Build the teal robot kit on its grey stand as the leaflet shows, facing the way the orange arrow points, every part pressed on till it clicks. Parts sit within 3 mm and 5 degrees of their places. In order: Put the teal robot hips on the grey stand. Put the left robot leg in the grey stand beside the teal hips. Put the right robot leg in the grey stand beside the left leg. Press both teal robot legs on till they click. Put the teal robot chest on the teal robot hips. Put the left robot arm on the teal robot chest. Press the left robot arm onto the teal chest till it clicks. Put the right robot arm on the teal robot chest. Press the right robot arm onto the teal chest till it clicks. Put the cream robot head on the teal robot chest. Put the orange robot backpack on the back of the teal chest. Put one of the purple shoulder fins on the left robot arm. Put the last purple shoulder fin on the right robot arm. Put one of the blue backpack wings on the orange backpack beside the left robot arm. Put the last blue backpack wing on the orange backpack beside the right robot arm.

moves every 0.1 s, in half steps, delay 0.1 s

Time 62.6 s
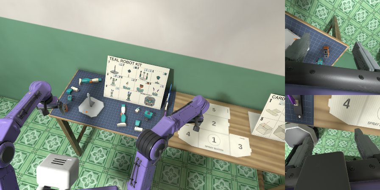C552 R578731379500600500599500512094e517664322 L389732392500600500401500488094e383664309

hold
R500496500 L500498500
R500490500e500490500 L500490500e500490500
R500480500e500480500 L500480500e500480500
R500466500e500466500 L500466500e500466500
R500456500e500456500 L500454500e500454500
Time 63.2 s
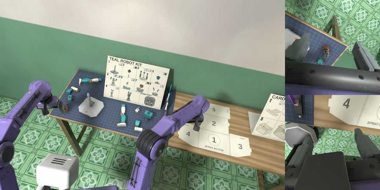C552 R578730379500600500599500512094e517663322 L389730392500600500401500488094e383663309

R500442500e500446500 L500442500e500446500
R500432500e501440498 L500432500e501442498
R498432499e499440497 L501432498e501440498
R498436499e499442497 L501436498e501442498
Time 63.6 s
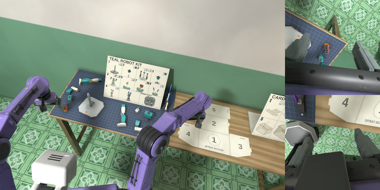C552 R578723379500600500599500512094e517655322 L389723392500600500401500488094e383656309

R498442499e501444498 L500442500e500444500
R500442500e501444498 L500442500e500444500
R500444500e500444500 L500446500e500444500
R500444500e500444500 L498444499e500444500
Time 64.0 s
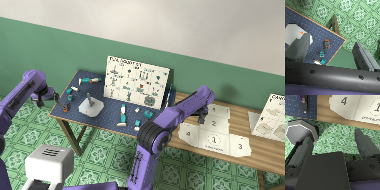C552 R578713379500600500599500512094e517646322 L389713391500600500401500488094e383646308

R501446498e500444500 L498446499e500444500
R500442500e500444500 L498442499e500444500
R500444500e500444500 L500444500e500444500
R500446500e500444500 L500446500e500444500
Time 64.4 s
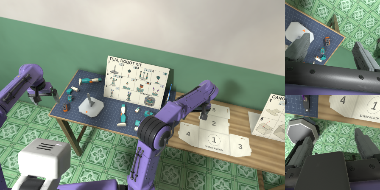C552 R578703379500600500599500512094e517637322 L389703391500600500401500488094e383638308

R500444500e500444500 L500444500e500444500
R500442500e500444500 L500442500e500444500
R500444500e500444500 L500444500e500444500
R500444500e500444500 L500444500e500444500
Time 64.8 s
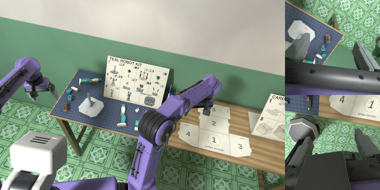C552 R578694379500600500599500512094e518628322 L389694392500600500401500488094e383629308

R500446500e500444500 L500446500e500444500
R500444500e500444500 L500444500e500444500
R500444500e500444500 L500444500e500444500
R498444499e500444500 L500444500e500444500
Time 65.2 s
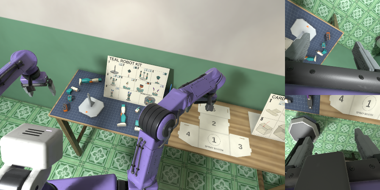C552 R578685379500600500599500512094e518619322 L389686392500600500401500488094e383620308

R498446499e500444500 L500446500e500444500
R498444499e500444500 L500446500e500444500
R500448500e499444502 L500448500e500444500
R500454500e498446503 L500456500e499444502
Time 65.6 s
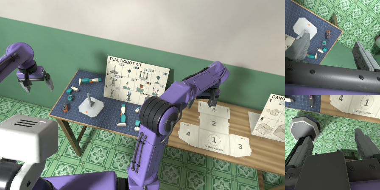C552 R578677379500600500599500512094e518610322 L389677392500600500401500488094e383611309

R501468498e498458503 L498466499e499456502
R500480500e499472502 Le500472500
hold
L500496500
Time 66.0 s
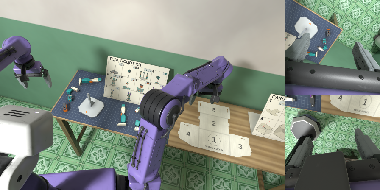C552 R578671379500600500599500512094e517603322 L389671392500600500401500488094e383603309

hold
hold
hold
B502500500
B510500500
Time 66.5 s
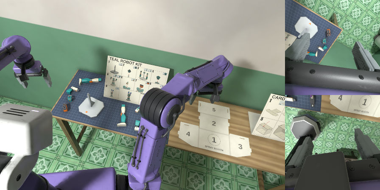C552 R578670379500600500599500512094e517603322 L389670392500600500401500488094e383603309

B523500500
B538500500
B550500500
B558500500
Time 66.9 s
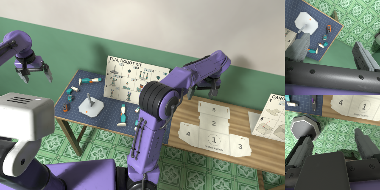C552 R577670386500600501599500512094e516603331 L388669398500600501401500488094e382603317

B563500500
B563500500
B559500501
B550500501
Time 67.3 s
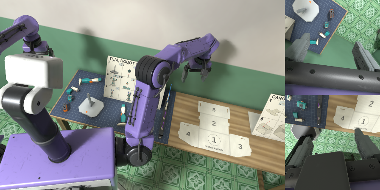C552 R574670416500600500599500512094e513603356 L384671428500600500401500488094e379603342

B539500500
B525500500
R502496489 B511500499
B502500492
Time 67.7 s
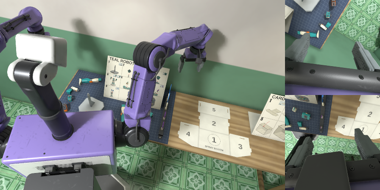C552 R571671431500600499599500512094e511603373 L382671443500600499401500488094e377603359

B499500479
L504496493 B499500465
R504502500 B499500452
B500500441
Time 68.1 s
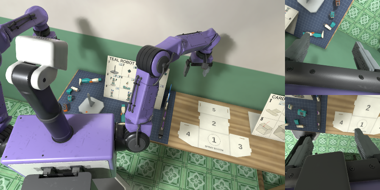C552 R579670420500600500600500505094e514603369 L391670445500600500400500494094e379603362

R504502500 L505500503 B500500432
R503500495 B500500425
B500500421
R501498494 L502498497 B500500420
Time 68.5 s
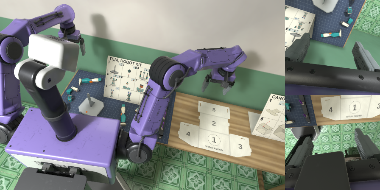C552 R597670396500600500599500488094e524603355 L416671453500600500401500511094e391603373

B500500423
B500500427
B500500434
R497498501 L497500501 B500500443
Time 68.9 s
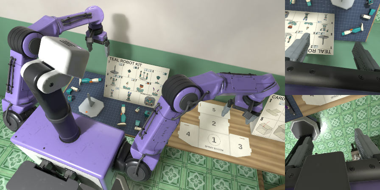C552 R614670355500600500593500464094e533602336 L453670455500600500406500535094e407603384

L496498500 B500500454
R496498502 B500500467
L495500501 B500500482
R496498507
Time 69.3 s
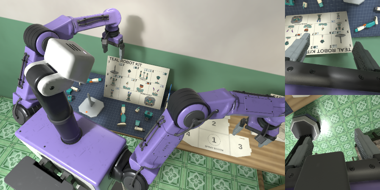C552 R618670335500600500589500454094e536602323 L469670453500600500411499546094e417603388

R496498507 L494502503
hold
hold
hold
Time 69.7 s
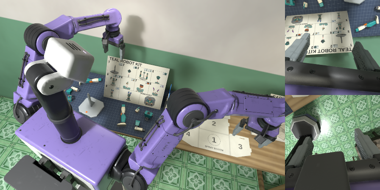C552 R618670334500600500588500453094e536602322 L470671453500600500412500547094e418603388

hold
hold
hold
L484516500499504502460
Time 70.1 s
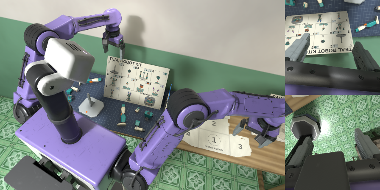C552 R618670334500600500588500453094e535602322 L470670453500600500412500547094e418603388

L470532496498510503500
L446556494497518505500
L430574494498522508500
L409594493497528510500
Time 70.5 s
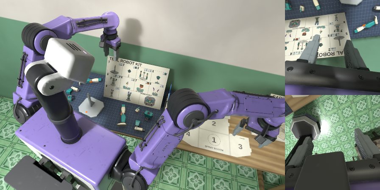C552 R618670334500600500588500453094e535602322 L465676452498600499415499552054e416603388

L397608491496532511500
L388616490495536513500
L386620489494538515500
L386620489492538514500
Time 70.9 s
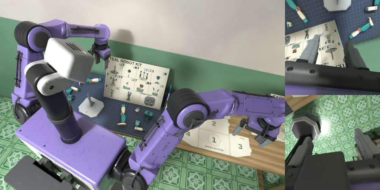C552 R618670334500600500588500453094e536602322 L449693451491600498425495566054e410602390

L385622491492538514500
L385620491492538514500
L387622492492538514500
L387620492490538513500e473540551
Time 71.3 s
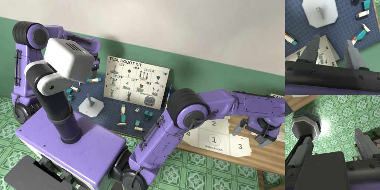C552 R618670334500600500588500453094e536602322 L433710450484599496439494579054e405605396

L387620492490536513500e472546556
L385620491488536512500e474552557
L385622491488536512500e481558556
L383622490488536512500e487564555
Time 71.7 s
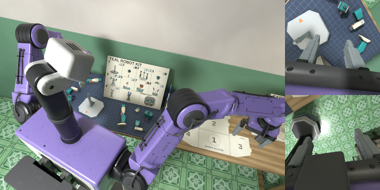C552 R618670334500600500588500453094e536602322 L413732449476597494459495591054e400612405

L388618490490536513500e488568553
L401610491491530511500e493568547
L419598492493524508500
L445580496497516505500
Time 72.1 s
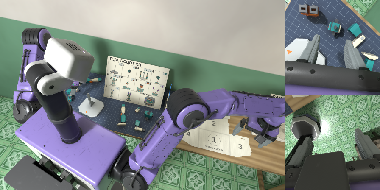C552 R618670334500600500588500453094e535602322 L397748447469595493475499597054e398623413

L466560499
L484538500
hold
hold
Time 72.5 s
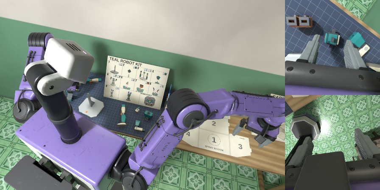C552 R618670334500600500588500453094e535603322 L390759447467594494482500598054e398631418

hold
hold
L498510499
L497522498499500502500
L492540498
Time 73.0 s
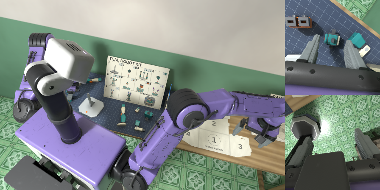C552 R618670334500600500588500453094e535603322 L390760447467594494482500598054e399631418

L491550499
L491548499
L494536499
L496522500
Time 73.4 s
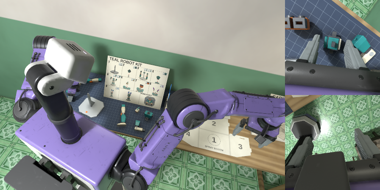C552 R618670334500600500588500453094e535603322 L389766446466594493482500598054e400637421

L498510499
hold
hold
L500500500500500500475
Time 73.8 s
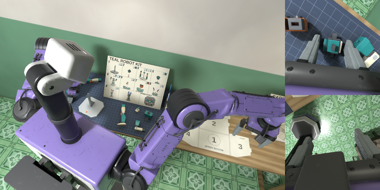C552 R618670334500600500588500453094e535603322 L388770446466594493482500598054e401640422

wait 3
L500500500500500500492
hold
hold
L500486500
L500468500
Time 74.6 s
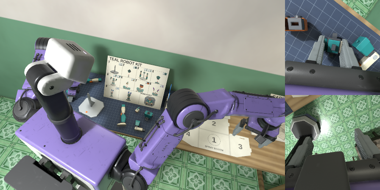C552 R618670334500600500588500453094e535603322 L388770446466594493482500598035e401640422

L500442500
L504420498500502500500
L516396493500508500500
L533380487500516500500e484400444
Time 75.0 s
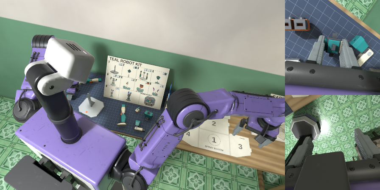C552 R618670334500600500588500453094e535603322 L388763446466594494482500598035e400633419

L560380477498528499500
L585388469499540497500
L604402461498550499500
L615412458500554500500
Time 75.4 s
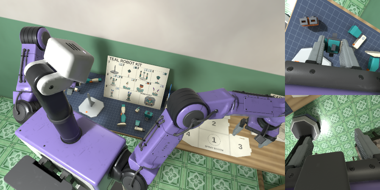C552 R618670334500600500588500453094e535602322 L396745444467594498495500600035e398618410

L618418456500556500500
L618422456500556500500
L610436458499552502500e518462450
L595454465499546502500e518476464
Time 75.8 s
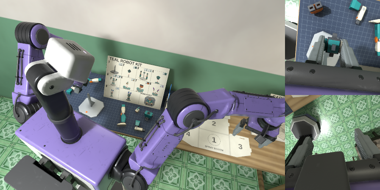C552 R618670334500600500588500453094e535602322 L414731437468594509524499597035e404607399

L568486475499532502500e521494487
L540512486
L517522494500508500500
hold
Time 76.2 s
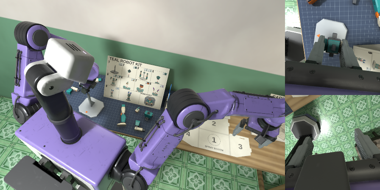C552 R618670334500600500588500453094e535602322 L426726432469594515543500590035e407605395

hold
hold
hold
hold
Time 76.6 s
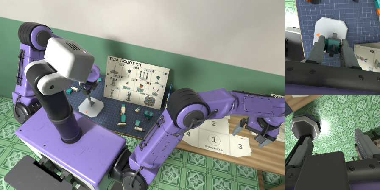C552 R618670334500600500588500453094e535602322 L427728432469594515544500590035e409606396

L500502500
L502506501499500502500
L500510500
L500512500
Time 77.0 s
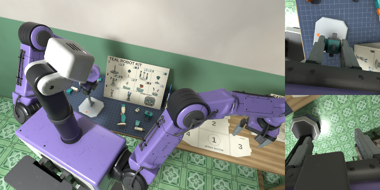C552 R618670334500600500588500453094e535602322 L427729432469594515544500590035e409606396

L501514498
L500514500
L500516500
L500516500
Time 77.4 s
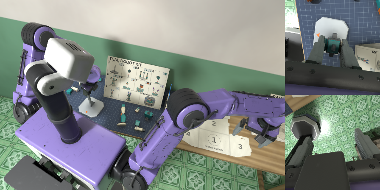C552 R618670334500600500588500453094e535602322 L427731432468594515545501590035e411607397

L501516498
L501516498
L501518498
L501522498
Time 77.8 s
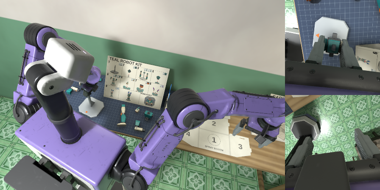C552 R618670334500600500588500453094e535602322 L427732432468594516545500590035e412608398

L500500500498500499500
hold
hold
hold
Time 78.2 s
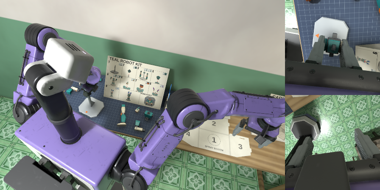C552 R618670334500600500588500453094e535603322 L427733432468594516545500589035e413608398

hold
hold
L501498498498500499515
hold
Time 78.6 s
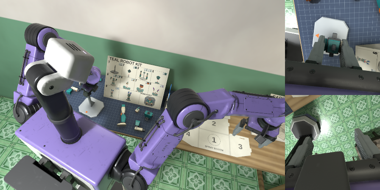C552 R618670334500600500588500453094e535603322 L427733432468594516545500589035e413608398

hold
hold
hold
hold
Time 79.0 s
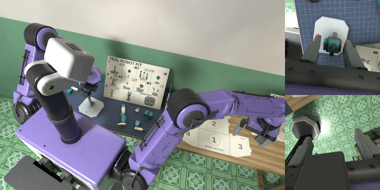C552 R618670334500600500588500453094e535602322 L427732432469594515545500589050e412608398

R500484500 L506482497
R500464500 L510460494
R500438500 L513432498
R497420501500502500500 L503418506499500497500
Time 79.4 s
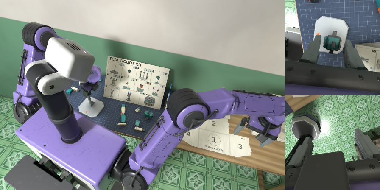C552 R618667334500600500588500453094e535602322 L428729432469594515545500589050e411607397

R497416501 L467436536496498491500
R499424502 L430468568494496487500
R499448502 L399498594491494483500e376526534
L383514606492494482500e372542541
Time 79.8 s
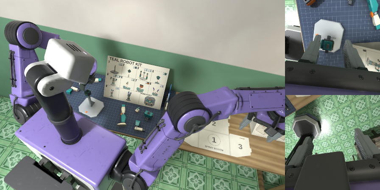C552 R618656334500600500588500452094e535601319 L425720436472595514544500590050e400603394

L380520606492494482500e371552538
L379520605492496482500e380560532
L380520604494496483500e391570529
L381520602493496484500e402576526
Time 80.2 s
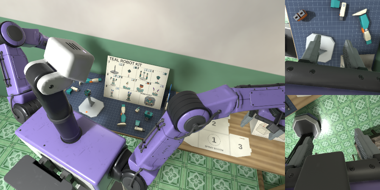C552 R618652335500600500588500452094e535601318 L405722455483598507541500591050e379610400

L390520593495494485500
L403518583495494488500
L425514565496496491500
L447508548
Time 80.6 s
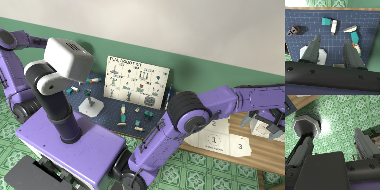C552 R618652335500600500588500452094e535601318 L388725469491600503539500592050e365622404

L470504529500500496500
L485500514501500498500
hold
hold
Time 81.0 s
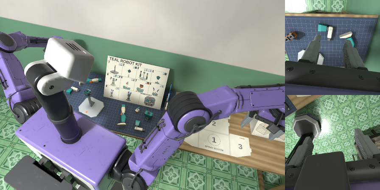C552 R618653334500600500588500452094e535601318 L383726474494600502538500592050e362627405

L500500500
hold
R499500502
R499506509497498501500
R496514523491496499500
R494526543484494500500e502512529
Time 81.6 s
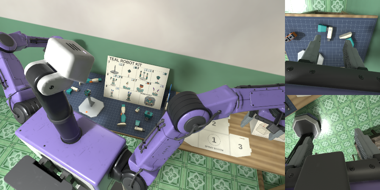C552 R618653335500600500588500452094e535601318 L383726474494600503538500592050e362627405

R491542564478492499500e502518540
R485558586471490497500e504524549
R476574604468486495500e503532559
R468590623463482492500e503540567
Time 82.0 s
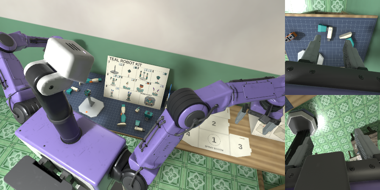C552 R616658343501599489590495456094e536603324 L383726474494600503538500592050e362627405

R456608636461478491500e502550575
R442626651461474487500e501560582
R424644662464468486500e497568584
R403658670470464485500e492576586
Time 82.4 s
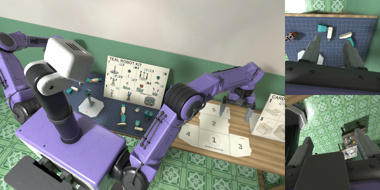C552 R612671360506596471593484466094e536611336 L383726474494600503538500592050e362627405

R380672671479462485500e488584584
R353682669486460487500e483590580
R327688663496458491500e480594574
R302686653505460496500e477598568
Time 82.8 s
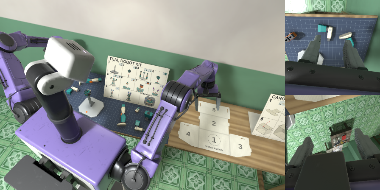C552 R593700390522588457595472491094e535624349 L383726474494600503538500592050e362627405

R281680641513462501500e474600561
R263668626521468508500e470598552
R250650611527474513500e468596544
R248628594530480520500e469590533
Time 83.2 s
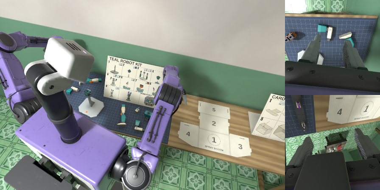C552 R561729414532588466595470510094e531640360 L383726474494600503538500592050e362627405

R252604580532488525500e470590529
R266582565531494530500e471582522
R283560554530500531500e471574518
R306542542529504530500e475562511 Le500500500
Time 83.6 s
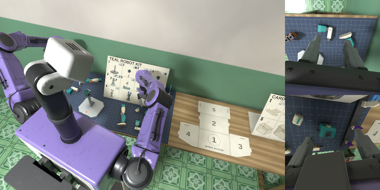C552 R522748427524596482597479515094e525655365 L383726474494600503538500592050e362627405

R332526534525508528500e478552506 Le502500501
R361516528520508525500e483546502
R390508522515508522500e486538501
R422502515511508518500e490526501
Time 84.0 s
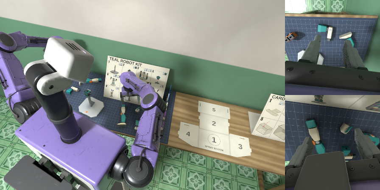C552 R496753433510599494599491510094e521664367 L383726474494600503538500592050e362627405

R451502509507506511500e496516500
R475500504
hold
hold
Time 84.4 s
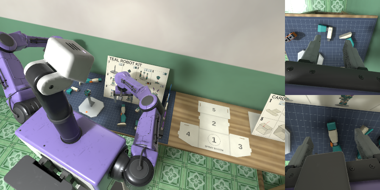C552 R483754435501600499600499506094e519668367 L383726474494600503538500592050e362627405

hold
hold
R502512501500500500460
R502526501500500500460
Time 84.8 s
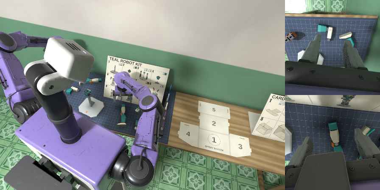C552 R483754435500600500600500506089e519668367 L383726474494600503538500592050e362627405

R500544500502498501469
R500554500 L500500500
R500552500
R502544501
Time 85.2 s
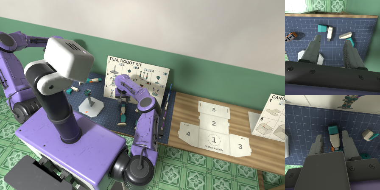C552 R483760436500600500600500507042e518671367 L383726474494600503538500592050e362627405

R502526501
R500514500
hold
hold
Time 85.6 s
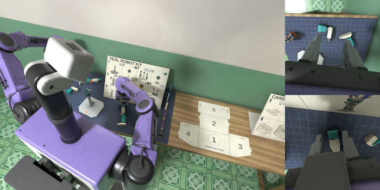C552 R483765436500600500600500507042e516675367 L383726474494600503538500592050e362627405

hold
R501508498500502500500
R503516499
R503528499498502499500
R501536498
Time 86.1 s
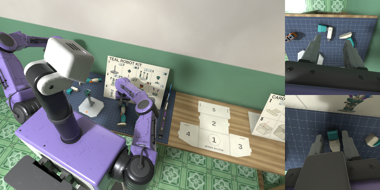C552 R483766436500600500600500506042e516676367 L383726474494600503538500592050e362627405

R501534498
R499526497
R500516500
hold
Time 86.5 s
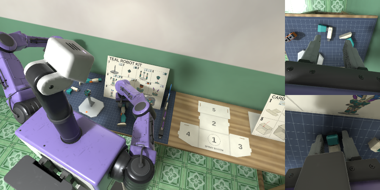C552 R483771435500600500600500506042e513680366 L383726474494600503538500592050e362627405

hold
hold
hold
R500500500500500500476
hold
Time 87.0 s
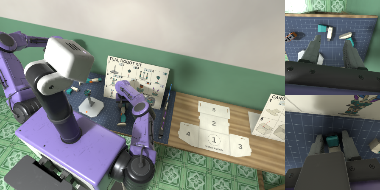C552 R483772436500600500600500506042e512681366 L383726474494600503538500592050e362627405

hold
hold
R500500500500500500492
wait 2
R500482500502500501500
R499464502502498504500
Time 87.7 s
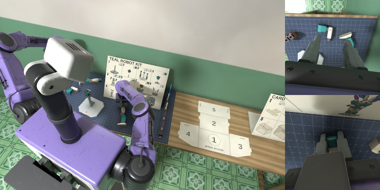C552 R483772436500600500600500506023e512681366 L383726474494600503538500592050e362627405

R492436507508494509500e551454504
R480416514515486518500
R462400526528472532500
R448392537540462546500
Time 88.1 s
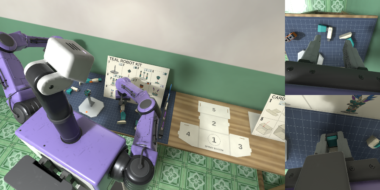C552 R482765437497600504600503508023e518674366 L383726474494600502538500592050e362627405

R436388542548454556500e598480471
R432386541554452559500e592508465
R429390530558452559500
R426398520564454558500
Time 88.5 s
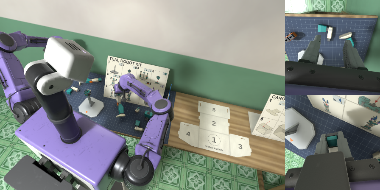C552 R473748442468592522591524533023e532669363 L383726474494600502538500592050e362627405

R423412501569456556500
R421426484573460554500
R421440465576466553500e541626434
R418454450577470551500e518656421
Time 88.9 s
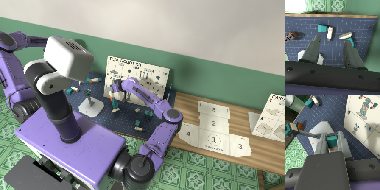C552 R459732443432562539567531567023e543678356 L383726474494600502538500592050e362626406

R417464436579476551500e486684404
R418472429579480548500e446698390
R427486434572484544500
R437502445560488537500
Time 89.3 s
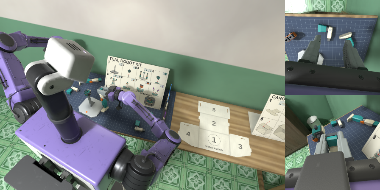C552 R445726433414523546549514586023e544703343 L383726474494600502538500592050e362627405

R450520466540492526500
R463532483523496516500
R477528496
hold
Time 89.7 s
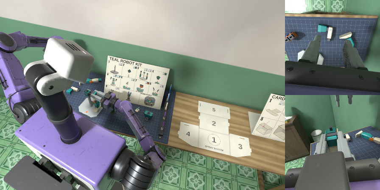C552 R437728428410501544544500590023e529723331 L383726474494600503538500592050e362627405

hold
hold
hold
R498506499500502500500
R496510500501504498500
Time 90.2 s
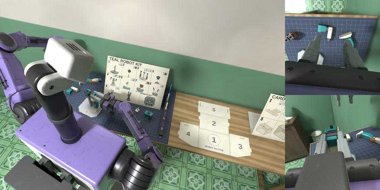C552 R436730428410500544544500590023e526724330 L383726474494600503538500592050e362627405

R493510500
R492506502
R491502504
R488500505
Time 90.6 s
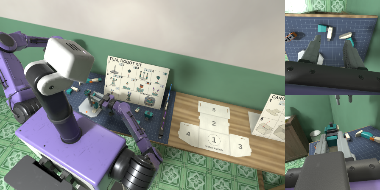C552 R435731428411500546546500589023e525725330 L383726474494600503538500592050e362627405

R486500508
R484500507
hold
hold
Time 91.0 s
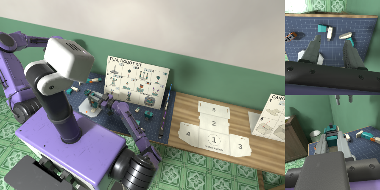C552 R433731429411500546546500589023e523724331 L383726474494600503538500592050e362627405

hold
hold
R498500499500500500515
hold
hold
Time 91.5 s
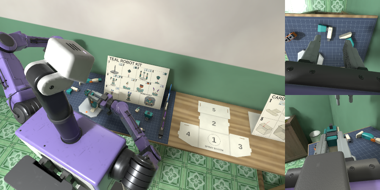C552 R433731430411500546546500589023e523724332 L383726474494600503538500592050e362627405

hold
hold
hold
R518498492 L518510506499494497492
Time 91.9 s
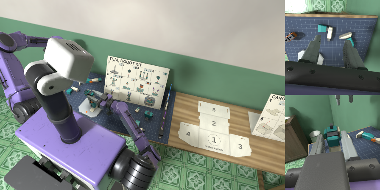C552 R432731430411500546546500589038e523724332 L383726474494600503538500592050e362627405

R539498481e528504475 L536522514500488493500
R566500467498500496500e555502460 L562540525500480488500
R589500455495500493500 L583554532500474484500
R610500439489500482500 L604568540500468479500
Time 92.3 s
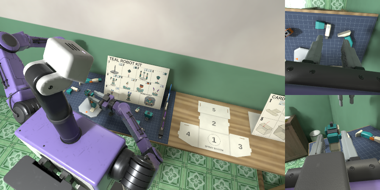C552 R437731427411501546546500589038e527725329 L387729475496600502533499594042e365629408

R624498426486500473500 L619578546500464477500
R631496419482498464500e659410449 L629584549499460474500
R635494414479498460500e652392445 L634588552499458474500
R636494413477498456500e633386439 L636588553497458473500
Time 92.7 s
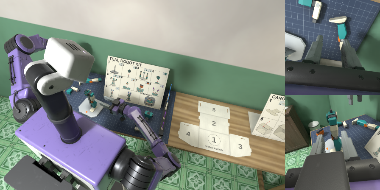C552 R455731417412515546546500589038e548717321 L404740482507600501516498599042e375638417

R639494412477498456500e614384432 L632588551497458473500
R639494412475498455500e594386425 L616584544498464476500
R639494412475498455500e575392419 L594578534498470480500
R639492412476498454500e559398414 L563566523
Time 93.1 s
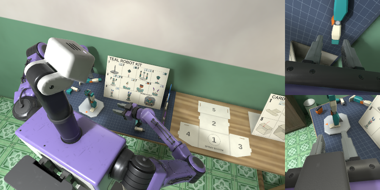C552 R477730403419540542546500589038e568699310 L424754491520598502493499600042e388653425

R640492410478498455500e544404412 L539554513501488491500
R640492410478498455500e532412410 L519536507
R641492409477498456500e520420410
R643492410475498455500e512424412
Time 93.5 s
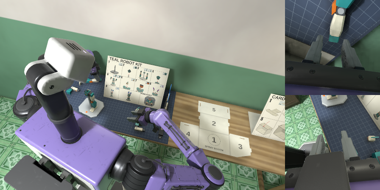C552 R499729389432564536546499589038e576684296 L433764493525597503485501599042e395664426

R646492409476498454500e502434418
R646490409476498454500
R643490410475498455500
R631490419477500459500
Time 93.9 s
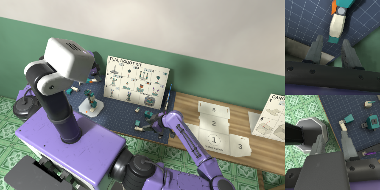C552 R522728375449582526545499589038e577672282 L433765494526597504484501599042e395665426

R613492429481500466500
R588494445486500473500
R565494459489500480500
R540496475492498486500
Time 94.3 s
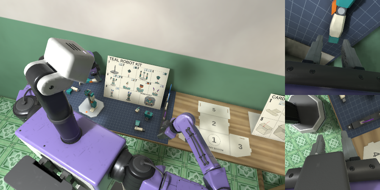C552 R540726364466593517545499589038e575666272 L433765494526597504484500599042e395665426

hold
hold
hold
hold
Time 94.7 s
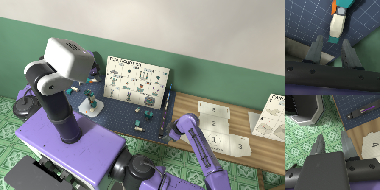C552 R545726360472595514544500590038e574665270 L433765494526597504484500599042e395665426

L502514504499502502500
L504528505
L506538506
L504538505
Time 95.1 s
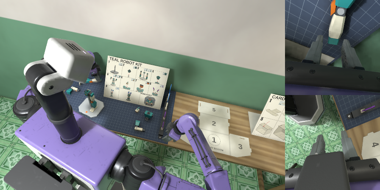C552 R545726360472595514544500590038e574665270 L434767494525597503485501599042e396667426

L503526502
L502514501
hold
hold
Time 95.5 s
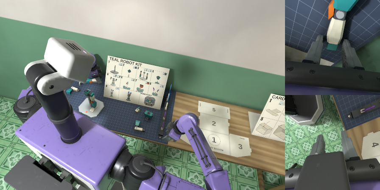C552 R545726360472595514544500590038e574665270 L434771494525597503485501599042e399673425

hold
L500500500502500501476
hold
hold
hold
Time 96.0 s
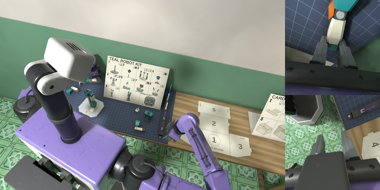C552 R545726360472595514544500590038e574665270 L434771494525597504485500599024e399673425

hold
L500500500500500500492
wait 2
L500484500
L500466500
L499438497499502497500
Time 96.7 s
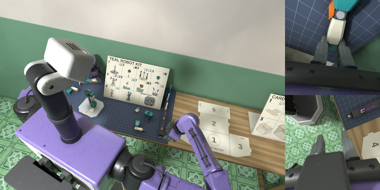C552 R545726360472595514544500590038e574665270 L434771494525597504485500599023e399672425

L497416489496504491500
L490390473492508477500
L483374453489514463500
L477378429484522444500
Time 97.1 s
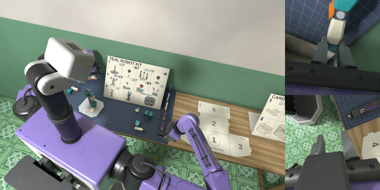C552 R546726360472595514544500590038e574665270 L434760493529596503486501599023e393662426

L473394410482528432500
L470412401478530422500
L467422398480530419500
L464428398481530417500
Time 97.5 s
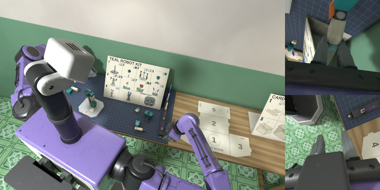C552 R545726360472595514544500590038e574665270 L430742481557582490501512599023e370655420

L460428398482528416500
L457426399483524414500
L454426399486522413500
L452426400487518411500
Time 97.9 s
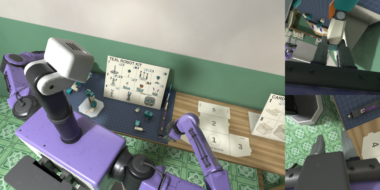C552 R545726360472595514544500590038e574665270 L425733467581553474520517597023e355662412

L453430401489518412500
L459452400489516412500
L471480400488516417500
L490520413490512434500
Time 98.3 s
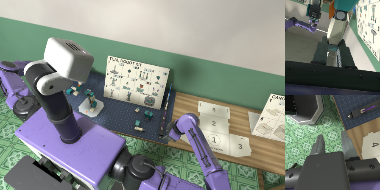C552 R545726360472595514544500590038e574665270 L418721451592509463536511593023e348668406

L510550434493508457500
L521562459497504477500
L522556474
L515538486
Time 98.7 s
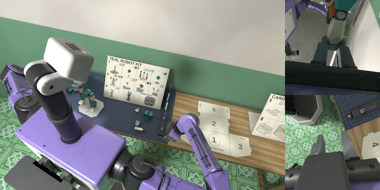C552 R545726360472595514544500590038e574665270 L417724438587476457544502590023e353675409

hold
hold
hold
hold
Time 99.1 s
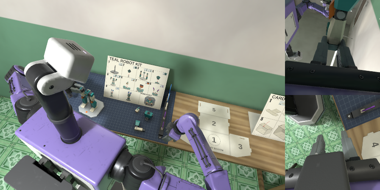C552 R545726360472595514544500590038e574665270 L419730436586474457545501589023e355678411

hold
L505500499
L511500497502500501500
L515500497
L516500496
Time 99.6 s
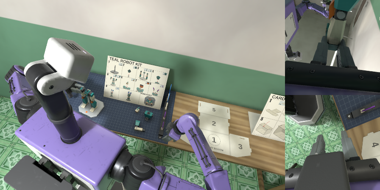C552 R545726360472595514544500590038e574665270 L420730436587474457545501589023e356678411

L516500493
L514500492
L511500493
hold
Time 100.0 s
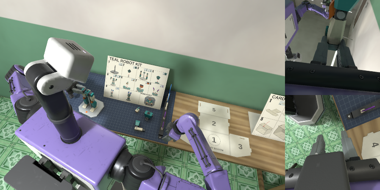C552 R545726360472595514544500590038e574665270 L423730435587475457545500589023e356677411

L504498498
hold
hold
L500498500500498500515
hold
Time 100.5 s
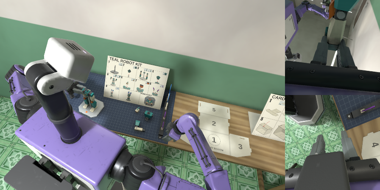C552 R545726360472595514544500590038e574665270 L423730434587475457545500589023e356677411

hold
hold
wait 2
L486488508
L470472515499500502500
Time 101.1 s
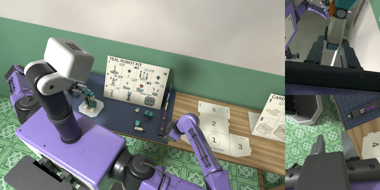C552 R545726360472595514544500590038e574665270 L423730435587475458544500590038e355677411

L459454523497500512500
L456442523491498527500
L476444514485494549500
L499454502480490567540
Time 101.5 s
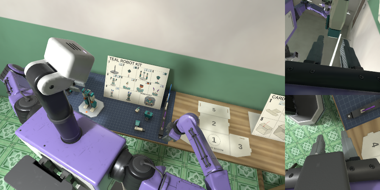C552 R545726360472595514544500590038e574665270 L418725437588479458544504590038e351673408

L518462492477488579540
L525468489476488585539
L527472490478486586500
L524474491479482587500
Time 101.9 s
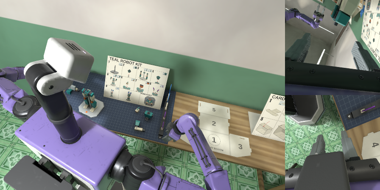C552 R545726360472595514544500590038e574665270 L419718437592510463532531589092e337667394

L521480491480476586500
L520486493482470587500
L517492494483466585500
L517498494487460583500
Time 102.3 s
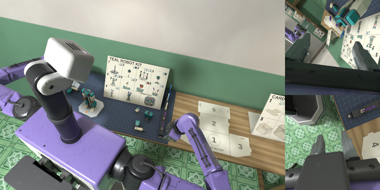C552 R545726360472595514544500590038e574665270 L423714435582548469503550586092e332668385

L516504493490456580500
L516510493494450578500
L513516494497448577500
L513520494501444574500
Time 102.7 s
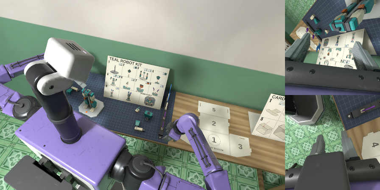C552 R545726360472595514544500590038e574665270 L425714434562576479467550580092e333666386

L513522494503444574500
L511522493506444573500
L508524493506450566500
L506528494506456554500e564484572
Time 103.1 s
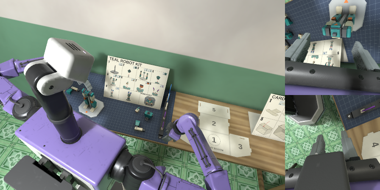C552 R545726360472595514544500590038e574665270 L427718433526596494425524562092e339662397

L503536495504470537500e553492552
L502540497503482523500e532502532
L499532497501492510500
hold
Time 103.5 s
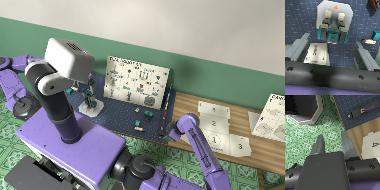C552 R546726360472595514544500590038e574665270 L428723432501600499411502546092e348660406

hold
hold
hold
L502508501
L502518501
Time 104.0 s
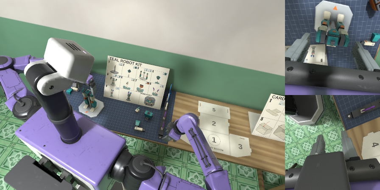C552 R545726360472595514544500590038e574665270 L428725432500600499411500545092e349660407

L501532503
L499540502
L500538500
L500530500503500499500
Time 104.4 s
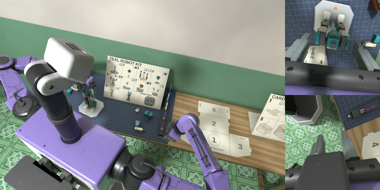C552 R545726360472595514544500590038e574665270 L428729432500600499411500545092e349661408

hold
L499508497501500498474
hold
hold
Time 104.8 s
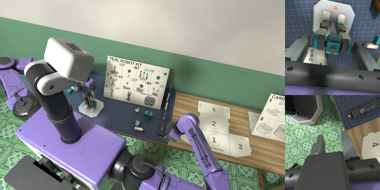C552 R545726360472595514544500590038e574665270 L428733432500600500411500545092e349662408

L501500498
hold
hold
L501500498500500500504
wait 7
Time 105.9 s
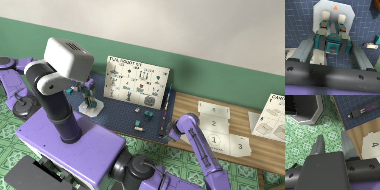C552 R545726360472595514544500590038e574665270 L428733432500600500410500545073e349662408

L501500498500500500513
hold
hold
hold
L499480502
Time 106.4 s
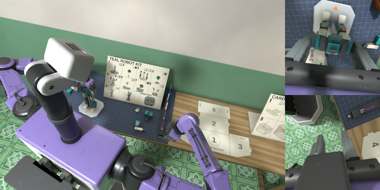C552 R545726360472595514544500590038e574665270 L429733432500600500411500545086e349662408

L500456500
L507424500498496499500
L523406497497488498500
L562412492491470492500
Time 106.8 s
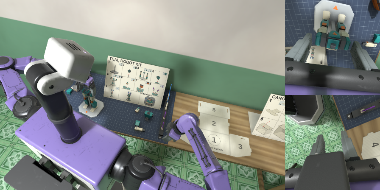C552 R545726360472595514544500590038e574665270 L429728432500600500410500544086e349660407

L603434486485450486466e560472544
L635478479481436482500
L652516477479428481500
L657546476477424480500
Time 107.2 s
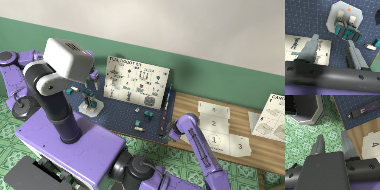C552 R545726360472595514544500590038e574665270 L441716430507600495403508524052e356656413

L657560476474424480500e601514549
L656564475474424480500e605522542
L656566475472426481500e606532536
R500500500 L657566476469426482500e610536529
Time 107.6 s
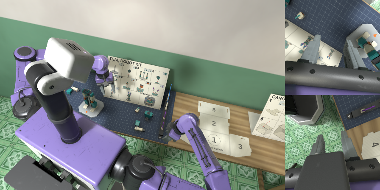C552 R545726360472595514544500590038e574665270 L463723427518598488402516487052e373656421

L657566476465426484500e614542522
L657566476464428486500e613548513
L656564478461428487500e615550505
L656564478461428487500e611558495
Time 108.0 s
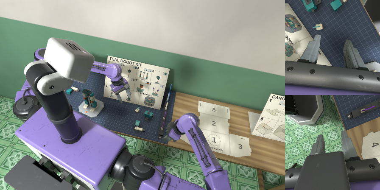C552 R545726360472595514544500590038e574665270 L488733423532593481417517446052e391662426

L654564478461430487500
L637564480466440487500
L613562485474452489500
L579558488483468493500
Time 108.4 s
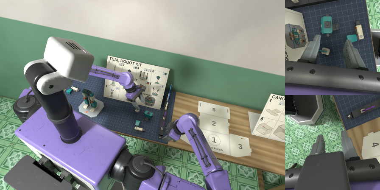C552 R545726360472595514544500590038e574665270 L512743420545586477445506417052e410671424

L549550491491480495500e538538483
L524536495
hold
hold
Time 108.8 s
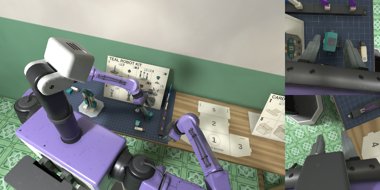C552 R546726360472595514544500590038e574665270 L525752418552582477461499408052e418677421

hold
hold
hold
L500510500
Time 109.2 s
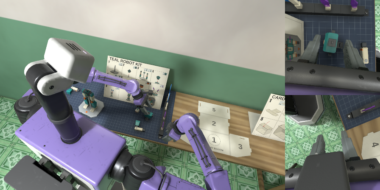C552 R545726360472595514544500590038e574665270 L526753418553582478461500408052e419678421

L503522499501502498500
L508540498
L514550496
L514546496
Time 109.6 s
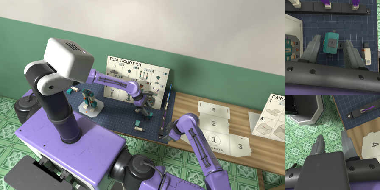C552 R545726360472595514544500590038e574665270 L526757418553582477461500408052e420680420

L510536494
L506522497
hold
hold
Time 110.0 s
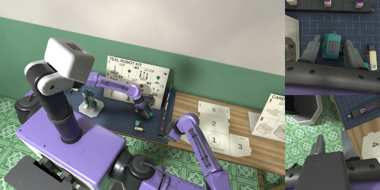C552 R546726360472595514544500590038e574665270 L528763417553582477460500408052e423683418

hold
hold
L500500500500500500492
hold
L500500500500500500492
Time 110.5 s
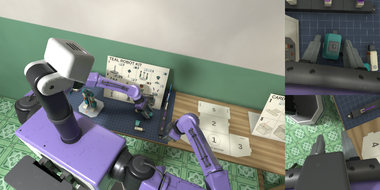C552 R545726360472595514544500590038e574665270 L528763417553582477461500408044e423684418

hold
L500500500500500500492
hold
hold
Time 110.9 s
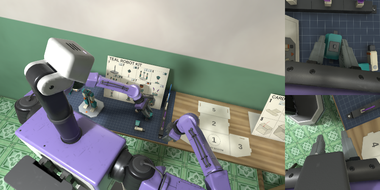C552 R545726360472595514544500590038e574665270 L528763417553582477461500408033e423684418

hold
L500500500500500500494
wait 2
L497484501500502500500
L496468500502504501500e491484508
L483446502506514501500e481470517
L466436503513528505500e475464520
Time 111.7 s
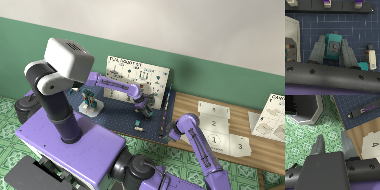C552 R546726360472595514544500590038e574665270 L528760417553582477460501409033e423683418

L443436506521550508500e465460521
L423444509528566512500e458462520
L411452510531578514500
L403458511533582515500
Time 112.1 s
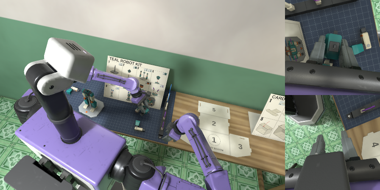C552 R545726360472595514544500590038e574665270 L519751418543587475437509422033e417677422

L401458512535584516500
L401458512535584516500e462458513
L400458513535586516500e459460511
L401458514532586516500e458462508
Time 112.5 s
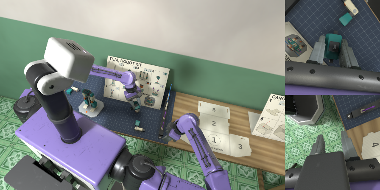C552 R545726360472595514544500590038e574665270 L504744420525594477410514460033e411670424

L400456516529586517500e458460508
L400454516526586520500e456462504
L399456515521588519500
L399454515517590522500
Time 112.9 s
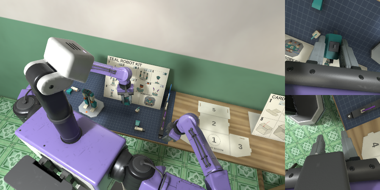C552 R545726360472595514544500590038e574665270 L488737422508599486401509507033e403664426

L399454515512590523500e456470500
L399452515509590524500e457472498
L399452515504588525500e455478497
L399452515499588525500
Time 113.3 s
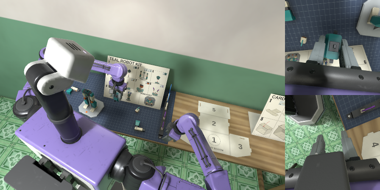C552 R545726360472595514544500590038e574665270 L473730424492599493415496553033e396659426

L399452515496588528500
L400454513492588530500
L401454514490586533500e463476492
L401452514489586535500e464476491
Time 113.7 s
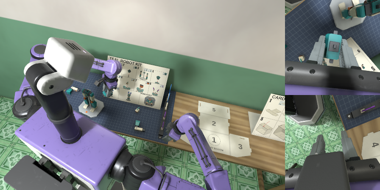C552 R545726360472595514544500590038e574665270 L457722427476597500450488586033e388655425

L403452515488586537500e462478490
L402452517487586539500e459476488
L402452517487584539500e455480486
L407452517487582539500
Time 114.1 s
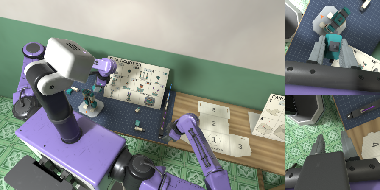C552 R545726360472595514544500590038e574665270 L441715429460591509497489599033e382651423

L416462518489576535500
L429478514490564529500e462480482
L450504510492546521500e475484488
L471522506496526514500
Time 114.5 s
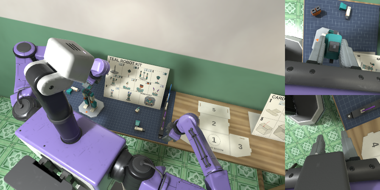C552 R545726360472595514544500590038e574665270 L428709432450584522537498593033e374649420

L487526502
hold
L498508499500502500500
hold
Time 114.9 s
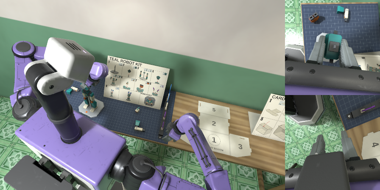C552 R545726360472595514544500590038e574665270 L426713432448582525544500590033e373648420

hold
hold
L500502500
L503506499502500501500
L503510499
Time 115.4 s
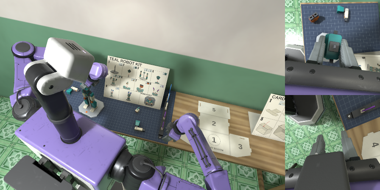C552 R545726360472595514544500590038e574665270 L426713432449582525545500589033e372648420

L501512498
L500514500502500501500
L500516500
L500516500
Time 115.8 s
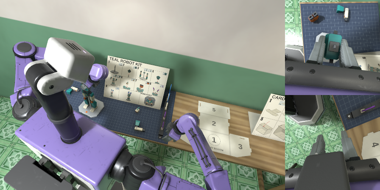C552 R545726360472595514544500590038e574665270 L426715432448582526545500589033e373649420

L501516498
L501516498
L500516500
L498518499
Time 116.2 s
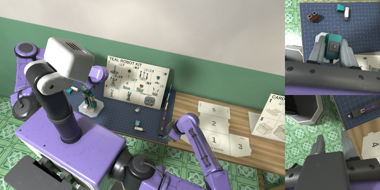C552 R545726360472595514544500590038e574665270 L426717432448581527545499589033e374650421

L498522499
L499500502
hold
hold
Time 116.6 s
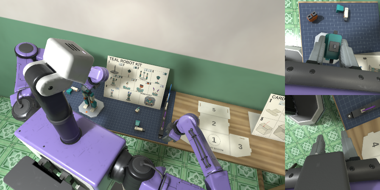C552 R545726360472595514544500590038e574665270 L426717432448581528545498589033e374650421

hold
hold
hold
L501500498500500500515
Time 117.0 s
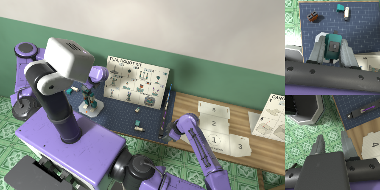C552 R545726360472595514544500590038e574665270 L426717432448581527545499589033e374650421

hold
hold
hold
hold
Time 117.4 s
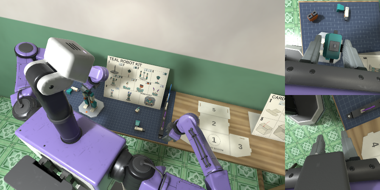C552 R545726360472595514544500590038e574665270 L426717432448581527545499589048e374650421

hold
L509482496
L520464489
L536436482
L541424477502496497500e531444495
L509440492512486488500
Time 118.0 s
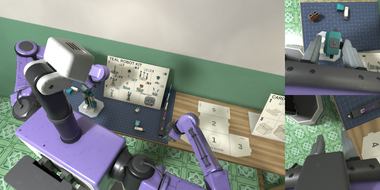C552 R545726360472595514544500590038e574665270 L429713431448581527545499589048e376646421

L467474513520476477497
L422522535524470470500
L394560547525468466500
L385582551525462461500
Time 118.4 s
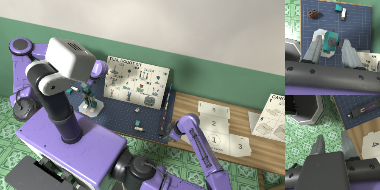C552 R546726360472595514544500590038e574665270 L427707431454584529535488593045e370644418

L386588549525454457500
L400582544525448450500
L412572539522444446500
L427562534520442442500
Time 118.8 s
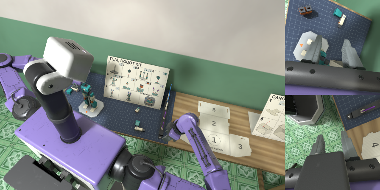C552 R545726361472595514544500590038e574665270 L411718439465588530513472595045e347658405

L435554532519440439500
L442550529517440438500
L446546529517440438500
L448544530517440438500e458530393
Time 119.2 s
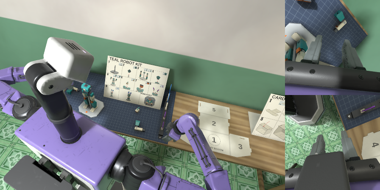C552 R545726360472595514544500590038e574665270 L398729445486594532467465587045e333667387

L448544530517440438500
L444544532517440438500
L446548533517440438500
L449568540516442440500
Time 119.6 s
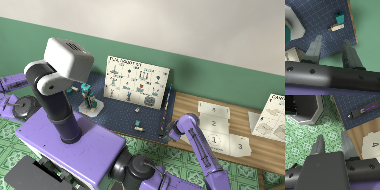C552 R545726360472595514544500590038e574665270 L390736449506592539430475567045e327671371

L458590545515446446500
L470602543512460459500
L487602539509474473500
L497586529
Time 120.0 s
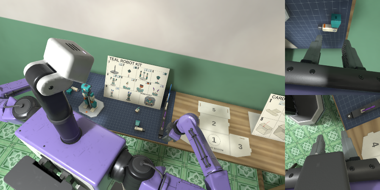C552 R545726360472595514544500590038e574665270 L383749456519584550409495542045e326676364

L504566521
L502540513
hold
hold
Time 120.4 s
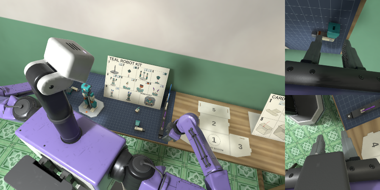C552 R545726360472595514544500590038e574665270 L383761460521582553407500537045e328676370

hold
hold
L504510505
L507520508e507504520
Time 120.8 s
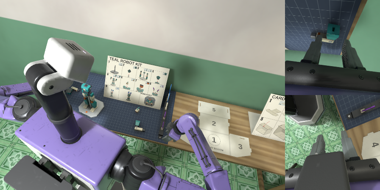C552 R545726360472595514544500590038e574665270 L383761460521582553407500537045e328676371

L510534515
L509540517501502498500
L506540513
L504530509
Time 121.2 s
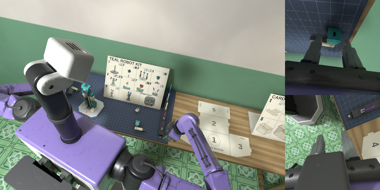C552 R545726360472595514544500590038e574665270 L384766462521582553407500537045e329676376

L501518505500500500500
hold
hold
L500502500
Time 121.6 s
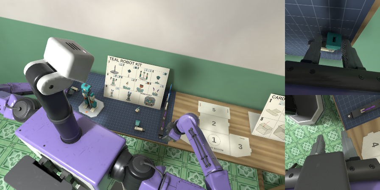C552 R545726360472595514544500590038e574665270 L385770463522582553407500537045e331676380

hold
L500500500500500500477
hold
hold
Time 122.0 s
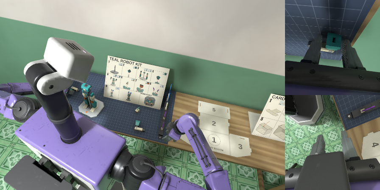C552 R545726360472595514544500590038e574665270 L385770463521582553407500537045e331676380

hold
hold
L500500500500500500493
hold
L500500500500500500504
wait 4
L500484500
L503466499499502502500
L511440502500504507500
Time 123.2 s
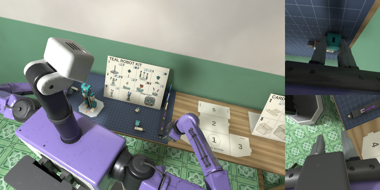C552 R545726360472595514544500590038e574665270 L385770463522582553407500537027e331676380

L526418503500510516500
L549396508499518530500
L570382511497528545500
L588374512497534554500
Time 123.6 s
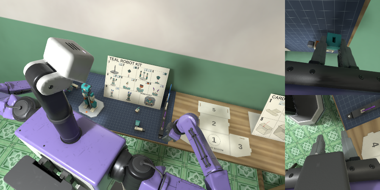C552 R545726360472595514544500590038e574665270 L387758464518583552409494541027e330675377

L596370514498536559500
L599368513497536561500
L600366514496538562500
L602366508495538564500
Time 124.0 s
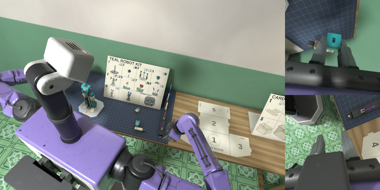C552 R545726360472595514544500590038e574665270 L400741465504587549421473555027e335667391

L605370499493540568500
L609382480489542570500
L611398460483544573500
L611424437477546575500
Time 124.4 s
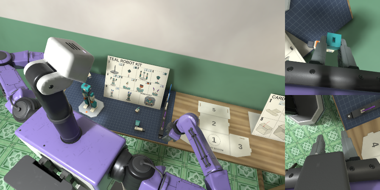C552 R545726360472595514544500590038e574665270 L417718466482586548453450572027e352650409

L606446418473546574500e680406545
L600474396467544573500e685426529
L595496380463542571500e689446513
L590514369460538569500e694464500
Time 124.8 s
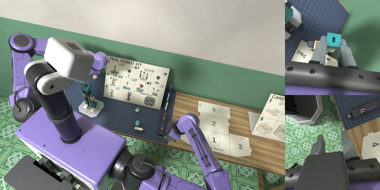C552 R545726360472595514544500590038e574665270 L434708455459580544494450586027e379634417

L584526364458536568500e694482485
L571532363458536568500e684500475
L550534374457536565500
L504528414464530553500
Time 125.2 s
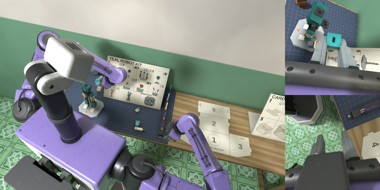C552 R545726360472595514544500590038e574665270 L446711437441571538524470592027e410630417

L459522460474520540500
L437512498
L436508514493504512500
L460502514e467502513
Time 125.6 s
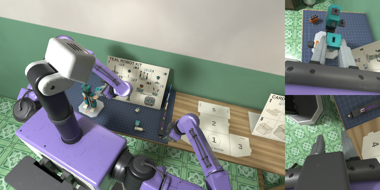C552 R546726360472595514544500590038e574665270 L446715424427558536544498590027e420631414

Le479504509
hold
hold
hold
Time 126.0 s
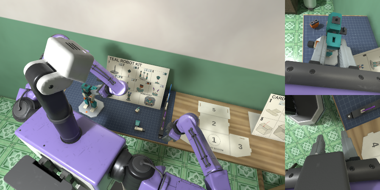C552 R545726360472595514544500590038e574665270 L441716425426557536544500590027e416632416

hold
hold
L493502505501502498500
L488504509
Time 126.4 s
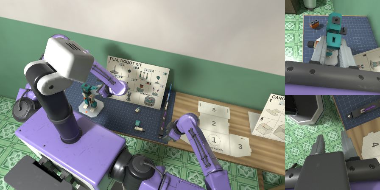C552 R545726360472595514544500590038e574665270 L441716425426557536544500590027e416632416

L484504512
L481502512
L482500511
L483500509
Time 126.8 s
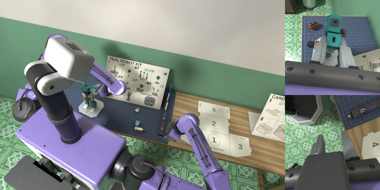C552 R545726360472595514544500590038e574665270 L439716427427558537545500589027e414632417

hold
hold
hold
L497500501500500500515
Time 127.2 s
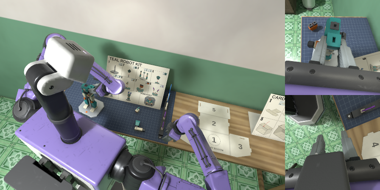C552 R545726360472595514544500590038e574665270 L437716428427558537545500589027e412632417

hold
hold
hold
hold
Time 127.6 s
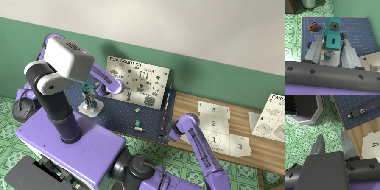C552 R545726360472595514544500590038e574665270 L436716428427558537545500589042e412632417

hold
L516488493
L530476485498502499500
L544460480489508498500
L548454477480518498500
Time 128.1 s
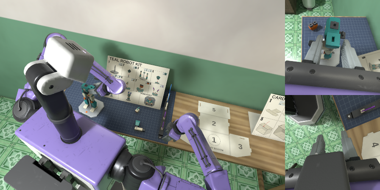C552 R545726360472595514544500590038e574665270 L439714427427558537545500589042e413631416

L531460486463532497500e462500510
L509474496449544496540e421524528
L489486507441552494540e390546538
L479492513439556494540e380556535
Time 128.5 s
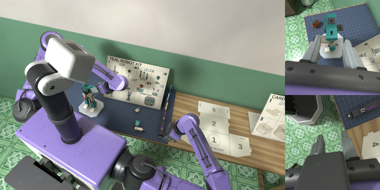C552 R546726360472595514544500590038e574665270 L444708424433565537557513581048e409630417

L476492514440558493511
L478490510440560493500
L479488509442564492500
L479488509445566491500
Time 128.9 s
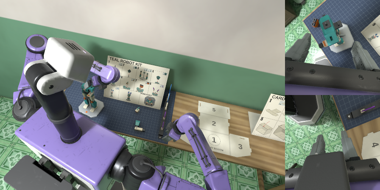C552 R545726360472595514544500590038e574665270 L441707426449581530582535546089e391639421

L478488510450568490500e404570495
L477490512452570486500
L477490512455570486500
L478490510456570484500
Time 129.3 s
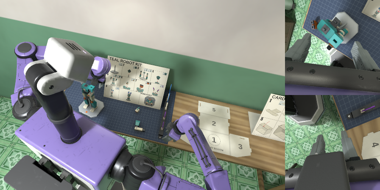C552 R545726360472595514544500590038e574665270 L437705428464591522593536502089e375650421

L479496509462564485500
L480506507469556486500
L483520506477538491500
L487530506487522495500
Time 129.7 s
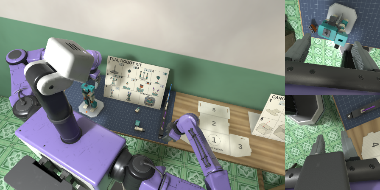C552 R545726360472595514544500590038e574665270 L434705429478597512590525463089e364658417

L493528505
L496518502498504499500
hold
hold
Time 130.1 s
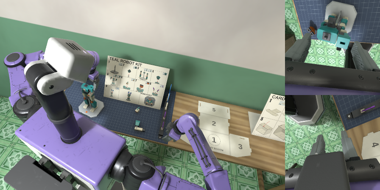C552 R545726360472595514544500590038e574665270 L433709430480598509587522457089e361662416

hold
L498510499
L497520501
L495536501
L491544504e492528493
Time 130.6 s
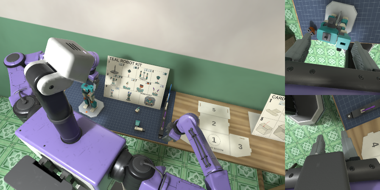C552 R545726360472595514544500590038e574665270 L433710430480598510587522456089e360662416

L491542504
L494532503
L496520502
L497510501502500501492
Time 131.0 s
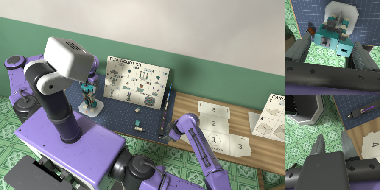C552 R545726360472595514544500590038e574665270 L431716430480598509587522456089e359666415

hold
L497502501500500500492
L497500501
L497502501500500500493
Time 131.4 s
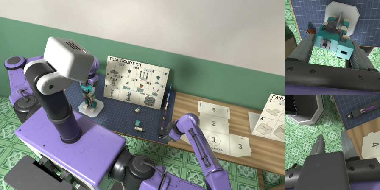C552 R545726360472595514544500590038e574665270 L431717430480597510587522457076e359666415

hold
hold
hold
L500500500500500500513
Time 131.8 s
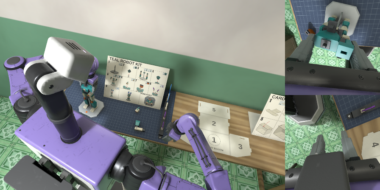C552 R545726360472595514544500590038e574665270 L431717431480597510587523457075e358666415

hold
hold
L500500500
hold
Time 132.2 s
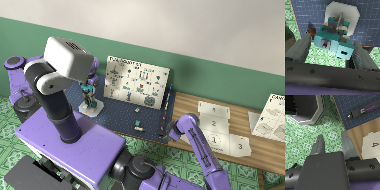C552 R545726360472595514544500590038e574665270 L431718431480597510587523457088e359666415

hold
L504480498
L509456496
L521426491498500499500
L538408487496498500500
L572418475488494500500
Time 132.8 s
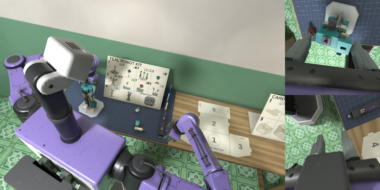C552 R545726360472595514544500590038e574665270 L432712430480597510587522457088e360664415

L605444466479490500492e604460544
L631496463470486499500e625492547
L639540463467482497492e629522540
L639574463464482498500e627546532
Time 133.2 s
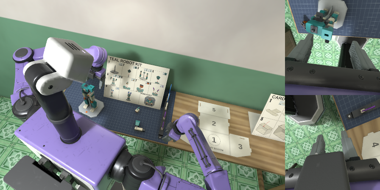C552 R545726360472595514544500590038e574665270 L446702426480598500589518459080e373657422

L638592462465482496492e625560520
L637598464465482496500e627568509
L637598464465480496492e627574497
L637598464464480498500e629578485
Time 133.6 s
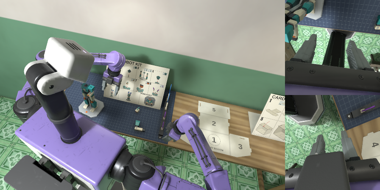C552 R545726360472595514544500590038e574665270 L465712421481597482593511464067e394665426

L637600464466480499492e630578471
L635602463466482499500e634576457
L631604463469482498495e633572443
L616616459471484497500e626572430
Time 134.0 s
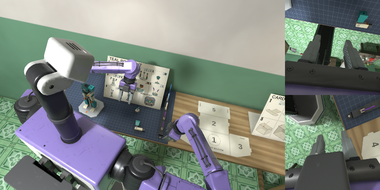C552 R545726360472595514544500590038e574665270 L489729415484590459596505473051e415676422

L598626455476486498500e616570420
L567628456483490497500
L541618461489494498500
L517596471497496498500
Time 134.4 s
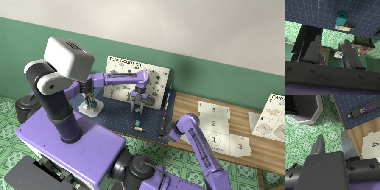C552 R546726360472595514544500590038e574665270 L505745409487583446598502480046e435686411

L505574480
L500546488
L499524495
hold
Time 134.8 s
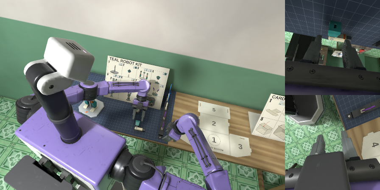C552 R545726360472595514544500590038e574665270 L508760404489582443598500482046e440692404

hold
hold
hold
L499510497
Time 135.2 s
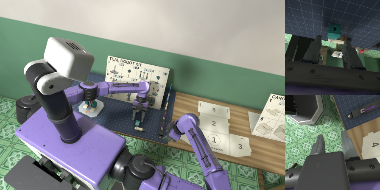C552 R545726360472595514544500590038e574665270 L508762404489582444598500482046e440692404

L501520494500502500500
L500534488
L499540486
L497538489
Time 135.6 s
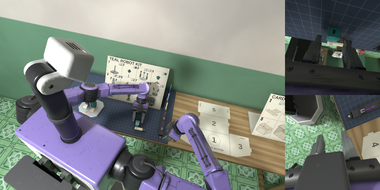C552 R545726360472595514544500590038e574665270 L509765403489582444598500481046e441693403

L499530490
L499520495
hold
hold
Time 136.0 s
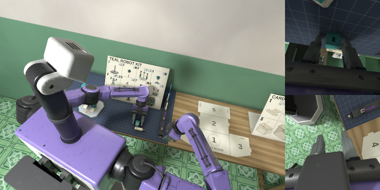C552 R545726360472595514544500590038e574665270 L508769401489582444598500481046e443695400

hold
hold
L500500500500500500476
hold
hold
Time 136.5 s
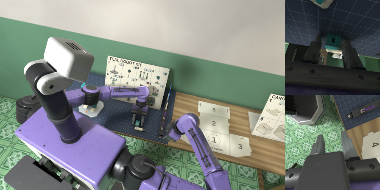C552 R545726360472595514544500590038e574665270 L508770401489582444598500481031e443695400

hold
hold
L500498500500500500493
hold
L500498500500500500504
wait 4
L499484502
L499466502
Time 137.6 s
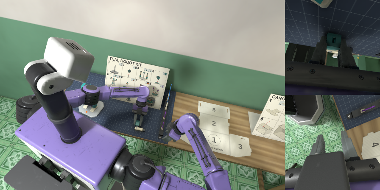C552 R545726360472595514544500590038e574665270 L508770401489582444598500481027e443695400

L495436504499498502500e462488541
L491410508498492503500e454480552
L478382522496478511500e438466563
L464362534493462519500e428450572
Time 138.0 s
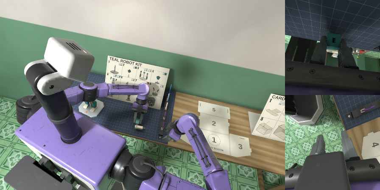C552 R546726360472595514544500590038e574665270 L508762402489582444598501482027e438693405

L447364552490444529500
L433378563489430535500
L428394572488422541500
L426406575487418543500
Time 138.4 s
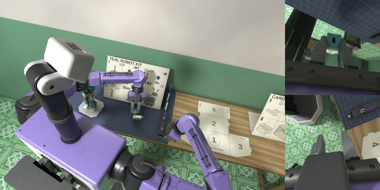C552 R546726360472595514544500590038e574665270 L502741409495579439599513508027e425685417

L425410577487416543500e402446538
L424414579487416543500e406448531
L424416579487416543500e402446522
L424418579485416542500e406446515
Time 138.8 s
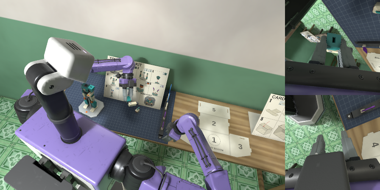C552 R545726360472595514544500590038e574665270 L491729419505576435584532544027e410676424

L424424576485416542500e409448509
L423428573482416543500e413452503
L422436566480418542500
L418442561478420542500
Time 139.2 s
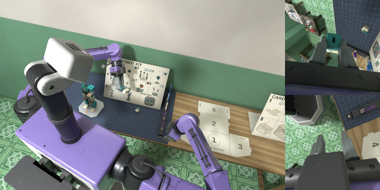C552 R545726360472595514544500590038e574665270 L478715432520573435541554573027e395667426

L418450554476420541500
L415458550473422542500
L415464543470422543500
L412472537466424543500e425482477
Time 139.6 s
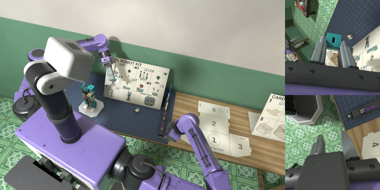C552 R545726360472595514544500590038e574665270 L467707441531572437499566575027e382661424

L410480531463424543500e424488472
L409488526461426542500e428492472
L408494518458428540500e427494467
L407500513456428539500e428498465
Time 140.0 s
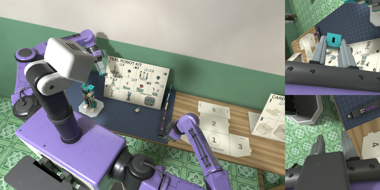C552 R545726360472595514544500590038e574665270 L451703447542568440450572548027e370658420

L406510506452428539500e426504459
L407514501450428538500e427508455
L407522497449430535500
L406526494450430534500
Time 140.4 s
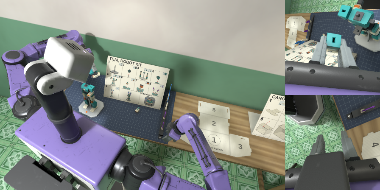C552 R545726360472595514544500590038e574665270 L436703449551564442424565504027e358658414

L405530493449430533500
L404532490449428533500
L403534492447428532500
L406534491449430533500
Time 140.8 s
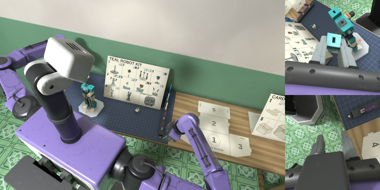C552 R545726360472595514544500590038e574665270 L423707448561559447420548463027e346661405

L418534485449430533500
L441532475450432531500
L488526461460444525500
L533518452471460518500
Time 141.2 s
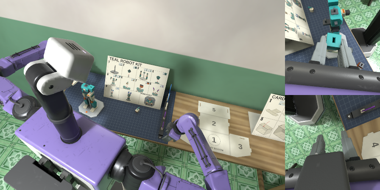C552 R545726360472595514544500590038e574665270 L408713446570557458441515421027e337665393

L558510455
L558504464493490505500
L540502479
hold
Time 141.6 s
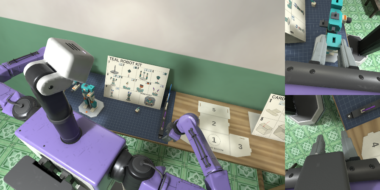C552 R545726360472595514544500590038e574665270 L414716439573558463455500411027e333667388

hold
hold
hold
hold
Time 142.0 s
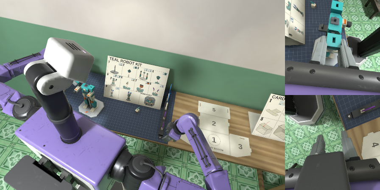C552 R545726360472595514544500590038e574665270 L416716438573557463455499411027e333667388

L505500499
L509502496
L512502495501498498500
L515502495
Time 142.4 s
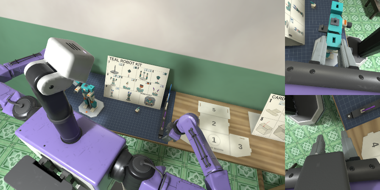C552 R545726360472595514544500590038e574665270 L417716437573557463455499411027e333667388

L516500493
L516500493
L513498494
hold
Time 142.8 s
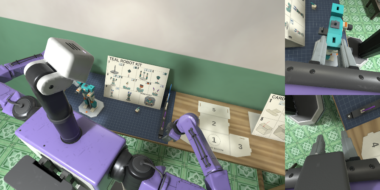C552 R545726360472595514544500590038e574665270 L419716436574557464456500410027e333667388

hold
hold
hold
L500498500500500500515
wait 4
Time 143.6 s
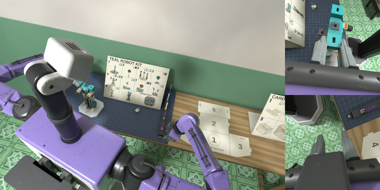C552 R545726360472595514544500590038e574665270 L420716436573558464456500410027e333667388

hold
hold
hold
hold
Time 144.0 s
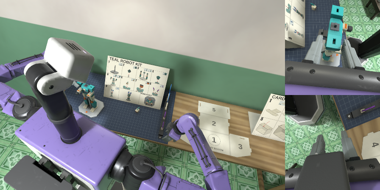C552 R545726360472595514544500590038e574665270 L420716436573558464456500410042e334667388

hold
L485488505
L471476513502502501500
L455460522509508501500
L452454523520518502500
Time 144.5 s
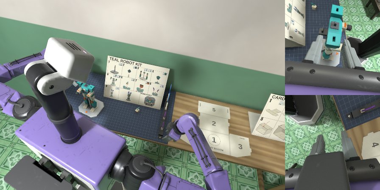C552 R545726360472595514544500590038e574665270 L417714437573558464456500410042e333667387

L466460515537532503500
L489472503550544506528
L506482494559554506500
L515486490562558508500
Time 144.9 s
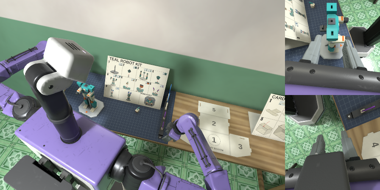C552 R545726360472595514544500590038e574665270 L412708440566566464441516421063e333667387

L518488489562560508500
L518488489560562507500
L518488489558564508500
L518486489554566511500
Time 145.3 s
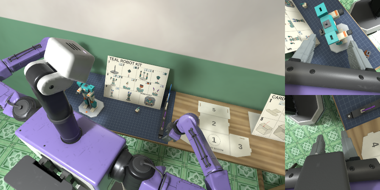C552 R545726360472595514544500590038e574665270 L415706438552580470419535454070e334665389

L518486489551568511500
L518486489549570515500
L517486491547572515500
L517486491544572516500
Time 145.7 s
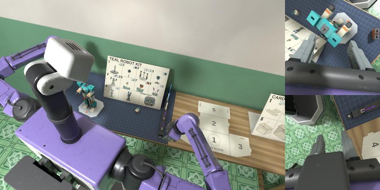C552 R545726360472595514544500590038e574665270 L418704436536591478407536497070e336663392

L516494493539566516500
L517504494531556514500
L515518495523538509500
L513530494513522505500
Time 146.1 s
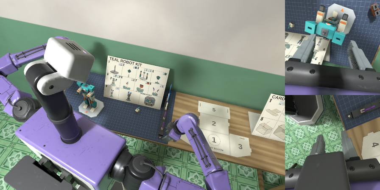C552 R545726360472595514544500590038e574665270 L420703435523596486410526534070e338660396

L507528495
hold
hold
hold
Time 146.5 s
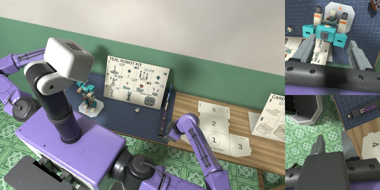C552 R545726360472595514544500590038e574665270 L422707435520598490413522544070e339660397

hold
L502510501
L503520502
L506536501
L507544500
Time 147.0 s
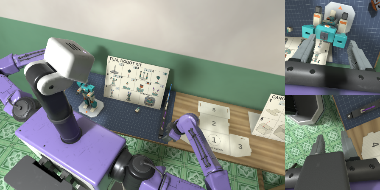C552 R545726360472595514544500590038e574665270 L422708435520598490413522544070e339660397

L507540500
L506532497
L504520498
L503512499501500498492
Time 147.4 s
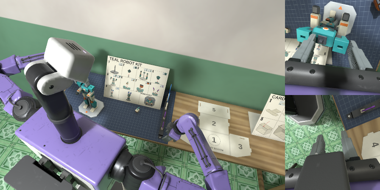C552 R545726360472595514544500590038e574665270 L423715435520598490413522544070e340661398

L503504499
L503502499500500500493
hold
hold
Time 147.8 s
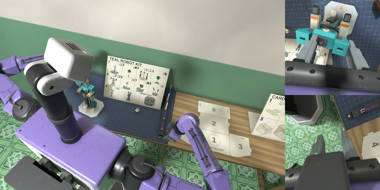C552 R545726360472595514544500590038e574665270 L424716434520597490413523544061e340661398

hold
hold
L500502500500500500505
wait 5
L500502500500500500510
L500502500500500500507
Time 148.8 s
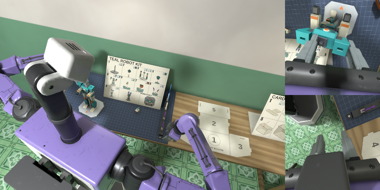C552 R545726360472595514544500590038e574665270 L424716434520597490413523544061e340661398

hold
hold
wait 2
L496478502
L493456505
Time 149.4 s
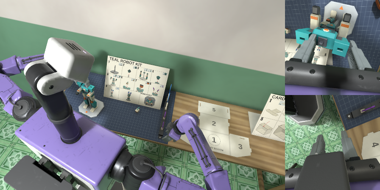C552 R545726360472595514544500590038e574665270 L424716434520597490413523544068e340661398

L492424507
L498406508502500501500
L534408506502502504500e529470533
L575428502505506507492e560454560
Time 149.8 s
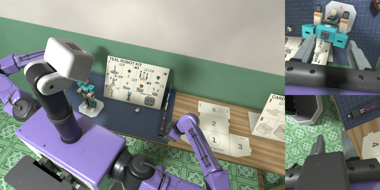C552 R545726360472595514544500590038e574665270 L423709435520597490413523544068e340660397

L614474495504508509500e585452580
L635516491506510510492e603460585
L643550486506510510500
L644568484507510508492
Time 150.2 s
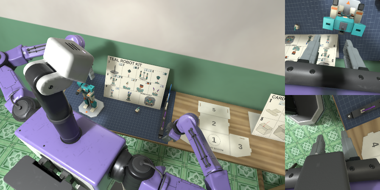C552 R545726360472595514544500590038e574665270 L437699435515598492414517547052e351653408

L639580484506510506500
L636588482506508506496
L632594484506508506500e634514548
L627600484506508506500e639530539
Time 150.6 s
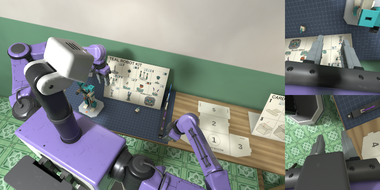C552 R545726360472595514544500590038e574665270 L459711433510599494415512552040e371649420

L624606486506508506500e636542528
L619612486504508505500e638550518
L616616487504508505500e638558506
L614616487504508505500e633562494
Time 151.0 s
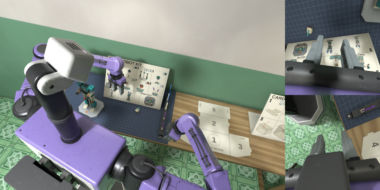C552 R545726360472595514544500590038e574665270 L479727431505600496417507556040e394655425

Re500502500 L614618487507508504500e637568480
L609616487507506504500e636572468
L597610489507506504500e618568460
L577598491e593566459
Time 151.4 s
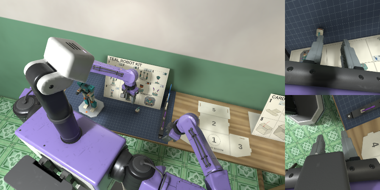C552 R545726360472595514544500590038e574665270 L495743429502600497419503559040e416665423

L550582494504504500500
L524564498503502499500
L509542501
hold
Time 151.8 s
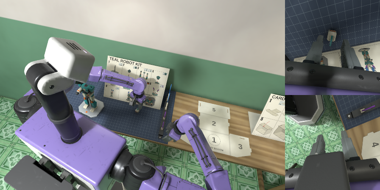C552 R546726360472595514544500590038e574665270 L507758427499600499421500561040e429674417

hold
hold
hold
L501508503500502500500
L501518503
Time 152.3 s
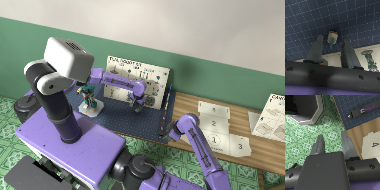C552 R545726360472595514544500590038e574665270 L507762427500600500421500561040e430675417

L502534504
L502542501
L502540501
L500530500
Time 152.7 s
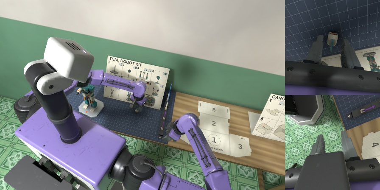C552 R545726360472595514544500590038e574665270 L507765428500600499421500562040e431678416

L500518500
L500510500501502498500
hold
hold
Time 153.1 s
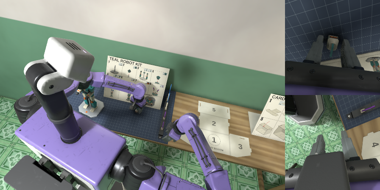C552 R545726360472595514544500590038e574665270 L508770428500600499421500562040e432680414

hold
L500500500502500501492
hold
L500500500500500500492
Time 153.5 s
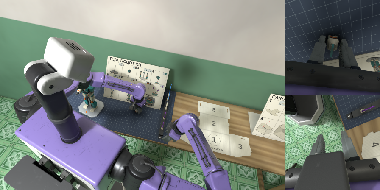C552 R545726360472595514544500590038e574665270 L508770428500600500422500562032e432680415

hold
L497500501500500500492
hold
L500500500
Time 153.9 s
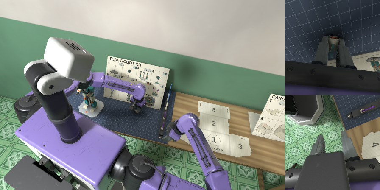C552 R545726360472595514544500590038e574665270 L508770428500600500422500562021e432680414

hold
L500500500500500500493
L500500500500500500504
hold
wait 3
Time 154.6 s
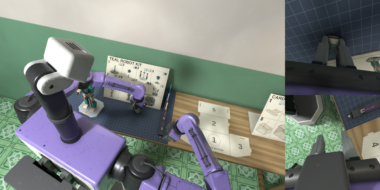C552 R545726360472595514544500590038e574665270 L508770428500600500422500562021e433680414

L500484500e493498505
L498466499
L496438500
L488416500
L471390502500498500500e455432534
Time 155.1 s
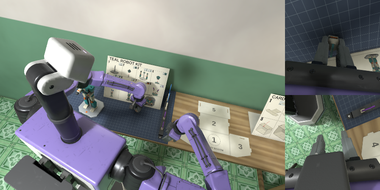C552 R545726360472595514544500590038e574665270 L508766428500600501422500562021e431678416

L452372502497496501500e434422538
L429366503497494501500e411418541
L407370504497492501500e397418535
L389382505499492502500e380422527
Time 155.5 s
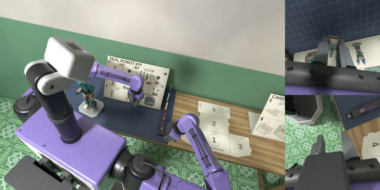C552 R546726360472595514544500590038e574665270 L502748429501600501421500561021e422666422

L379390506499490502500e374428517
L372396504498490503500e367434506
L371398503498490503500e369442495
L369400502498490503500e366448484
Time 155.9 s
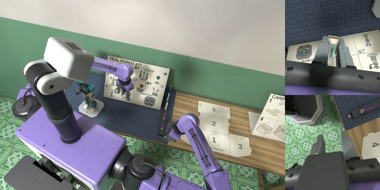C552 R545726360472595514544500590038e574665270 L484729430501600501418500557021e402654425

L368400504499490502500e367456474
L368400504499490502500e366462464
L370400505499490502500e373472456
L370400505496490502500e375480448
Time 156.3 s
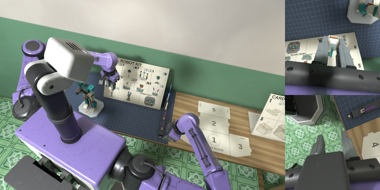C552 R545726360472595514544500590038e574665270 L463713430501600501415500553021e380647422

L370404505496490502500e383492443
L365424505498490503500e384508437
L366452503499490502500e392528435
L391504504
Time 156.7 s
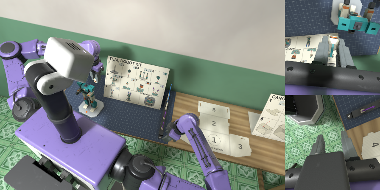C552 R545726360472595514544500590038e574665270 L443698431501600500412501548021e360645413

L426548503
L462568501498498503500
L486564501
L496540500
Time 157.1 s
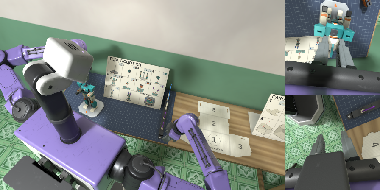C552 R545726360472595514544500590038e574665270 L429702432500600500411500545021e349651406

hold
L498506499
hold
hold
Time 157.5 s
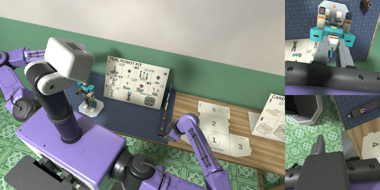C552 R546726360472595514544500590038e574665270 L428707432499600500411500545021e348653406

hold
L502502501
L502506501497498501500
L501510503496498502500
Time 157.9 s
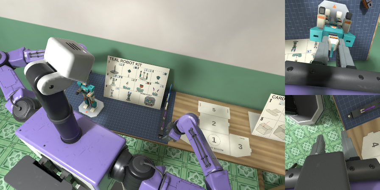C552 R545726360472595514544500590038e574665270 L428707432500600500411500545021e348653406

L501514503496498502500
L501514503
L501516503
L500516500
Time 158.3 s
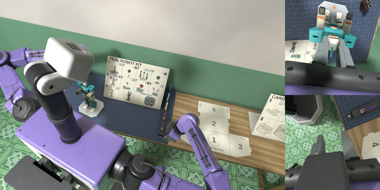C552 R545726360472595514544500590038e574665270 L428709432498600498410500544021e349652407

L500516500
L500516500
L500516500
L499518502
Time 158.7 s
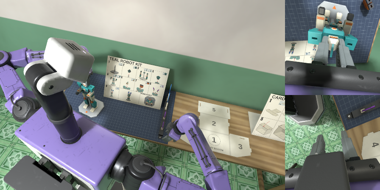C552 R545726360472595514544500590038e574665270 L428711432498600498410499544021e350653407

L499524502
L499526502
L501502503
hold
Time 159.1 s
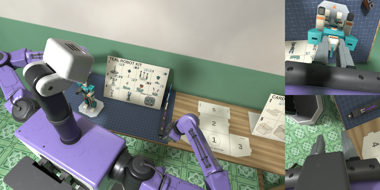C552 R545726360472595514544500590038e574665270 L428711432499600499410499544021e349653407

hold
hold
hold
hold
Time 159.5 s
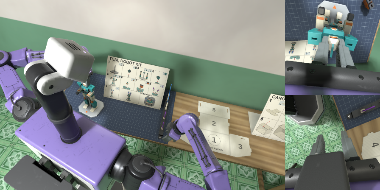C552 R545726360472595514544500590038e574665270 L428711432499600498410500544021e350653407

hold
L500502500497500501515
hold
hold
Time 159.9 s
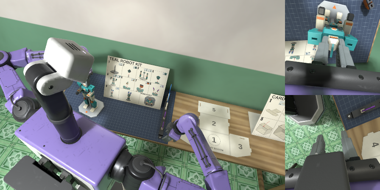C552 R545726360472595514544500590038e574665270 L428711432499600498410500544026e350653407

hold
hold
hold
hold
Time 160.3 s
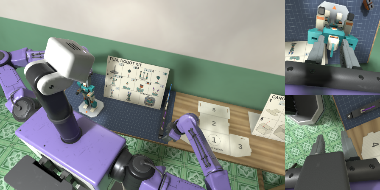C552 R545726360472595514544500590038e574665270 L429711432498600497410500544036e350653407

L500480500
L496460500
L479442497500510500500
L455442494500522500500
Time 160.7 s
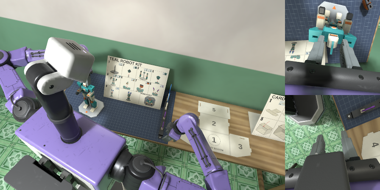C552 R545726360472595514544500590038e574665270 L428708432498600497410500544036e350652407

L417474487501542498500
L388514481499556497530
L374558478499564497500
L374586478501564498500
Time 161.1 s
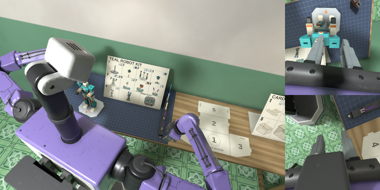C552 R546726360472595514544500590038e574665270 L416704430499600498422501563054e342656399

L386608478500558500500
L398620480500552500500
L410630480500546500500
L418636482502542501500
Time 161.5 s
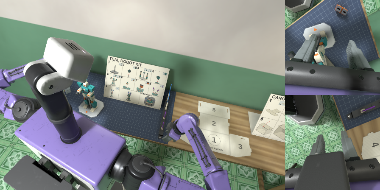C552 R545726360472595514544500590038e574665270 L398720428500600498445502584066e331671381

L428642484502536501500
L443646487502530501500
L459636490502520501500
L475622492502514501500
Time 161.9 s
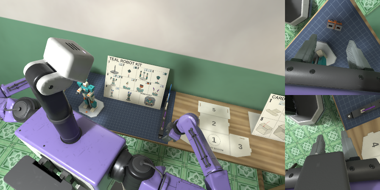C552 R545726360472595514544500590038e574665270 L388740426500600498461501592066e328681368

L487594495
L493570496
L497542498
L498522499
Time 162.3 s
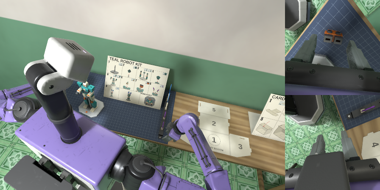C552 R545726360472595514544500590038e574665270 L385756425499600499466501594066e328682366

hold
hold
hold
L501510503501500498500e503508499
L502522504e502508501
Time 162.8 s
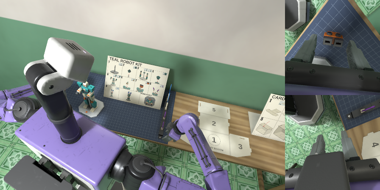C552 R545726360472595514544500590038e574665270 L385759425499600499466501594066e328683367

L502540504e504508509
L502550504
L501548503
L499536502
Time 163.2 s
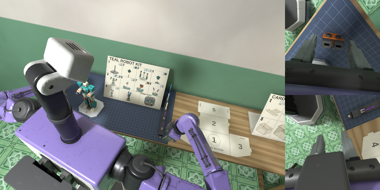C552 R545726360472595514544500590038e574665270 L385763425500600499466501594066e329684368

L500522500
L500512500
hold
hold
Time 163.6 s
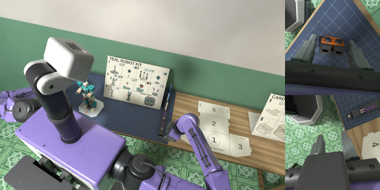C552 R545726360472595514544500590038e574665270 L385769425500600499466501594066e330683370

hold
L500500500500500500492
hold
L500500500500500500492
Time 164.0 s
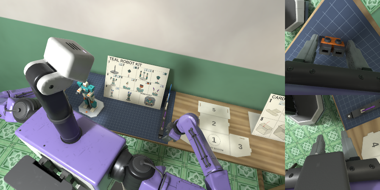C552 R545726360472595514544500590038e574665270 L385769425500600500466500594061e330683370

hold
L500500500500500500492
hold
hold
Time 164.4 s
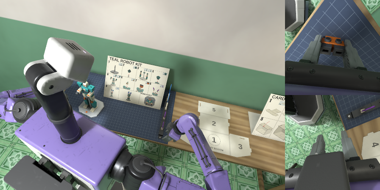C552 R545726360472595514544500590038e574665270 L385769425500600500466501594047e330683370

hold
L502488508500500500493
L504472516500500500504
L511446532502502501500
L519422543503504499500e504484525
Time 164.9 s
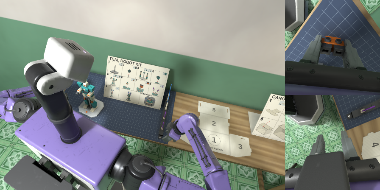C552 R545726360472595514544500590038e574665270 L385767427500600500466500594047e330683371

L529396561506514501500e506478541
L538376573509524501500
L551366583512538503500
L561362586519550504500
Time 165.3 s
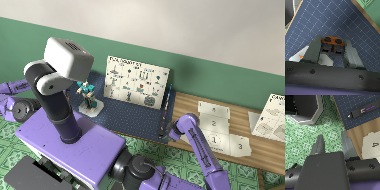C552 R545726360472595514544500590038e574665270 L389753435500600502472498596047e330680376

L572364588523562504500
L577368586528572504500
L582370585529580505500
L583372583531584506500
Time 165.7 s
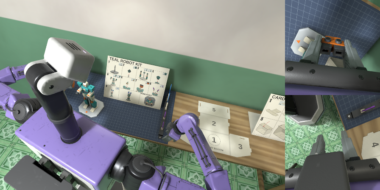C552 R545726360472595514544500590038e574665270 L401729450501599515508485599047e334670388

L582378573528588507500
L580390561524588507500
L575406542518590508500
L571422525513592510500
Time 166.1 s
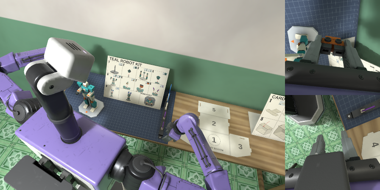C552 R545726360472595514544500590038e574665270 L412712461506596527547474584047e340657398

L564440505507592511500
L558458488502592513500
L550478469495590516500
L543494453489590519500
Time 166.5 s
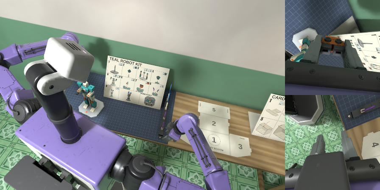C552 R545726360472595514544500590038e574665270 L424701462514596526586475544047e345649402

L536508438485590521500
L532516429483590525500
L528522424482588527500
L525528425482586527500
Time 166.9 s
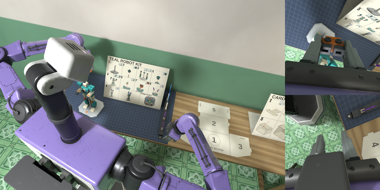C552 R545726360472595514544500590038e574665270 L430702453511599512599489498047e350645405

L519540432482574522500
L511556442485558517500
L501560459491536511500
L494556474
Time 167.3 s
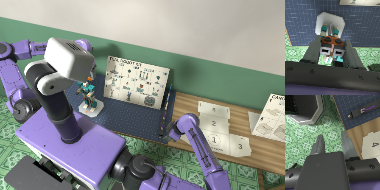C552 R546726360472595514544500590038e574665270 L433709442501600500592499460047e355642409

L494538487
L496520495500502500500e496514502
hold
hold
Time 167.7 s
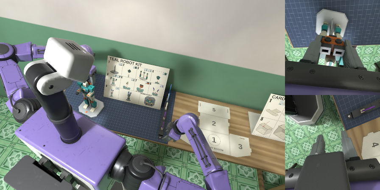C552 R545726360472595514544500590038e574665270 L432715440500600499590500456047e356644410

hold
hold
L499500497
L498500492499500502500
L496500491
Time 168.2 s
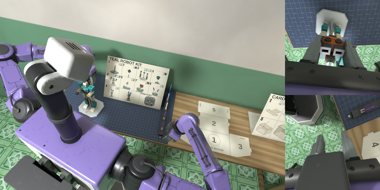C552 R545726360472595514544500590038e574665270 L432715440500600499590500455047e356645410

L497502494
L498504496
L498510499
L500512500
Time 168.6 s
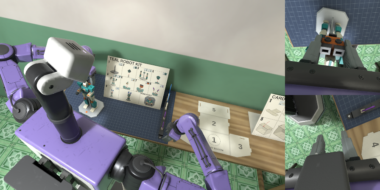C552 R545726360472595514544500590038e574665270 L432715439499600499590500455047e355645410

L500516500
L500516500
L501516498
L500516500
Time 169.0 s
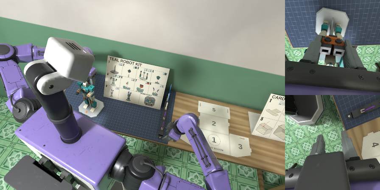C552 R545726360472595514544500590038e574665270 L432718439499600499590500455047e356645410

L500514500
L498518499
L498524499
L501502503
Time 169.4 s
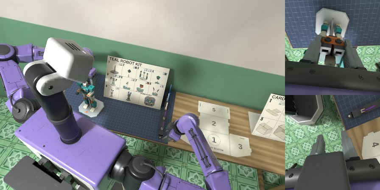C552 R545726360472595514544500590038e574665270 L432718439499600499590501455047e356645410

L500500500
hold
hold
hold
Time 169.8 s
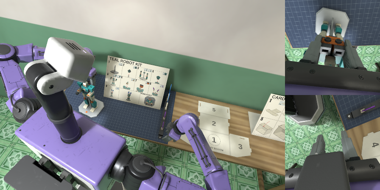C552 R545726360472595514544500590038e574665270 L432718439499600498590500455047e356645410

hold
L500500500500500500515
hold
hold
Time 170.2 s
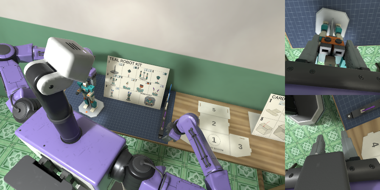C552 R545726360472595514544500590038e574665270 L432718439499600499590500455062e356645410

hold
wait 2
L498482499
L498460499
L500430500
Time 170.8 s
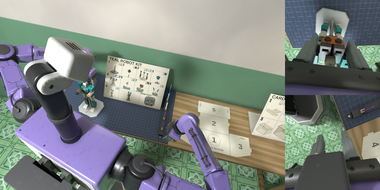C552 R545726360472595514544500590038e574665270 L432718439499600499590500455062e356645410

L500410500501500498500
L499406502
L500416500
L500444500
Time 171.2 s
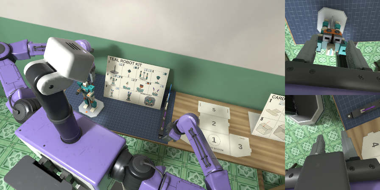C552 R545726360472595514544500590038e574665270 L432704439500600500590500455062e354642408

L500470500
hold
hold
hold
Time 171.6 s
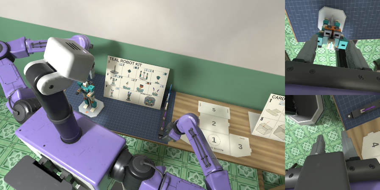C552 R545726360472595514544500590038e574665270 L432699439500600499590500456062e354639407

B500500501
B500500507
B500500519
B500500534
B499500547
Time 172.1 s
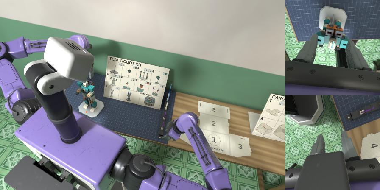C552 R545726361472595514543500590038e575665273 L430699439500600499590500456062e352639405

R496500502 L495500501 B499500559
B499500568
R497500501 B500500574
R499500502 L498500499502500501500 B500500578
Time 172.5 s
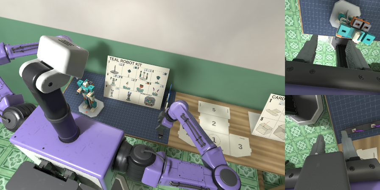C552 R534726378470595509527500596038e579665294 L408699435500600499596500472062e338639389

B499500579
B499500578
B499500573
B500500567
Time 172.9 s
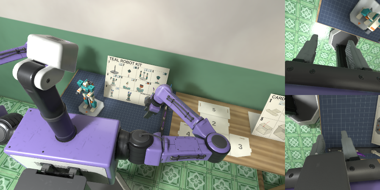C552 R519726394469595502508500600038e579665325 L384699425499600500600501492062e323639363

B500500557
B500500546
R503500499 B499500533
L503500499 B500500519
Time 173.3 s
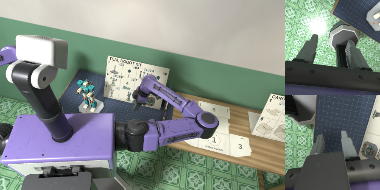C552 R500726407469595496488500599038e574665348 L362699411500600500599500511062e315639342

L503500499
R503500499 L503500502
hold
hold
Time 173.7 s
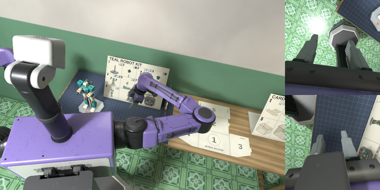C552 R497726409469595495485500599038e573665352 L359699408499600500599501515062e314639337

hold
hold
R516506496501490498492
R536516491502476497500
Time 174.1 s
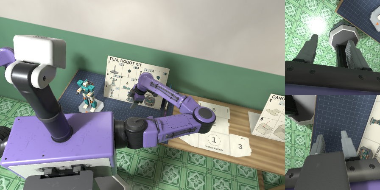C552 R497726409469595495485500599038e573665352 L359699408499600500599501515062e314639338

R563528483503460495500
R583538477503446495500
R603546470506432494500
R618554464504420493500
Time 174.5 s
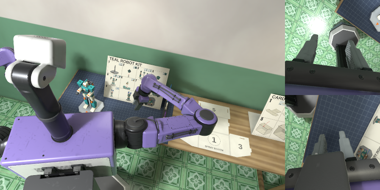C552 R505729407472596492468499595030e574664348 L359699408499600500599501515062e314639338

R627556461504414493500
R632558456503410495500
R634558457500410496500
R631558458499410497500
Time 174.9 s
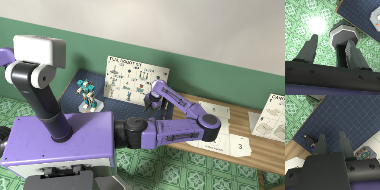C552 R524738401481597484430498572030e575661340 L359699408499600500599501515062e314639338

R616560463498420499500
R596560470498434499500
R563556479498456499500
R536550486499474497500
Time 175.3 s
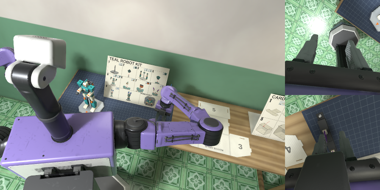C552 R543748395490597476406499534030e575660336 L359699408499600500599501515062e314639338

R516534493
hold
R501506498
hold
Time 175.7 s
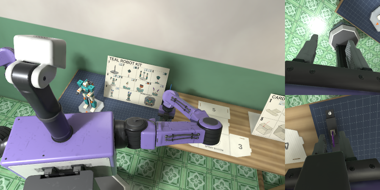C552 R548754393494597475403500523030e575661337 L359699408499600500599501515062e314639338

hold
R500500500
R500508500499500502500
R501520498
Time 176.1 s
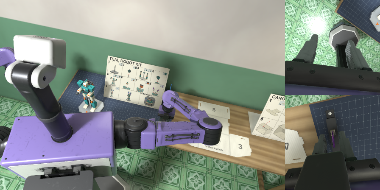C552 R548754393494597475403500523030e575661337 L359699408499600500599501515062e314639338

R501540494497500501500
R501560491
R501564491
R500556493
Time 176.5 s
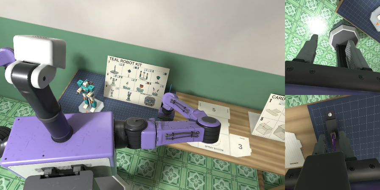C552 R548761392494596474403500523030e575662339 L359699408499600500599501515062e314639338

R499538495
hold
hold
hold
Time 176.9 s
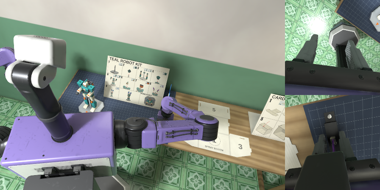C552 R548767392494596474403500523030e574664342 L359699408499600500599501515062e314639338

hold
R500500500500500500477
hold
hold
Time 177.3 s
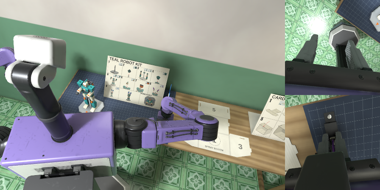C552 R548767391494596474403500523011e574664342 L359699408499600500599501515062e314639338

hold
hold
R500500500500500500496
R500500500500500500504
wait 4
R500486500
R497468501
R485444505500506500500
R466428510500516500500
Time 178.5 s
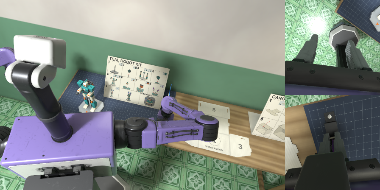C552 R548765392494596474403500523011e575664341 L359699408499600500599501515062e314639338

R431420523501532498500
R398420533504546498500
R373422539505556496500
R362424542505562496500
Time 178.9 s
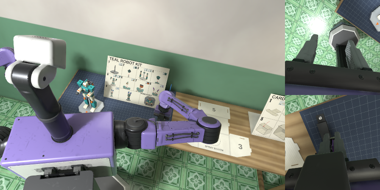C552 R539754394491597476407500536011e575662339 L359699408499600500599501515062e314639338

R358426545505564496500
R358428545505566496500
R358428545505566496500
R358428545505566499500e474524584
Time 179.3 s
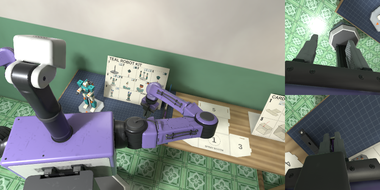C552 R517742401487598483424502565011e574665347 L359699408499600500599501515062e314639338

R360426546504566500500e468524590
R358428545503566502500e459524599
R358426545503566502500e448520606
R358426545502566504500
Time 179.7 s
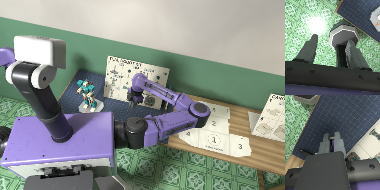C552 R495730409484598491452500588011e569668362 L359699408499600500599501515062e314639338

R357426547502566504500
R357426547501566505500
R358426545500566507500
R358426545500566507500e403472596
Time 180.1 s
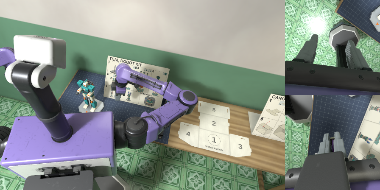C552 R473719416480598498486499599011e558669379 L359699408499600500599501515062e314639338

R360426546502566508500e396464588
R363428545502564508500e388458578
R375440540502560508500e397460562
R392460534500550507500e407468548
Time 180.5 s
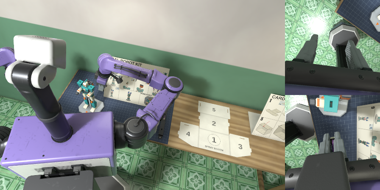C552 R450707423478597506522499598011e542664394 L359699408499600500599501515062e314639338

R426490524501536505500
R458514517
R483522509501510503500
hold
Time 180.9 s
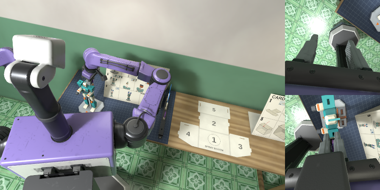C552 R436703428478597512543499590011e529660401 L359699408499600500599501515062e314639338

hold
hold
hold
R500502500
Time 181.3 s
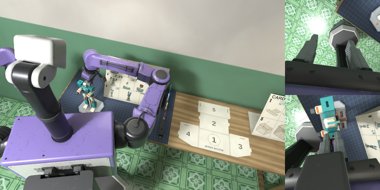C552 R435705428477597512545500589011e529661401 L359699408499600500599501515062e314639338

R500506500
R502510501
R502514501
R500514500
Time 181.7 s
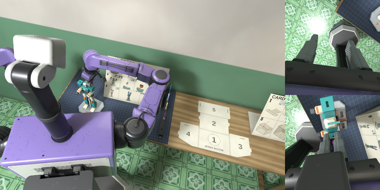C552 R435706428477597512545500589011e529661401 L359699408499600500599501515062e314639338

R501516498
R501516498
R501516498
R500516500
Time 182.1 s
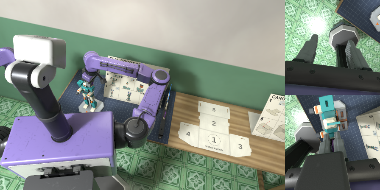C552 R435708428477597512545500589011e529662401 L359699408499600500599501515062e314639338

R500516500
R500516500e500512500
R500522500e500516500
R500526500e500516500
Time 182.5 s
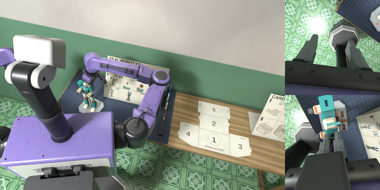C552 R435709428476596513545499589011e529663401 L359699408499600500599501515062e314639338

R499502502
R499500502498500499500
hold
hold
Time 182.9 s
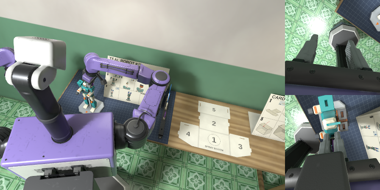C552 R435710428477596512545499589011e529663401 L359699408499600500599501515062e314640338

R500500500
hold
R500500500500500500515
hold
hold
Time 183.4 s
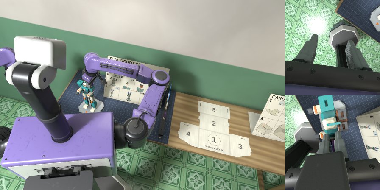C552 R435710428477596512545499589026e529663401 L359699408499600500599501515062e314640338

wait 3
R505480496
R510458494
R519426490
R534412485501494498500e527456486
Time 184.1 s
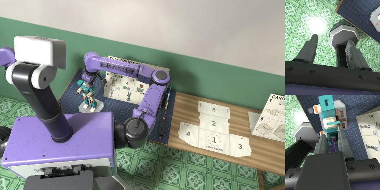C552 R436707428477596512545499589026e530661400 L359699408499600500599501515062e314640338

R570436483501478494500e553476473
R606478481503460490504e580508458
R634524481505446487500e604532440
R647554482506438485500e608544429
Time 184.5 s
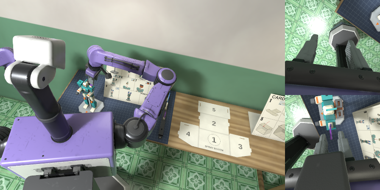C552 R444697426478597512537497593028e537657397 L359699408500600500599500515062e314639338

R653570480506434485500e605546415
R653576480507432483500e598544407
R651578479506432482500
R650578481505432484500
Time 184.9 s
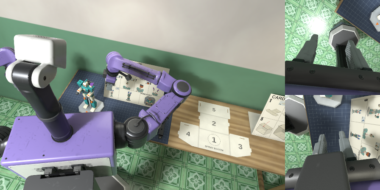C552 R465704423480598509508493599030e554664385 L359699408499600500599501515062e314639338

R650578481505432484500
R652578482504432486500
R651578479504432486500
R650576481503432488500
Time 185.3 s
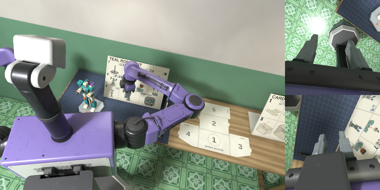C552 R491718420486599505466490593030e566666368 L359699408500600500599501515062e314639338

R650576481503432488500
R650574481503432488500
R650576481501430487500
R650574481500430488500
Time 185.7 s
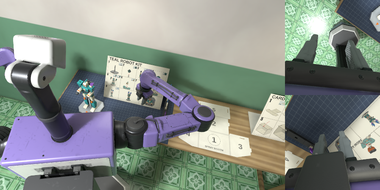C552 R515730417491600503434492574030e573665352 L359699408500600500599501515062e314639338

R650574481500430488500
R647574482500434488500
R628572482501442491500
R605570487501452491500
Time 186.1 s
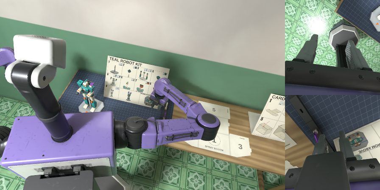C552 R538742415496600500411497545030e575663342 L359699408499600500599501515062e314639338

R570562492501468494500
R540554495500480496500
R515536497
hold
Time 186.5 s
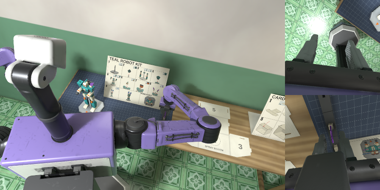C552 R552752413500600500403500524030e575663340 L359699408499600500599501515062e314639338

R500506500
hold
hold
R502514501
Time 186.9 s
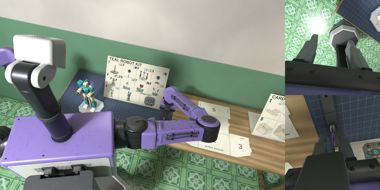C552 R553755413500600500403500523030e575663341 L359699408499600500599501515062e314639338

R501530503
R502552501
R499566502
R500562500
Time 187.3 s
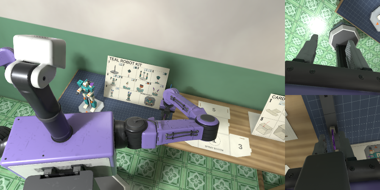C552 R553760413500600500403500523030e574664342 L359699408499600500599501515062e314639338

R500550500500500500500
R500528500
R500514500
hold
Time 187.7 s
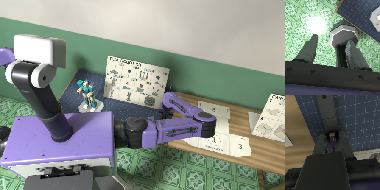C552 R553768413500600500403500523030e574666346 L359699408499600500599501515062e314639338

hold
hold
R500500500500500500478
hold
hold
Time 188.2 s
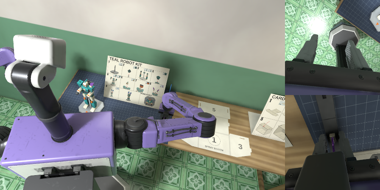C552 R553768413500600500403500523015e574666347 L359699408499600500599501515062e314639338

hold
hold
R498500499500500500496
hold
R498500499500500500504
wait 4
R500484500
R500464500
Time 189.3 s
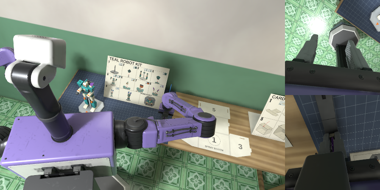C552 R553768413500600500403500523011e574666347 L359699408499600500599501515062e314639338

R498436499
R495410501
R482380503500496500500e505472464 Le500502500
R466360506499490502500
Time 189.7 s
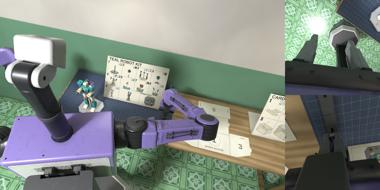C552 R552758413500600500403500523011e574664343 L359699408499600500599501515062e314639338

R447350508497484501500
R426352512497478501500
R404364518498472499500
R384378520498466499500
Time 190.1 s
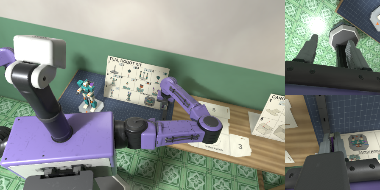C552 R544735415500600500401500515011e575661339 L359699408499600500599501515062e314639338

R368396525500462500500
R356412525500458500500
R346426526499456502500
R342434526500454500500
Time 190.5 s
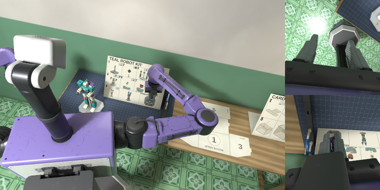C552 R523718418500600500400500494011e573663349 L359699408499600500599501515062e314639338

R341438528500454500500e438518638
R341440528500454500500
R339440527500454500500
R339440527500454500500
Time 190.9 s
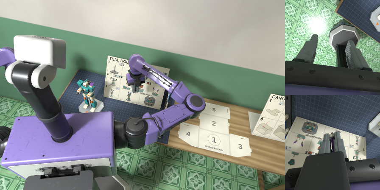C552 R498708423501600500405500469011e565666369 L359699408499600500599501515062e314639338

R339440527502454501500e389484618
R342440526502454501500e381480609
R342440526501454503500e371476594
R342440526501454503500e364468583
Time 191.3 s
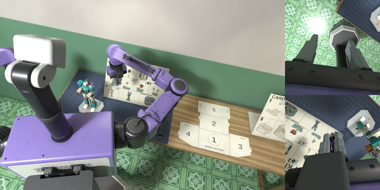C552 R473699427501600500416501446011e548663389 L359699408499600500599501515062e314639338

R341440528501454503500e358468570
R339440527502454501500e346470558
R338450528502454501500
R339466527502454501500
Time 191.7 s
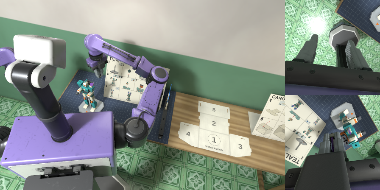C552 R451691431501600499430500429011e526658402 L359699408499600500599501515062e314639338

R349508525502456501500
R367552522501462503500e366550508
R405590516501472503500e408578500
R445604512
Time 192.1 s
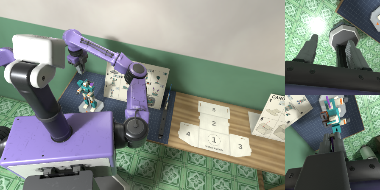C552 R424691435501600499451500413011e501658406 L359699408499600500599501515062e314639338

R477594508
R494574503502496501500
R501546503
hold
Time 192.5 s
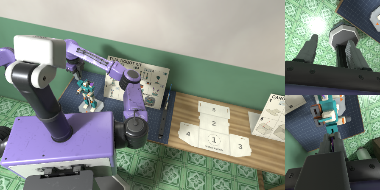C552 R419704436501600500455500411011e494669405 L359699408499600500599501515062e314640338

hold
R500502500
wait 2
R503502499
R503506499499500502500
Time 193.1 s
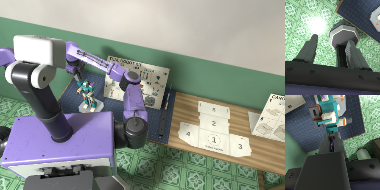C552 R419707436501600500456500410011e494671405 L359699408499600500599501515062e314639338

R502512501
R502514501
R502516501
R502516501
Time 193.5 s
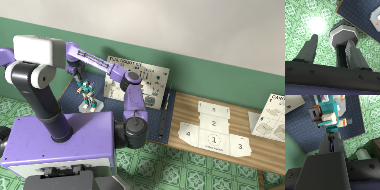C552 R419708436500600500456500410011e495672405 L359699408499600500599501515062e314639338

R503516499e499518497
R503518499500500500500
R503516499
R503518499
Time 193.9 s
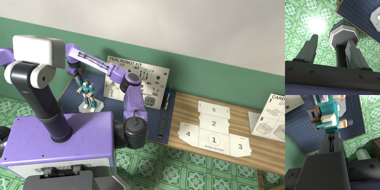C552 R419710436500600500456499410011e495674405 L359699408499600500599501515062e314639338

R503522499
R503528499
R502500501
R503500502498500499500
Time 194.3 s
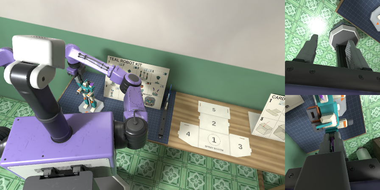C552 R419711436499600501456500410011e495675404 L359699408499600500599501515062e314639338

hold
hold
R503500499
hold
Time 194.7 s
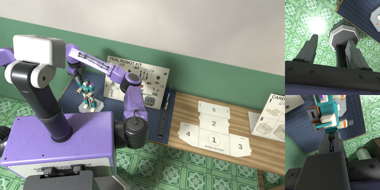C552 R419710437499600500456500410011e495674405 L359699408499600500599501515062e314639338

R503500499500500500515
hold
hold
hold
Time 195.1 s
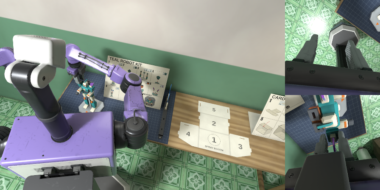C552 R420710437499600500455500410026e495674405 L359699408499600500599501515062e314639338

hold
hold
hold
hold
R501478498
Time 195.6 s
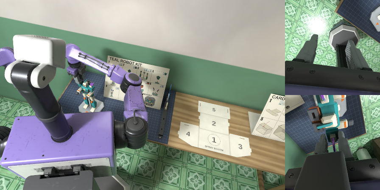C552 R420710437499600500456500410026e495674405 L359699408499600500599501515062e314639338

R501454498
R503420499e497450505
R511396502498502499500e500432504
R536382502497510501500e523420504
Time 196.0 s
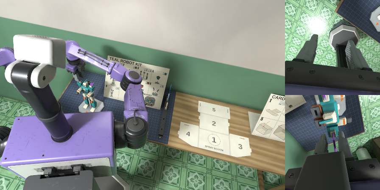C552 R420703436499600500455500410026e495670405 L359699408499600500599501515062e314639338

R571384505496520500500e557420501
R614422504496532500500
R646468504494540499500
R664510505494544499500e645500482
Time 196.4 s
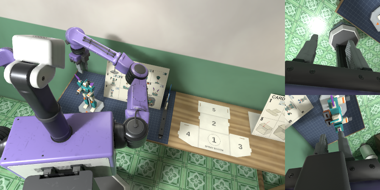C552 R431687437499600499446499416026e502658406 L359699408500600500599500515062e314639338

R668534505494546499500e646518472
R669548504492546498500e644528459
R667552503492546498500e640528447
R667554503492546498500e626524442
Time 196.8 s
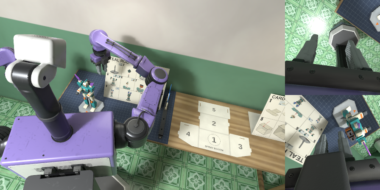C552 R457691438499600496427496432026e525659402 L359699408499600500599501515062e314639338

R667552503492546498500e619526430
R669552504493546496500e607522428
R669554504493546496500e598520423
R669554504493546496500e587516421
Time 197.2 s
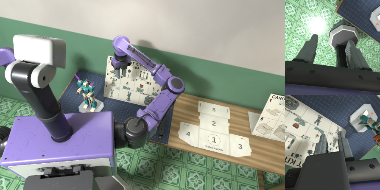C552 R483699439498600493412495452026e545664392 L359699408500600500599501515062e314639338

R667552503493546496500e580512419
R667550503493546496500e566514423
R667550503494546494500
R667550503492546493500
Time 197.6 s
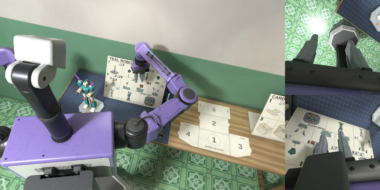C552 R509707440497599490403495476026e558666379 L359699408500600500599501515062e314639338

R667552503492546493500
R666552504494546494500
R665554503494544494500
R652572501496542495500e517512466
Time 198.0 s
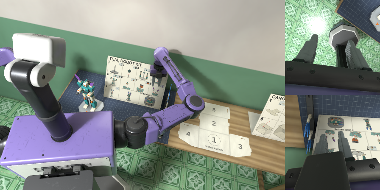C552 R536715440497599487400497501026e565666370 L359699408499600500599501515062e314639338

R635592495496536495500
R598606490498528496500
R563606488
R530592488499508497500
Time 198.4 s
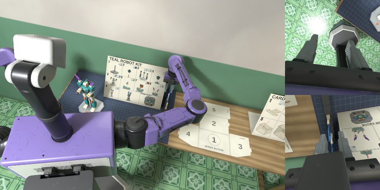C552 R556730440496599485402499521026e567669365 L359699408499600500599501515062e314639338

R510572490
R501544494
hold
hold
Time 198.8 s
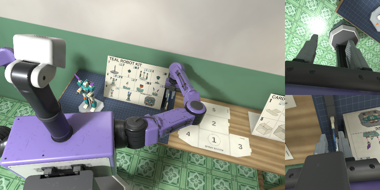C552 R559741438497599484403500523026e567671365 L359699408499600500599501515062e314639338

hold
hold
R498510499
R497524498502500501500
R496546495
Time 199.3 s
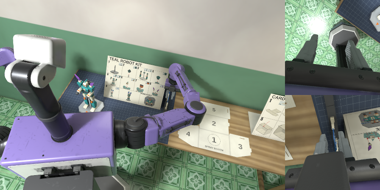C552 R559741438497599484403500523026e567671364 L359699408499600500599501515062e314639338

R497562494
R496572491
R499570490
R498556492
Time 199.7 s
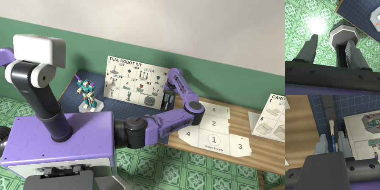C552 R558751437496599485403500523026e567673365 L359699408499600500599501515062e314639338

R500540493e497516501
R498524496
R499512497
hold
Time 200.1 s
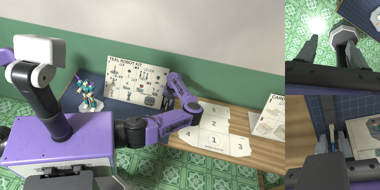C552 R558758436496599485403500523026e566675365 L359699408499600500599501515062e314639338

hold
hold
R500500500500500500474
hold
hold
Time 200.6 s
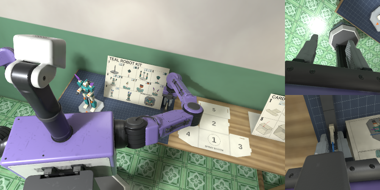C552 R558758436496599485403500523008e566676365 L359699408499600500599501515062e314639338

hold
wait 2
R501484503
R500466504
R498438508500502500500
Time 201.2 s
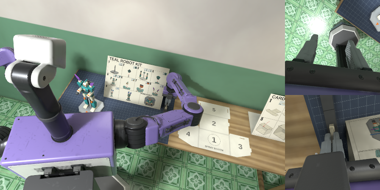C552 R558757436496599485403500523006e566675365 L359699408499600500599501515062e314639338

R488416509501506498500
R466392506501514498500
R443380499502524497500
R409384489502536497500
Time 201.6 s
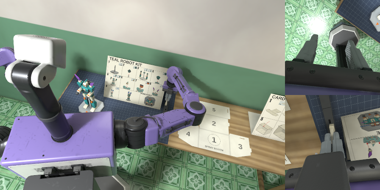C552 R555744437496599486404500527006e567672364 L359699408499600500599501515062e314639338

R386400478501546494500
R365420470501554494500e501490498
R356434465501558494500
R350442464501560494500
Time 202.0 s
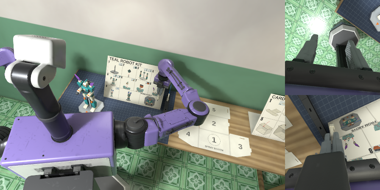C552 R538728434497599489413503549006e569667362 L359699408499600500599501515062e314639338

R350444464501560494500
R349446465501562494500
R348446472501562494500
R346444478501564494500e454494575
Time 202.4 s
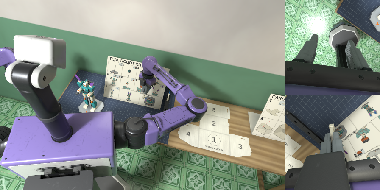C552 R514719429497600491434505575006e567667366 L359699408499600500599501515062e314639338

R346442487501564494500
R346442494502566497500
R347442501502566497500
R349442509505566496500e410464591
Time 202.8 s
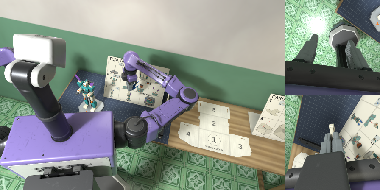C552 R490710427498600493464506593006e559665378 L359699408499600500599501515062e314639338

R349440516505566496500
R350440524505566496500
R349440528504568498500e378438570
R350440531504568498500e368436560
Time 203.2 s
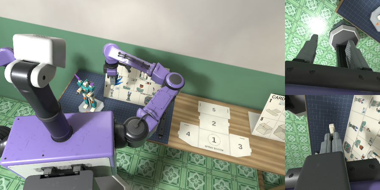C552 R469702429499600495495504600006e544658393 L359699408499600500599501515062e314639338

R355442531505566499500e366440547
R368460528505560499500e376452534
R391486524505550499500e396472523
R426514515504534500500
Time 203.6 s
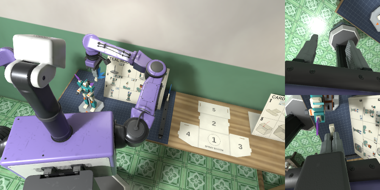C552 R446693434500600498531502595006e523648401 L359699408499600500599501515062e314639338

R460530509
R485528505502508501500
hold
hold
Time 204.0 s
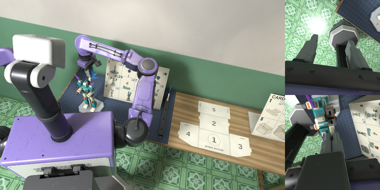C552 R437696436500600499545500590006e514647403 L359699408499600500599501515062e314639338

hold
hold
hold
R497504501
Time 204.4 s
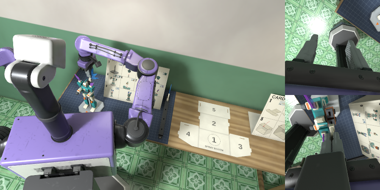C552 R437697436500600500545500589006e514648403 L359699408499600500599501515062e314639338

R496506500502502501500
R496510500
R496512500
R498514499
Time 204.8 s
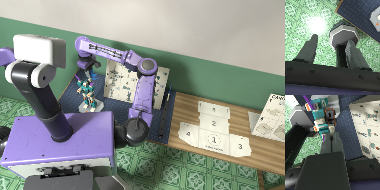C552 R436698436500600500545500589006e513648403 L359699408499600500599501515062e314639338

R500516500
R500516500
R500516500
R500514500
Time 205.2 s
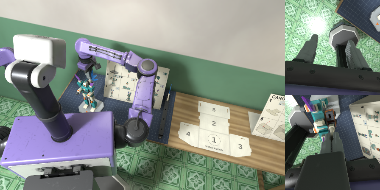C552 R436701436500600500546500589006e513649404 L359699408499600500599501515062e314639338

R500516500
R500522500
R500526500
R499500502
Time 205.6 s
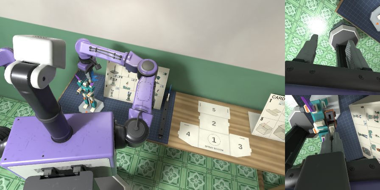C552 R436701436500600501546499589006e514649404 L359699408499600500599501515062e314639338

hold
hold
hold
hold
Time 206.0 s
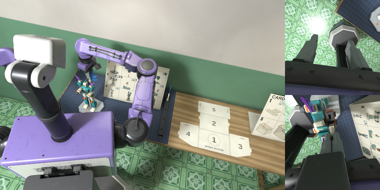C552 R436701436500600500546500589006e513649404 L359699408499600500599501515062e314639338

R500500500
R500500500500500500515
R498500499
hold
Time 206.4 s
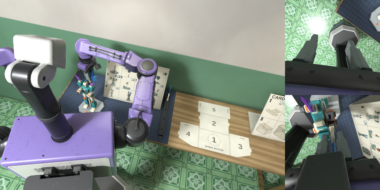C552 R436701436500600500546500589021e513649404 L359699408499600500599501515062e314639338

hold
hold
hold
R500480500
R500456500
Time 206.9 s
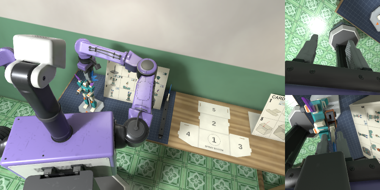C552 R436701436500600500546500589021e513649404 L359699408499600500599501515062e314639338

R500424500e495464493
R505400499500502500500e498452487
R523380497501510503500e511440481
R545374494501522503500e533432471
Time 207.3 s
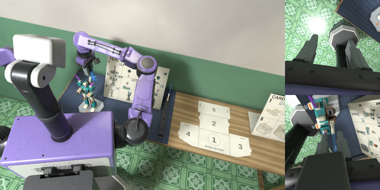C552 R436692436500600500546500589021e513644403 L359699408499600500599501515062e314639338

R584410491501542505500e575446463
R618458488503558506515e611472456
R642510487502570508500e639502449
R651542486502574508500e645524441
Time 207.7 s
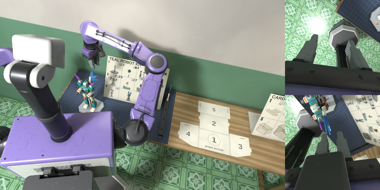C552 R449676435497600502565500576035e522635398 L359699408500600500599500515062e314639338

R651562486502574508500e640538434
R650570488502572508500e635546423
R648570491502568508500e622552418
R650570497502564508500e611558412
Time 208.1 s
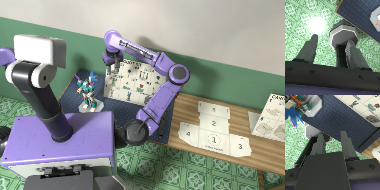C552 R473685433493600506589503545036e544640388 L359699408500600500599501515062e314639338

R650570501500558507500e595560412
R651568507501552505500
R651568514500548504500
R650566520500542504500
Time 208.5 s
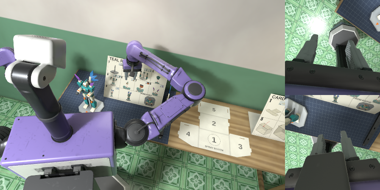C552 R496696434491599510599507515036e561649374 L359699408500600500599501515062e314639338

R649566526500536504500
R649564531501530503500
R647564537501526503500
R647562542501522503500
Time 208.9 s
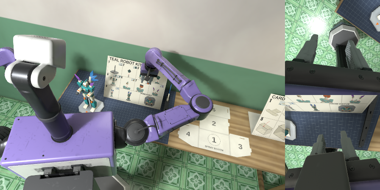C552 R520706438491599511599510495036e569656362 L359699408500600500599501515062e314639338

R647562546501518503500
R646560548502516501500
R646562548502516501500
R641568547502516501500
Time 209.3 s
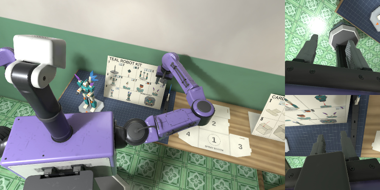C552 R543716445490599512598512485036e571660358 L359699408499600500599501515062e314639338

R626584546502514501500
R607602546502512501500e485514542
R575610539e482518547
R544606532503506499500e477522547
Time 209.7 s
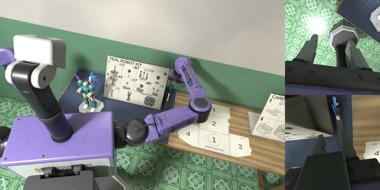C552 R563729452489599513597513477036e569660361 L359699408499600500599501515062e314639338

R517588522e481520537
R503568515e486516529
R496542507e492512514
R495520504
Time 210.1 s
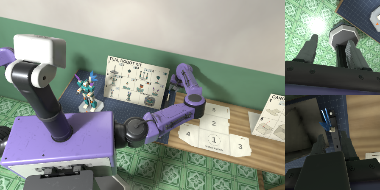C552 R567743456490599513596513476036e566664368 L359699408499600500599501515062e314639338

hold
hold
hold
R497514501
R494530503499502497500
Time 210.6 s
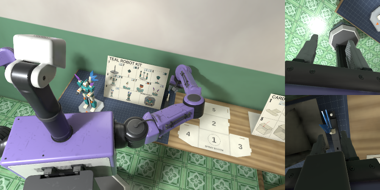C552 R566745456490598514596513476036e566664369 L359699408499600500599501515062e314639338

R491552504
R491562508
R493560508501500498500
R496546507
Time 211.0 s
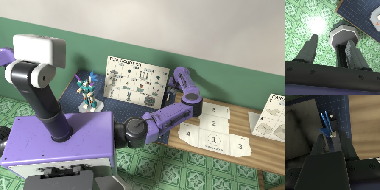C552 R565751457491599514596512475036e564666371 L359699408499600500599501515062e314639338

R498528503
hold
hold
R500502500
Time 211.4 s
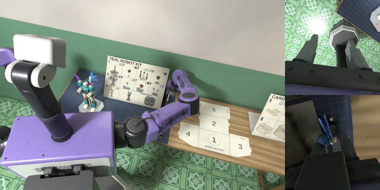C552 R565757457492599514596512475036e562668374 L359699408499600500599501515062e314639338

hold
R500500500500500500464
hold
hold
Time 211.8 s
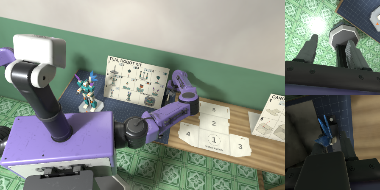C552 R564758457492599514596512475018e562668374 L359699408499600500599501515062e314639338

hold
hold
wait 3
R501484498
R503466495
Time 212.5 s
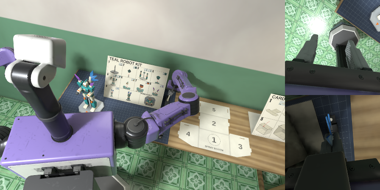C552 R565758457492599514596511475006e562668374 L359699408499600500599501515062e314639338

R508436491
R513412486
R517380482
R519356476
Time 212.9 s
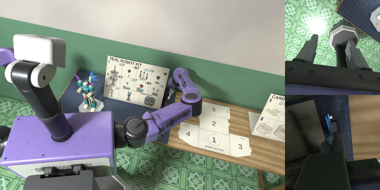C552 R565752457492599514596512475006e565665370 L359699408499600500599501515062e314639338

R512340475500494500500
R501334470501488498500
R481334468501478494500
R461338468502466492500
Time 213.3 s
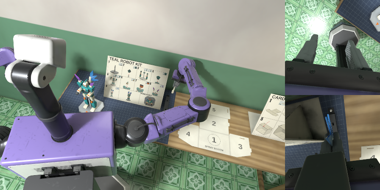C552 R568726453491598515597512477006e569660361 L359699408499600500599501515062e314639338

R436350467504454489500
R413362466506442485500
R390380466507430483500
R371394467510422483500e500490504
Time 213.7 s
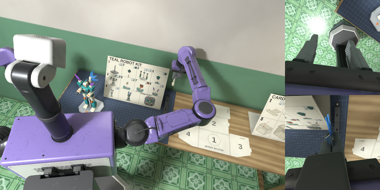C552 R559702448493598517600507499006e571658356 L359699408499600500599501515062e314639338

R359412469511416481500
R349426470511414481500
R342434473511414481500
R338440475510416483500
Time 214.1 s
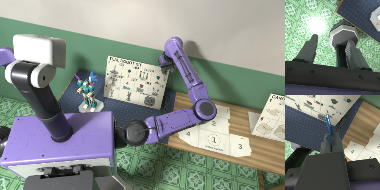C552 R539686443496598521591495541006e571656357 L359699408499600500599501515062e314639338

R334446480509420484500
R332452486507428488500
R328458493505438491500e447454580
R328466502503448495500
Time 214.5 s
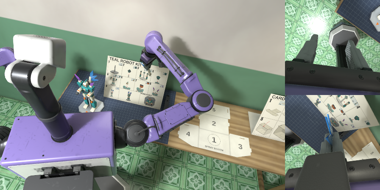C552 R513677440495597524564485575006e566650365 L359699408499600500599501515062e314639338

R327474508501458498500
R324480516500468504500
R326488521498478508500e400464588
R326494528494488510500e390472586
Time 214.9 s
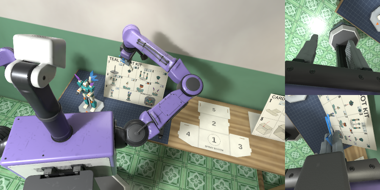C552 R486672441492597523543483589006e555642379 L359699408499600500599501515062e314639338

R327502536492496514500e381480581
R327506538489502515500e371486575
R328518537491506516500e370496565
R331530529491508516500e370506556
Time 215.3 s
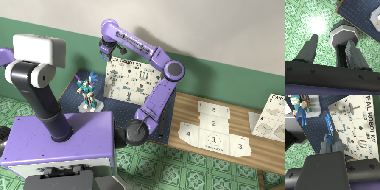C552 R459672445485597518539489591006e536637392 L359699408499600500599501515062e314639338

R343558511492508514500e390522545
R363584490492508514500e414534536
R399598471e448540525
R434600462496504507500e476542518
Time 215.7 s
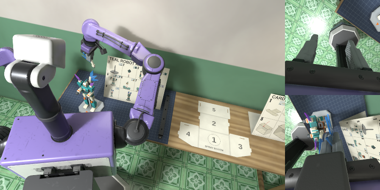C552 R434679448480597513543497590006e517639400 L359699408499600500599501515062e314639338

R464584463e497532510
R481566468e503526506
R491540479e505514503
hold
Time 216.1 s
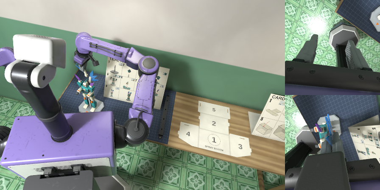C552 R425693443477597512544499590006e514644402 L359699408499600500599501515062e314639338

R499508497
hold
hold
hold
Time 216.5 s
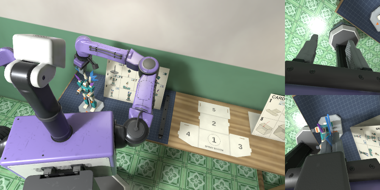C552 R425696441477597512545500590006e515645403 L359699408499600500599501515062e314639338

R500502500502500501500
R502506501
R503510499502500504500
R503514499
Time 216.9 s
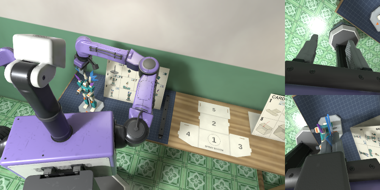C552 R425696441477596512544499590006e515646403 L359699408499600500599501515062e314639338

R502514501
R500516500
R500516500
R500516500
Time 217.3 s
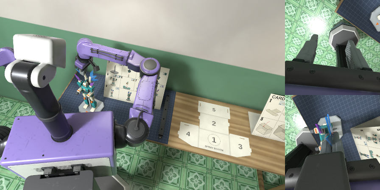C552 R425698441475596513545499590006e516647403 L359699408499600500599501515062e314639338

R500516500
R500516500
R500520500
R500524500
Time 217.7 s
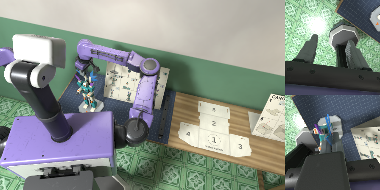C552 R425700441475596513545499589006e516647403 L359699408499600500599501515062e314639338

R500528500
R499500502
hold
hold
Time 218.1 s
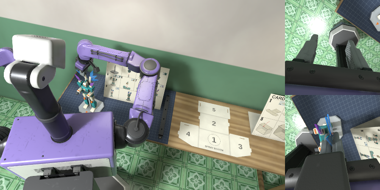C552 R425700441475596513545499589006e516647403 L359699408499600500599501515062e314639338

hold
hold
hold
R500500500502500501515
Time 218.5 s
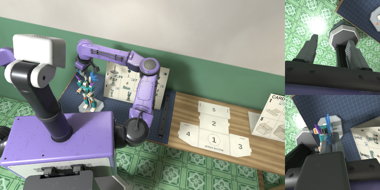C552 R425700441475596513545500590006e516647403 L359699408499600500599501515062e314639338

hold
hold
hold
hold
hold
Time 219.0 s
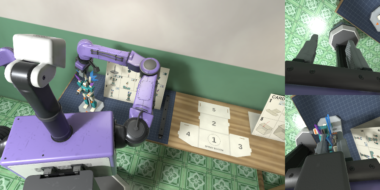C552 R425700441475596513545499590021e516647403 L359699408499600500599501515062e314639338

R506480497
R511456493
R519424490e516466488
R526400483e519456483
R530376471e523444476
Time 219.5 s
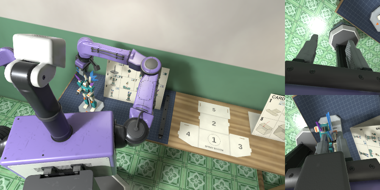C552 R426696441475596513545499590021e518644402 L359699408499600500599501515062e314639338

R530372453e527438469
R515408414e529446470
R497460378e524458475
R482512353e517472482
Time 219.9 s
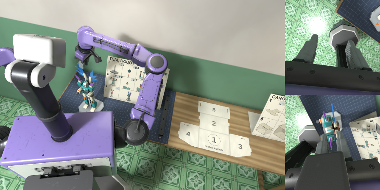C552 R431676434475596514545499589021e522635398 L359699408499600500599501515062e314639338

R472540345e504478489
R474548358e495482493
R476546375498500499540e486486496
R482536404498500499540e482488499
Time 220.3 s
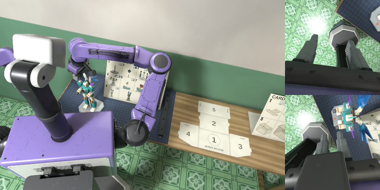C552 R427679411475596514545499589021e524631395 L359699408499600500599501515062e314639338

R487528427498500499540
R491518456498500499540
R497510477500500500540
R498504492500500500540
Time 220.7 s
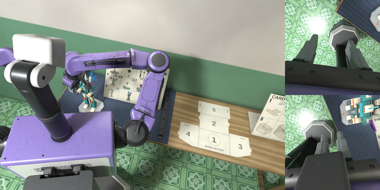C552 R425684398476596514545499589021e522629395 L359699408499600500599501515062e314639338

R501500498500500500535
R500500500
hold
hold
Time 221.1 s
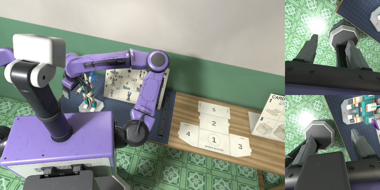C552 R424684397476596514545498589080e521629395 L359699408499600500599501515062e314639338

hold
hold
hold
hold
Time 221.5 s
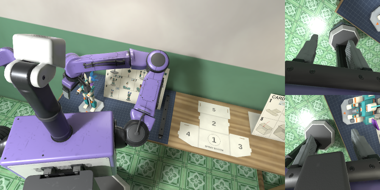C552 R424685397476596514545498589080e521629395 L359699408499600500599501515062e314639338

hold
hold
hold
hold
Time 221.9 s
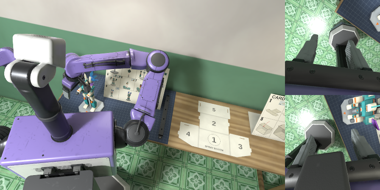C552 R424685397476596514545499589080e521629395 L359699408499600500599501515062e314639338

done
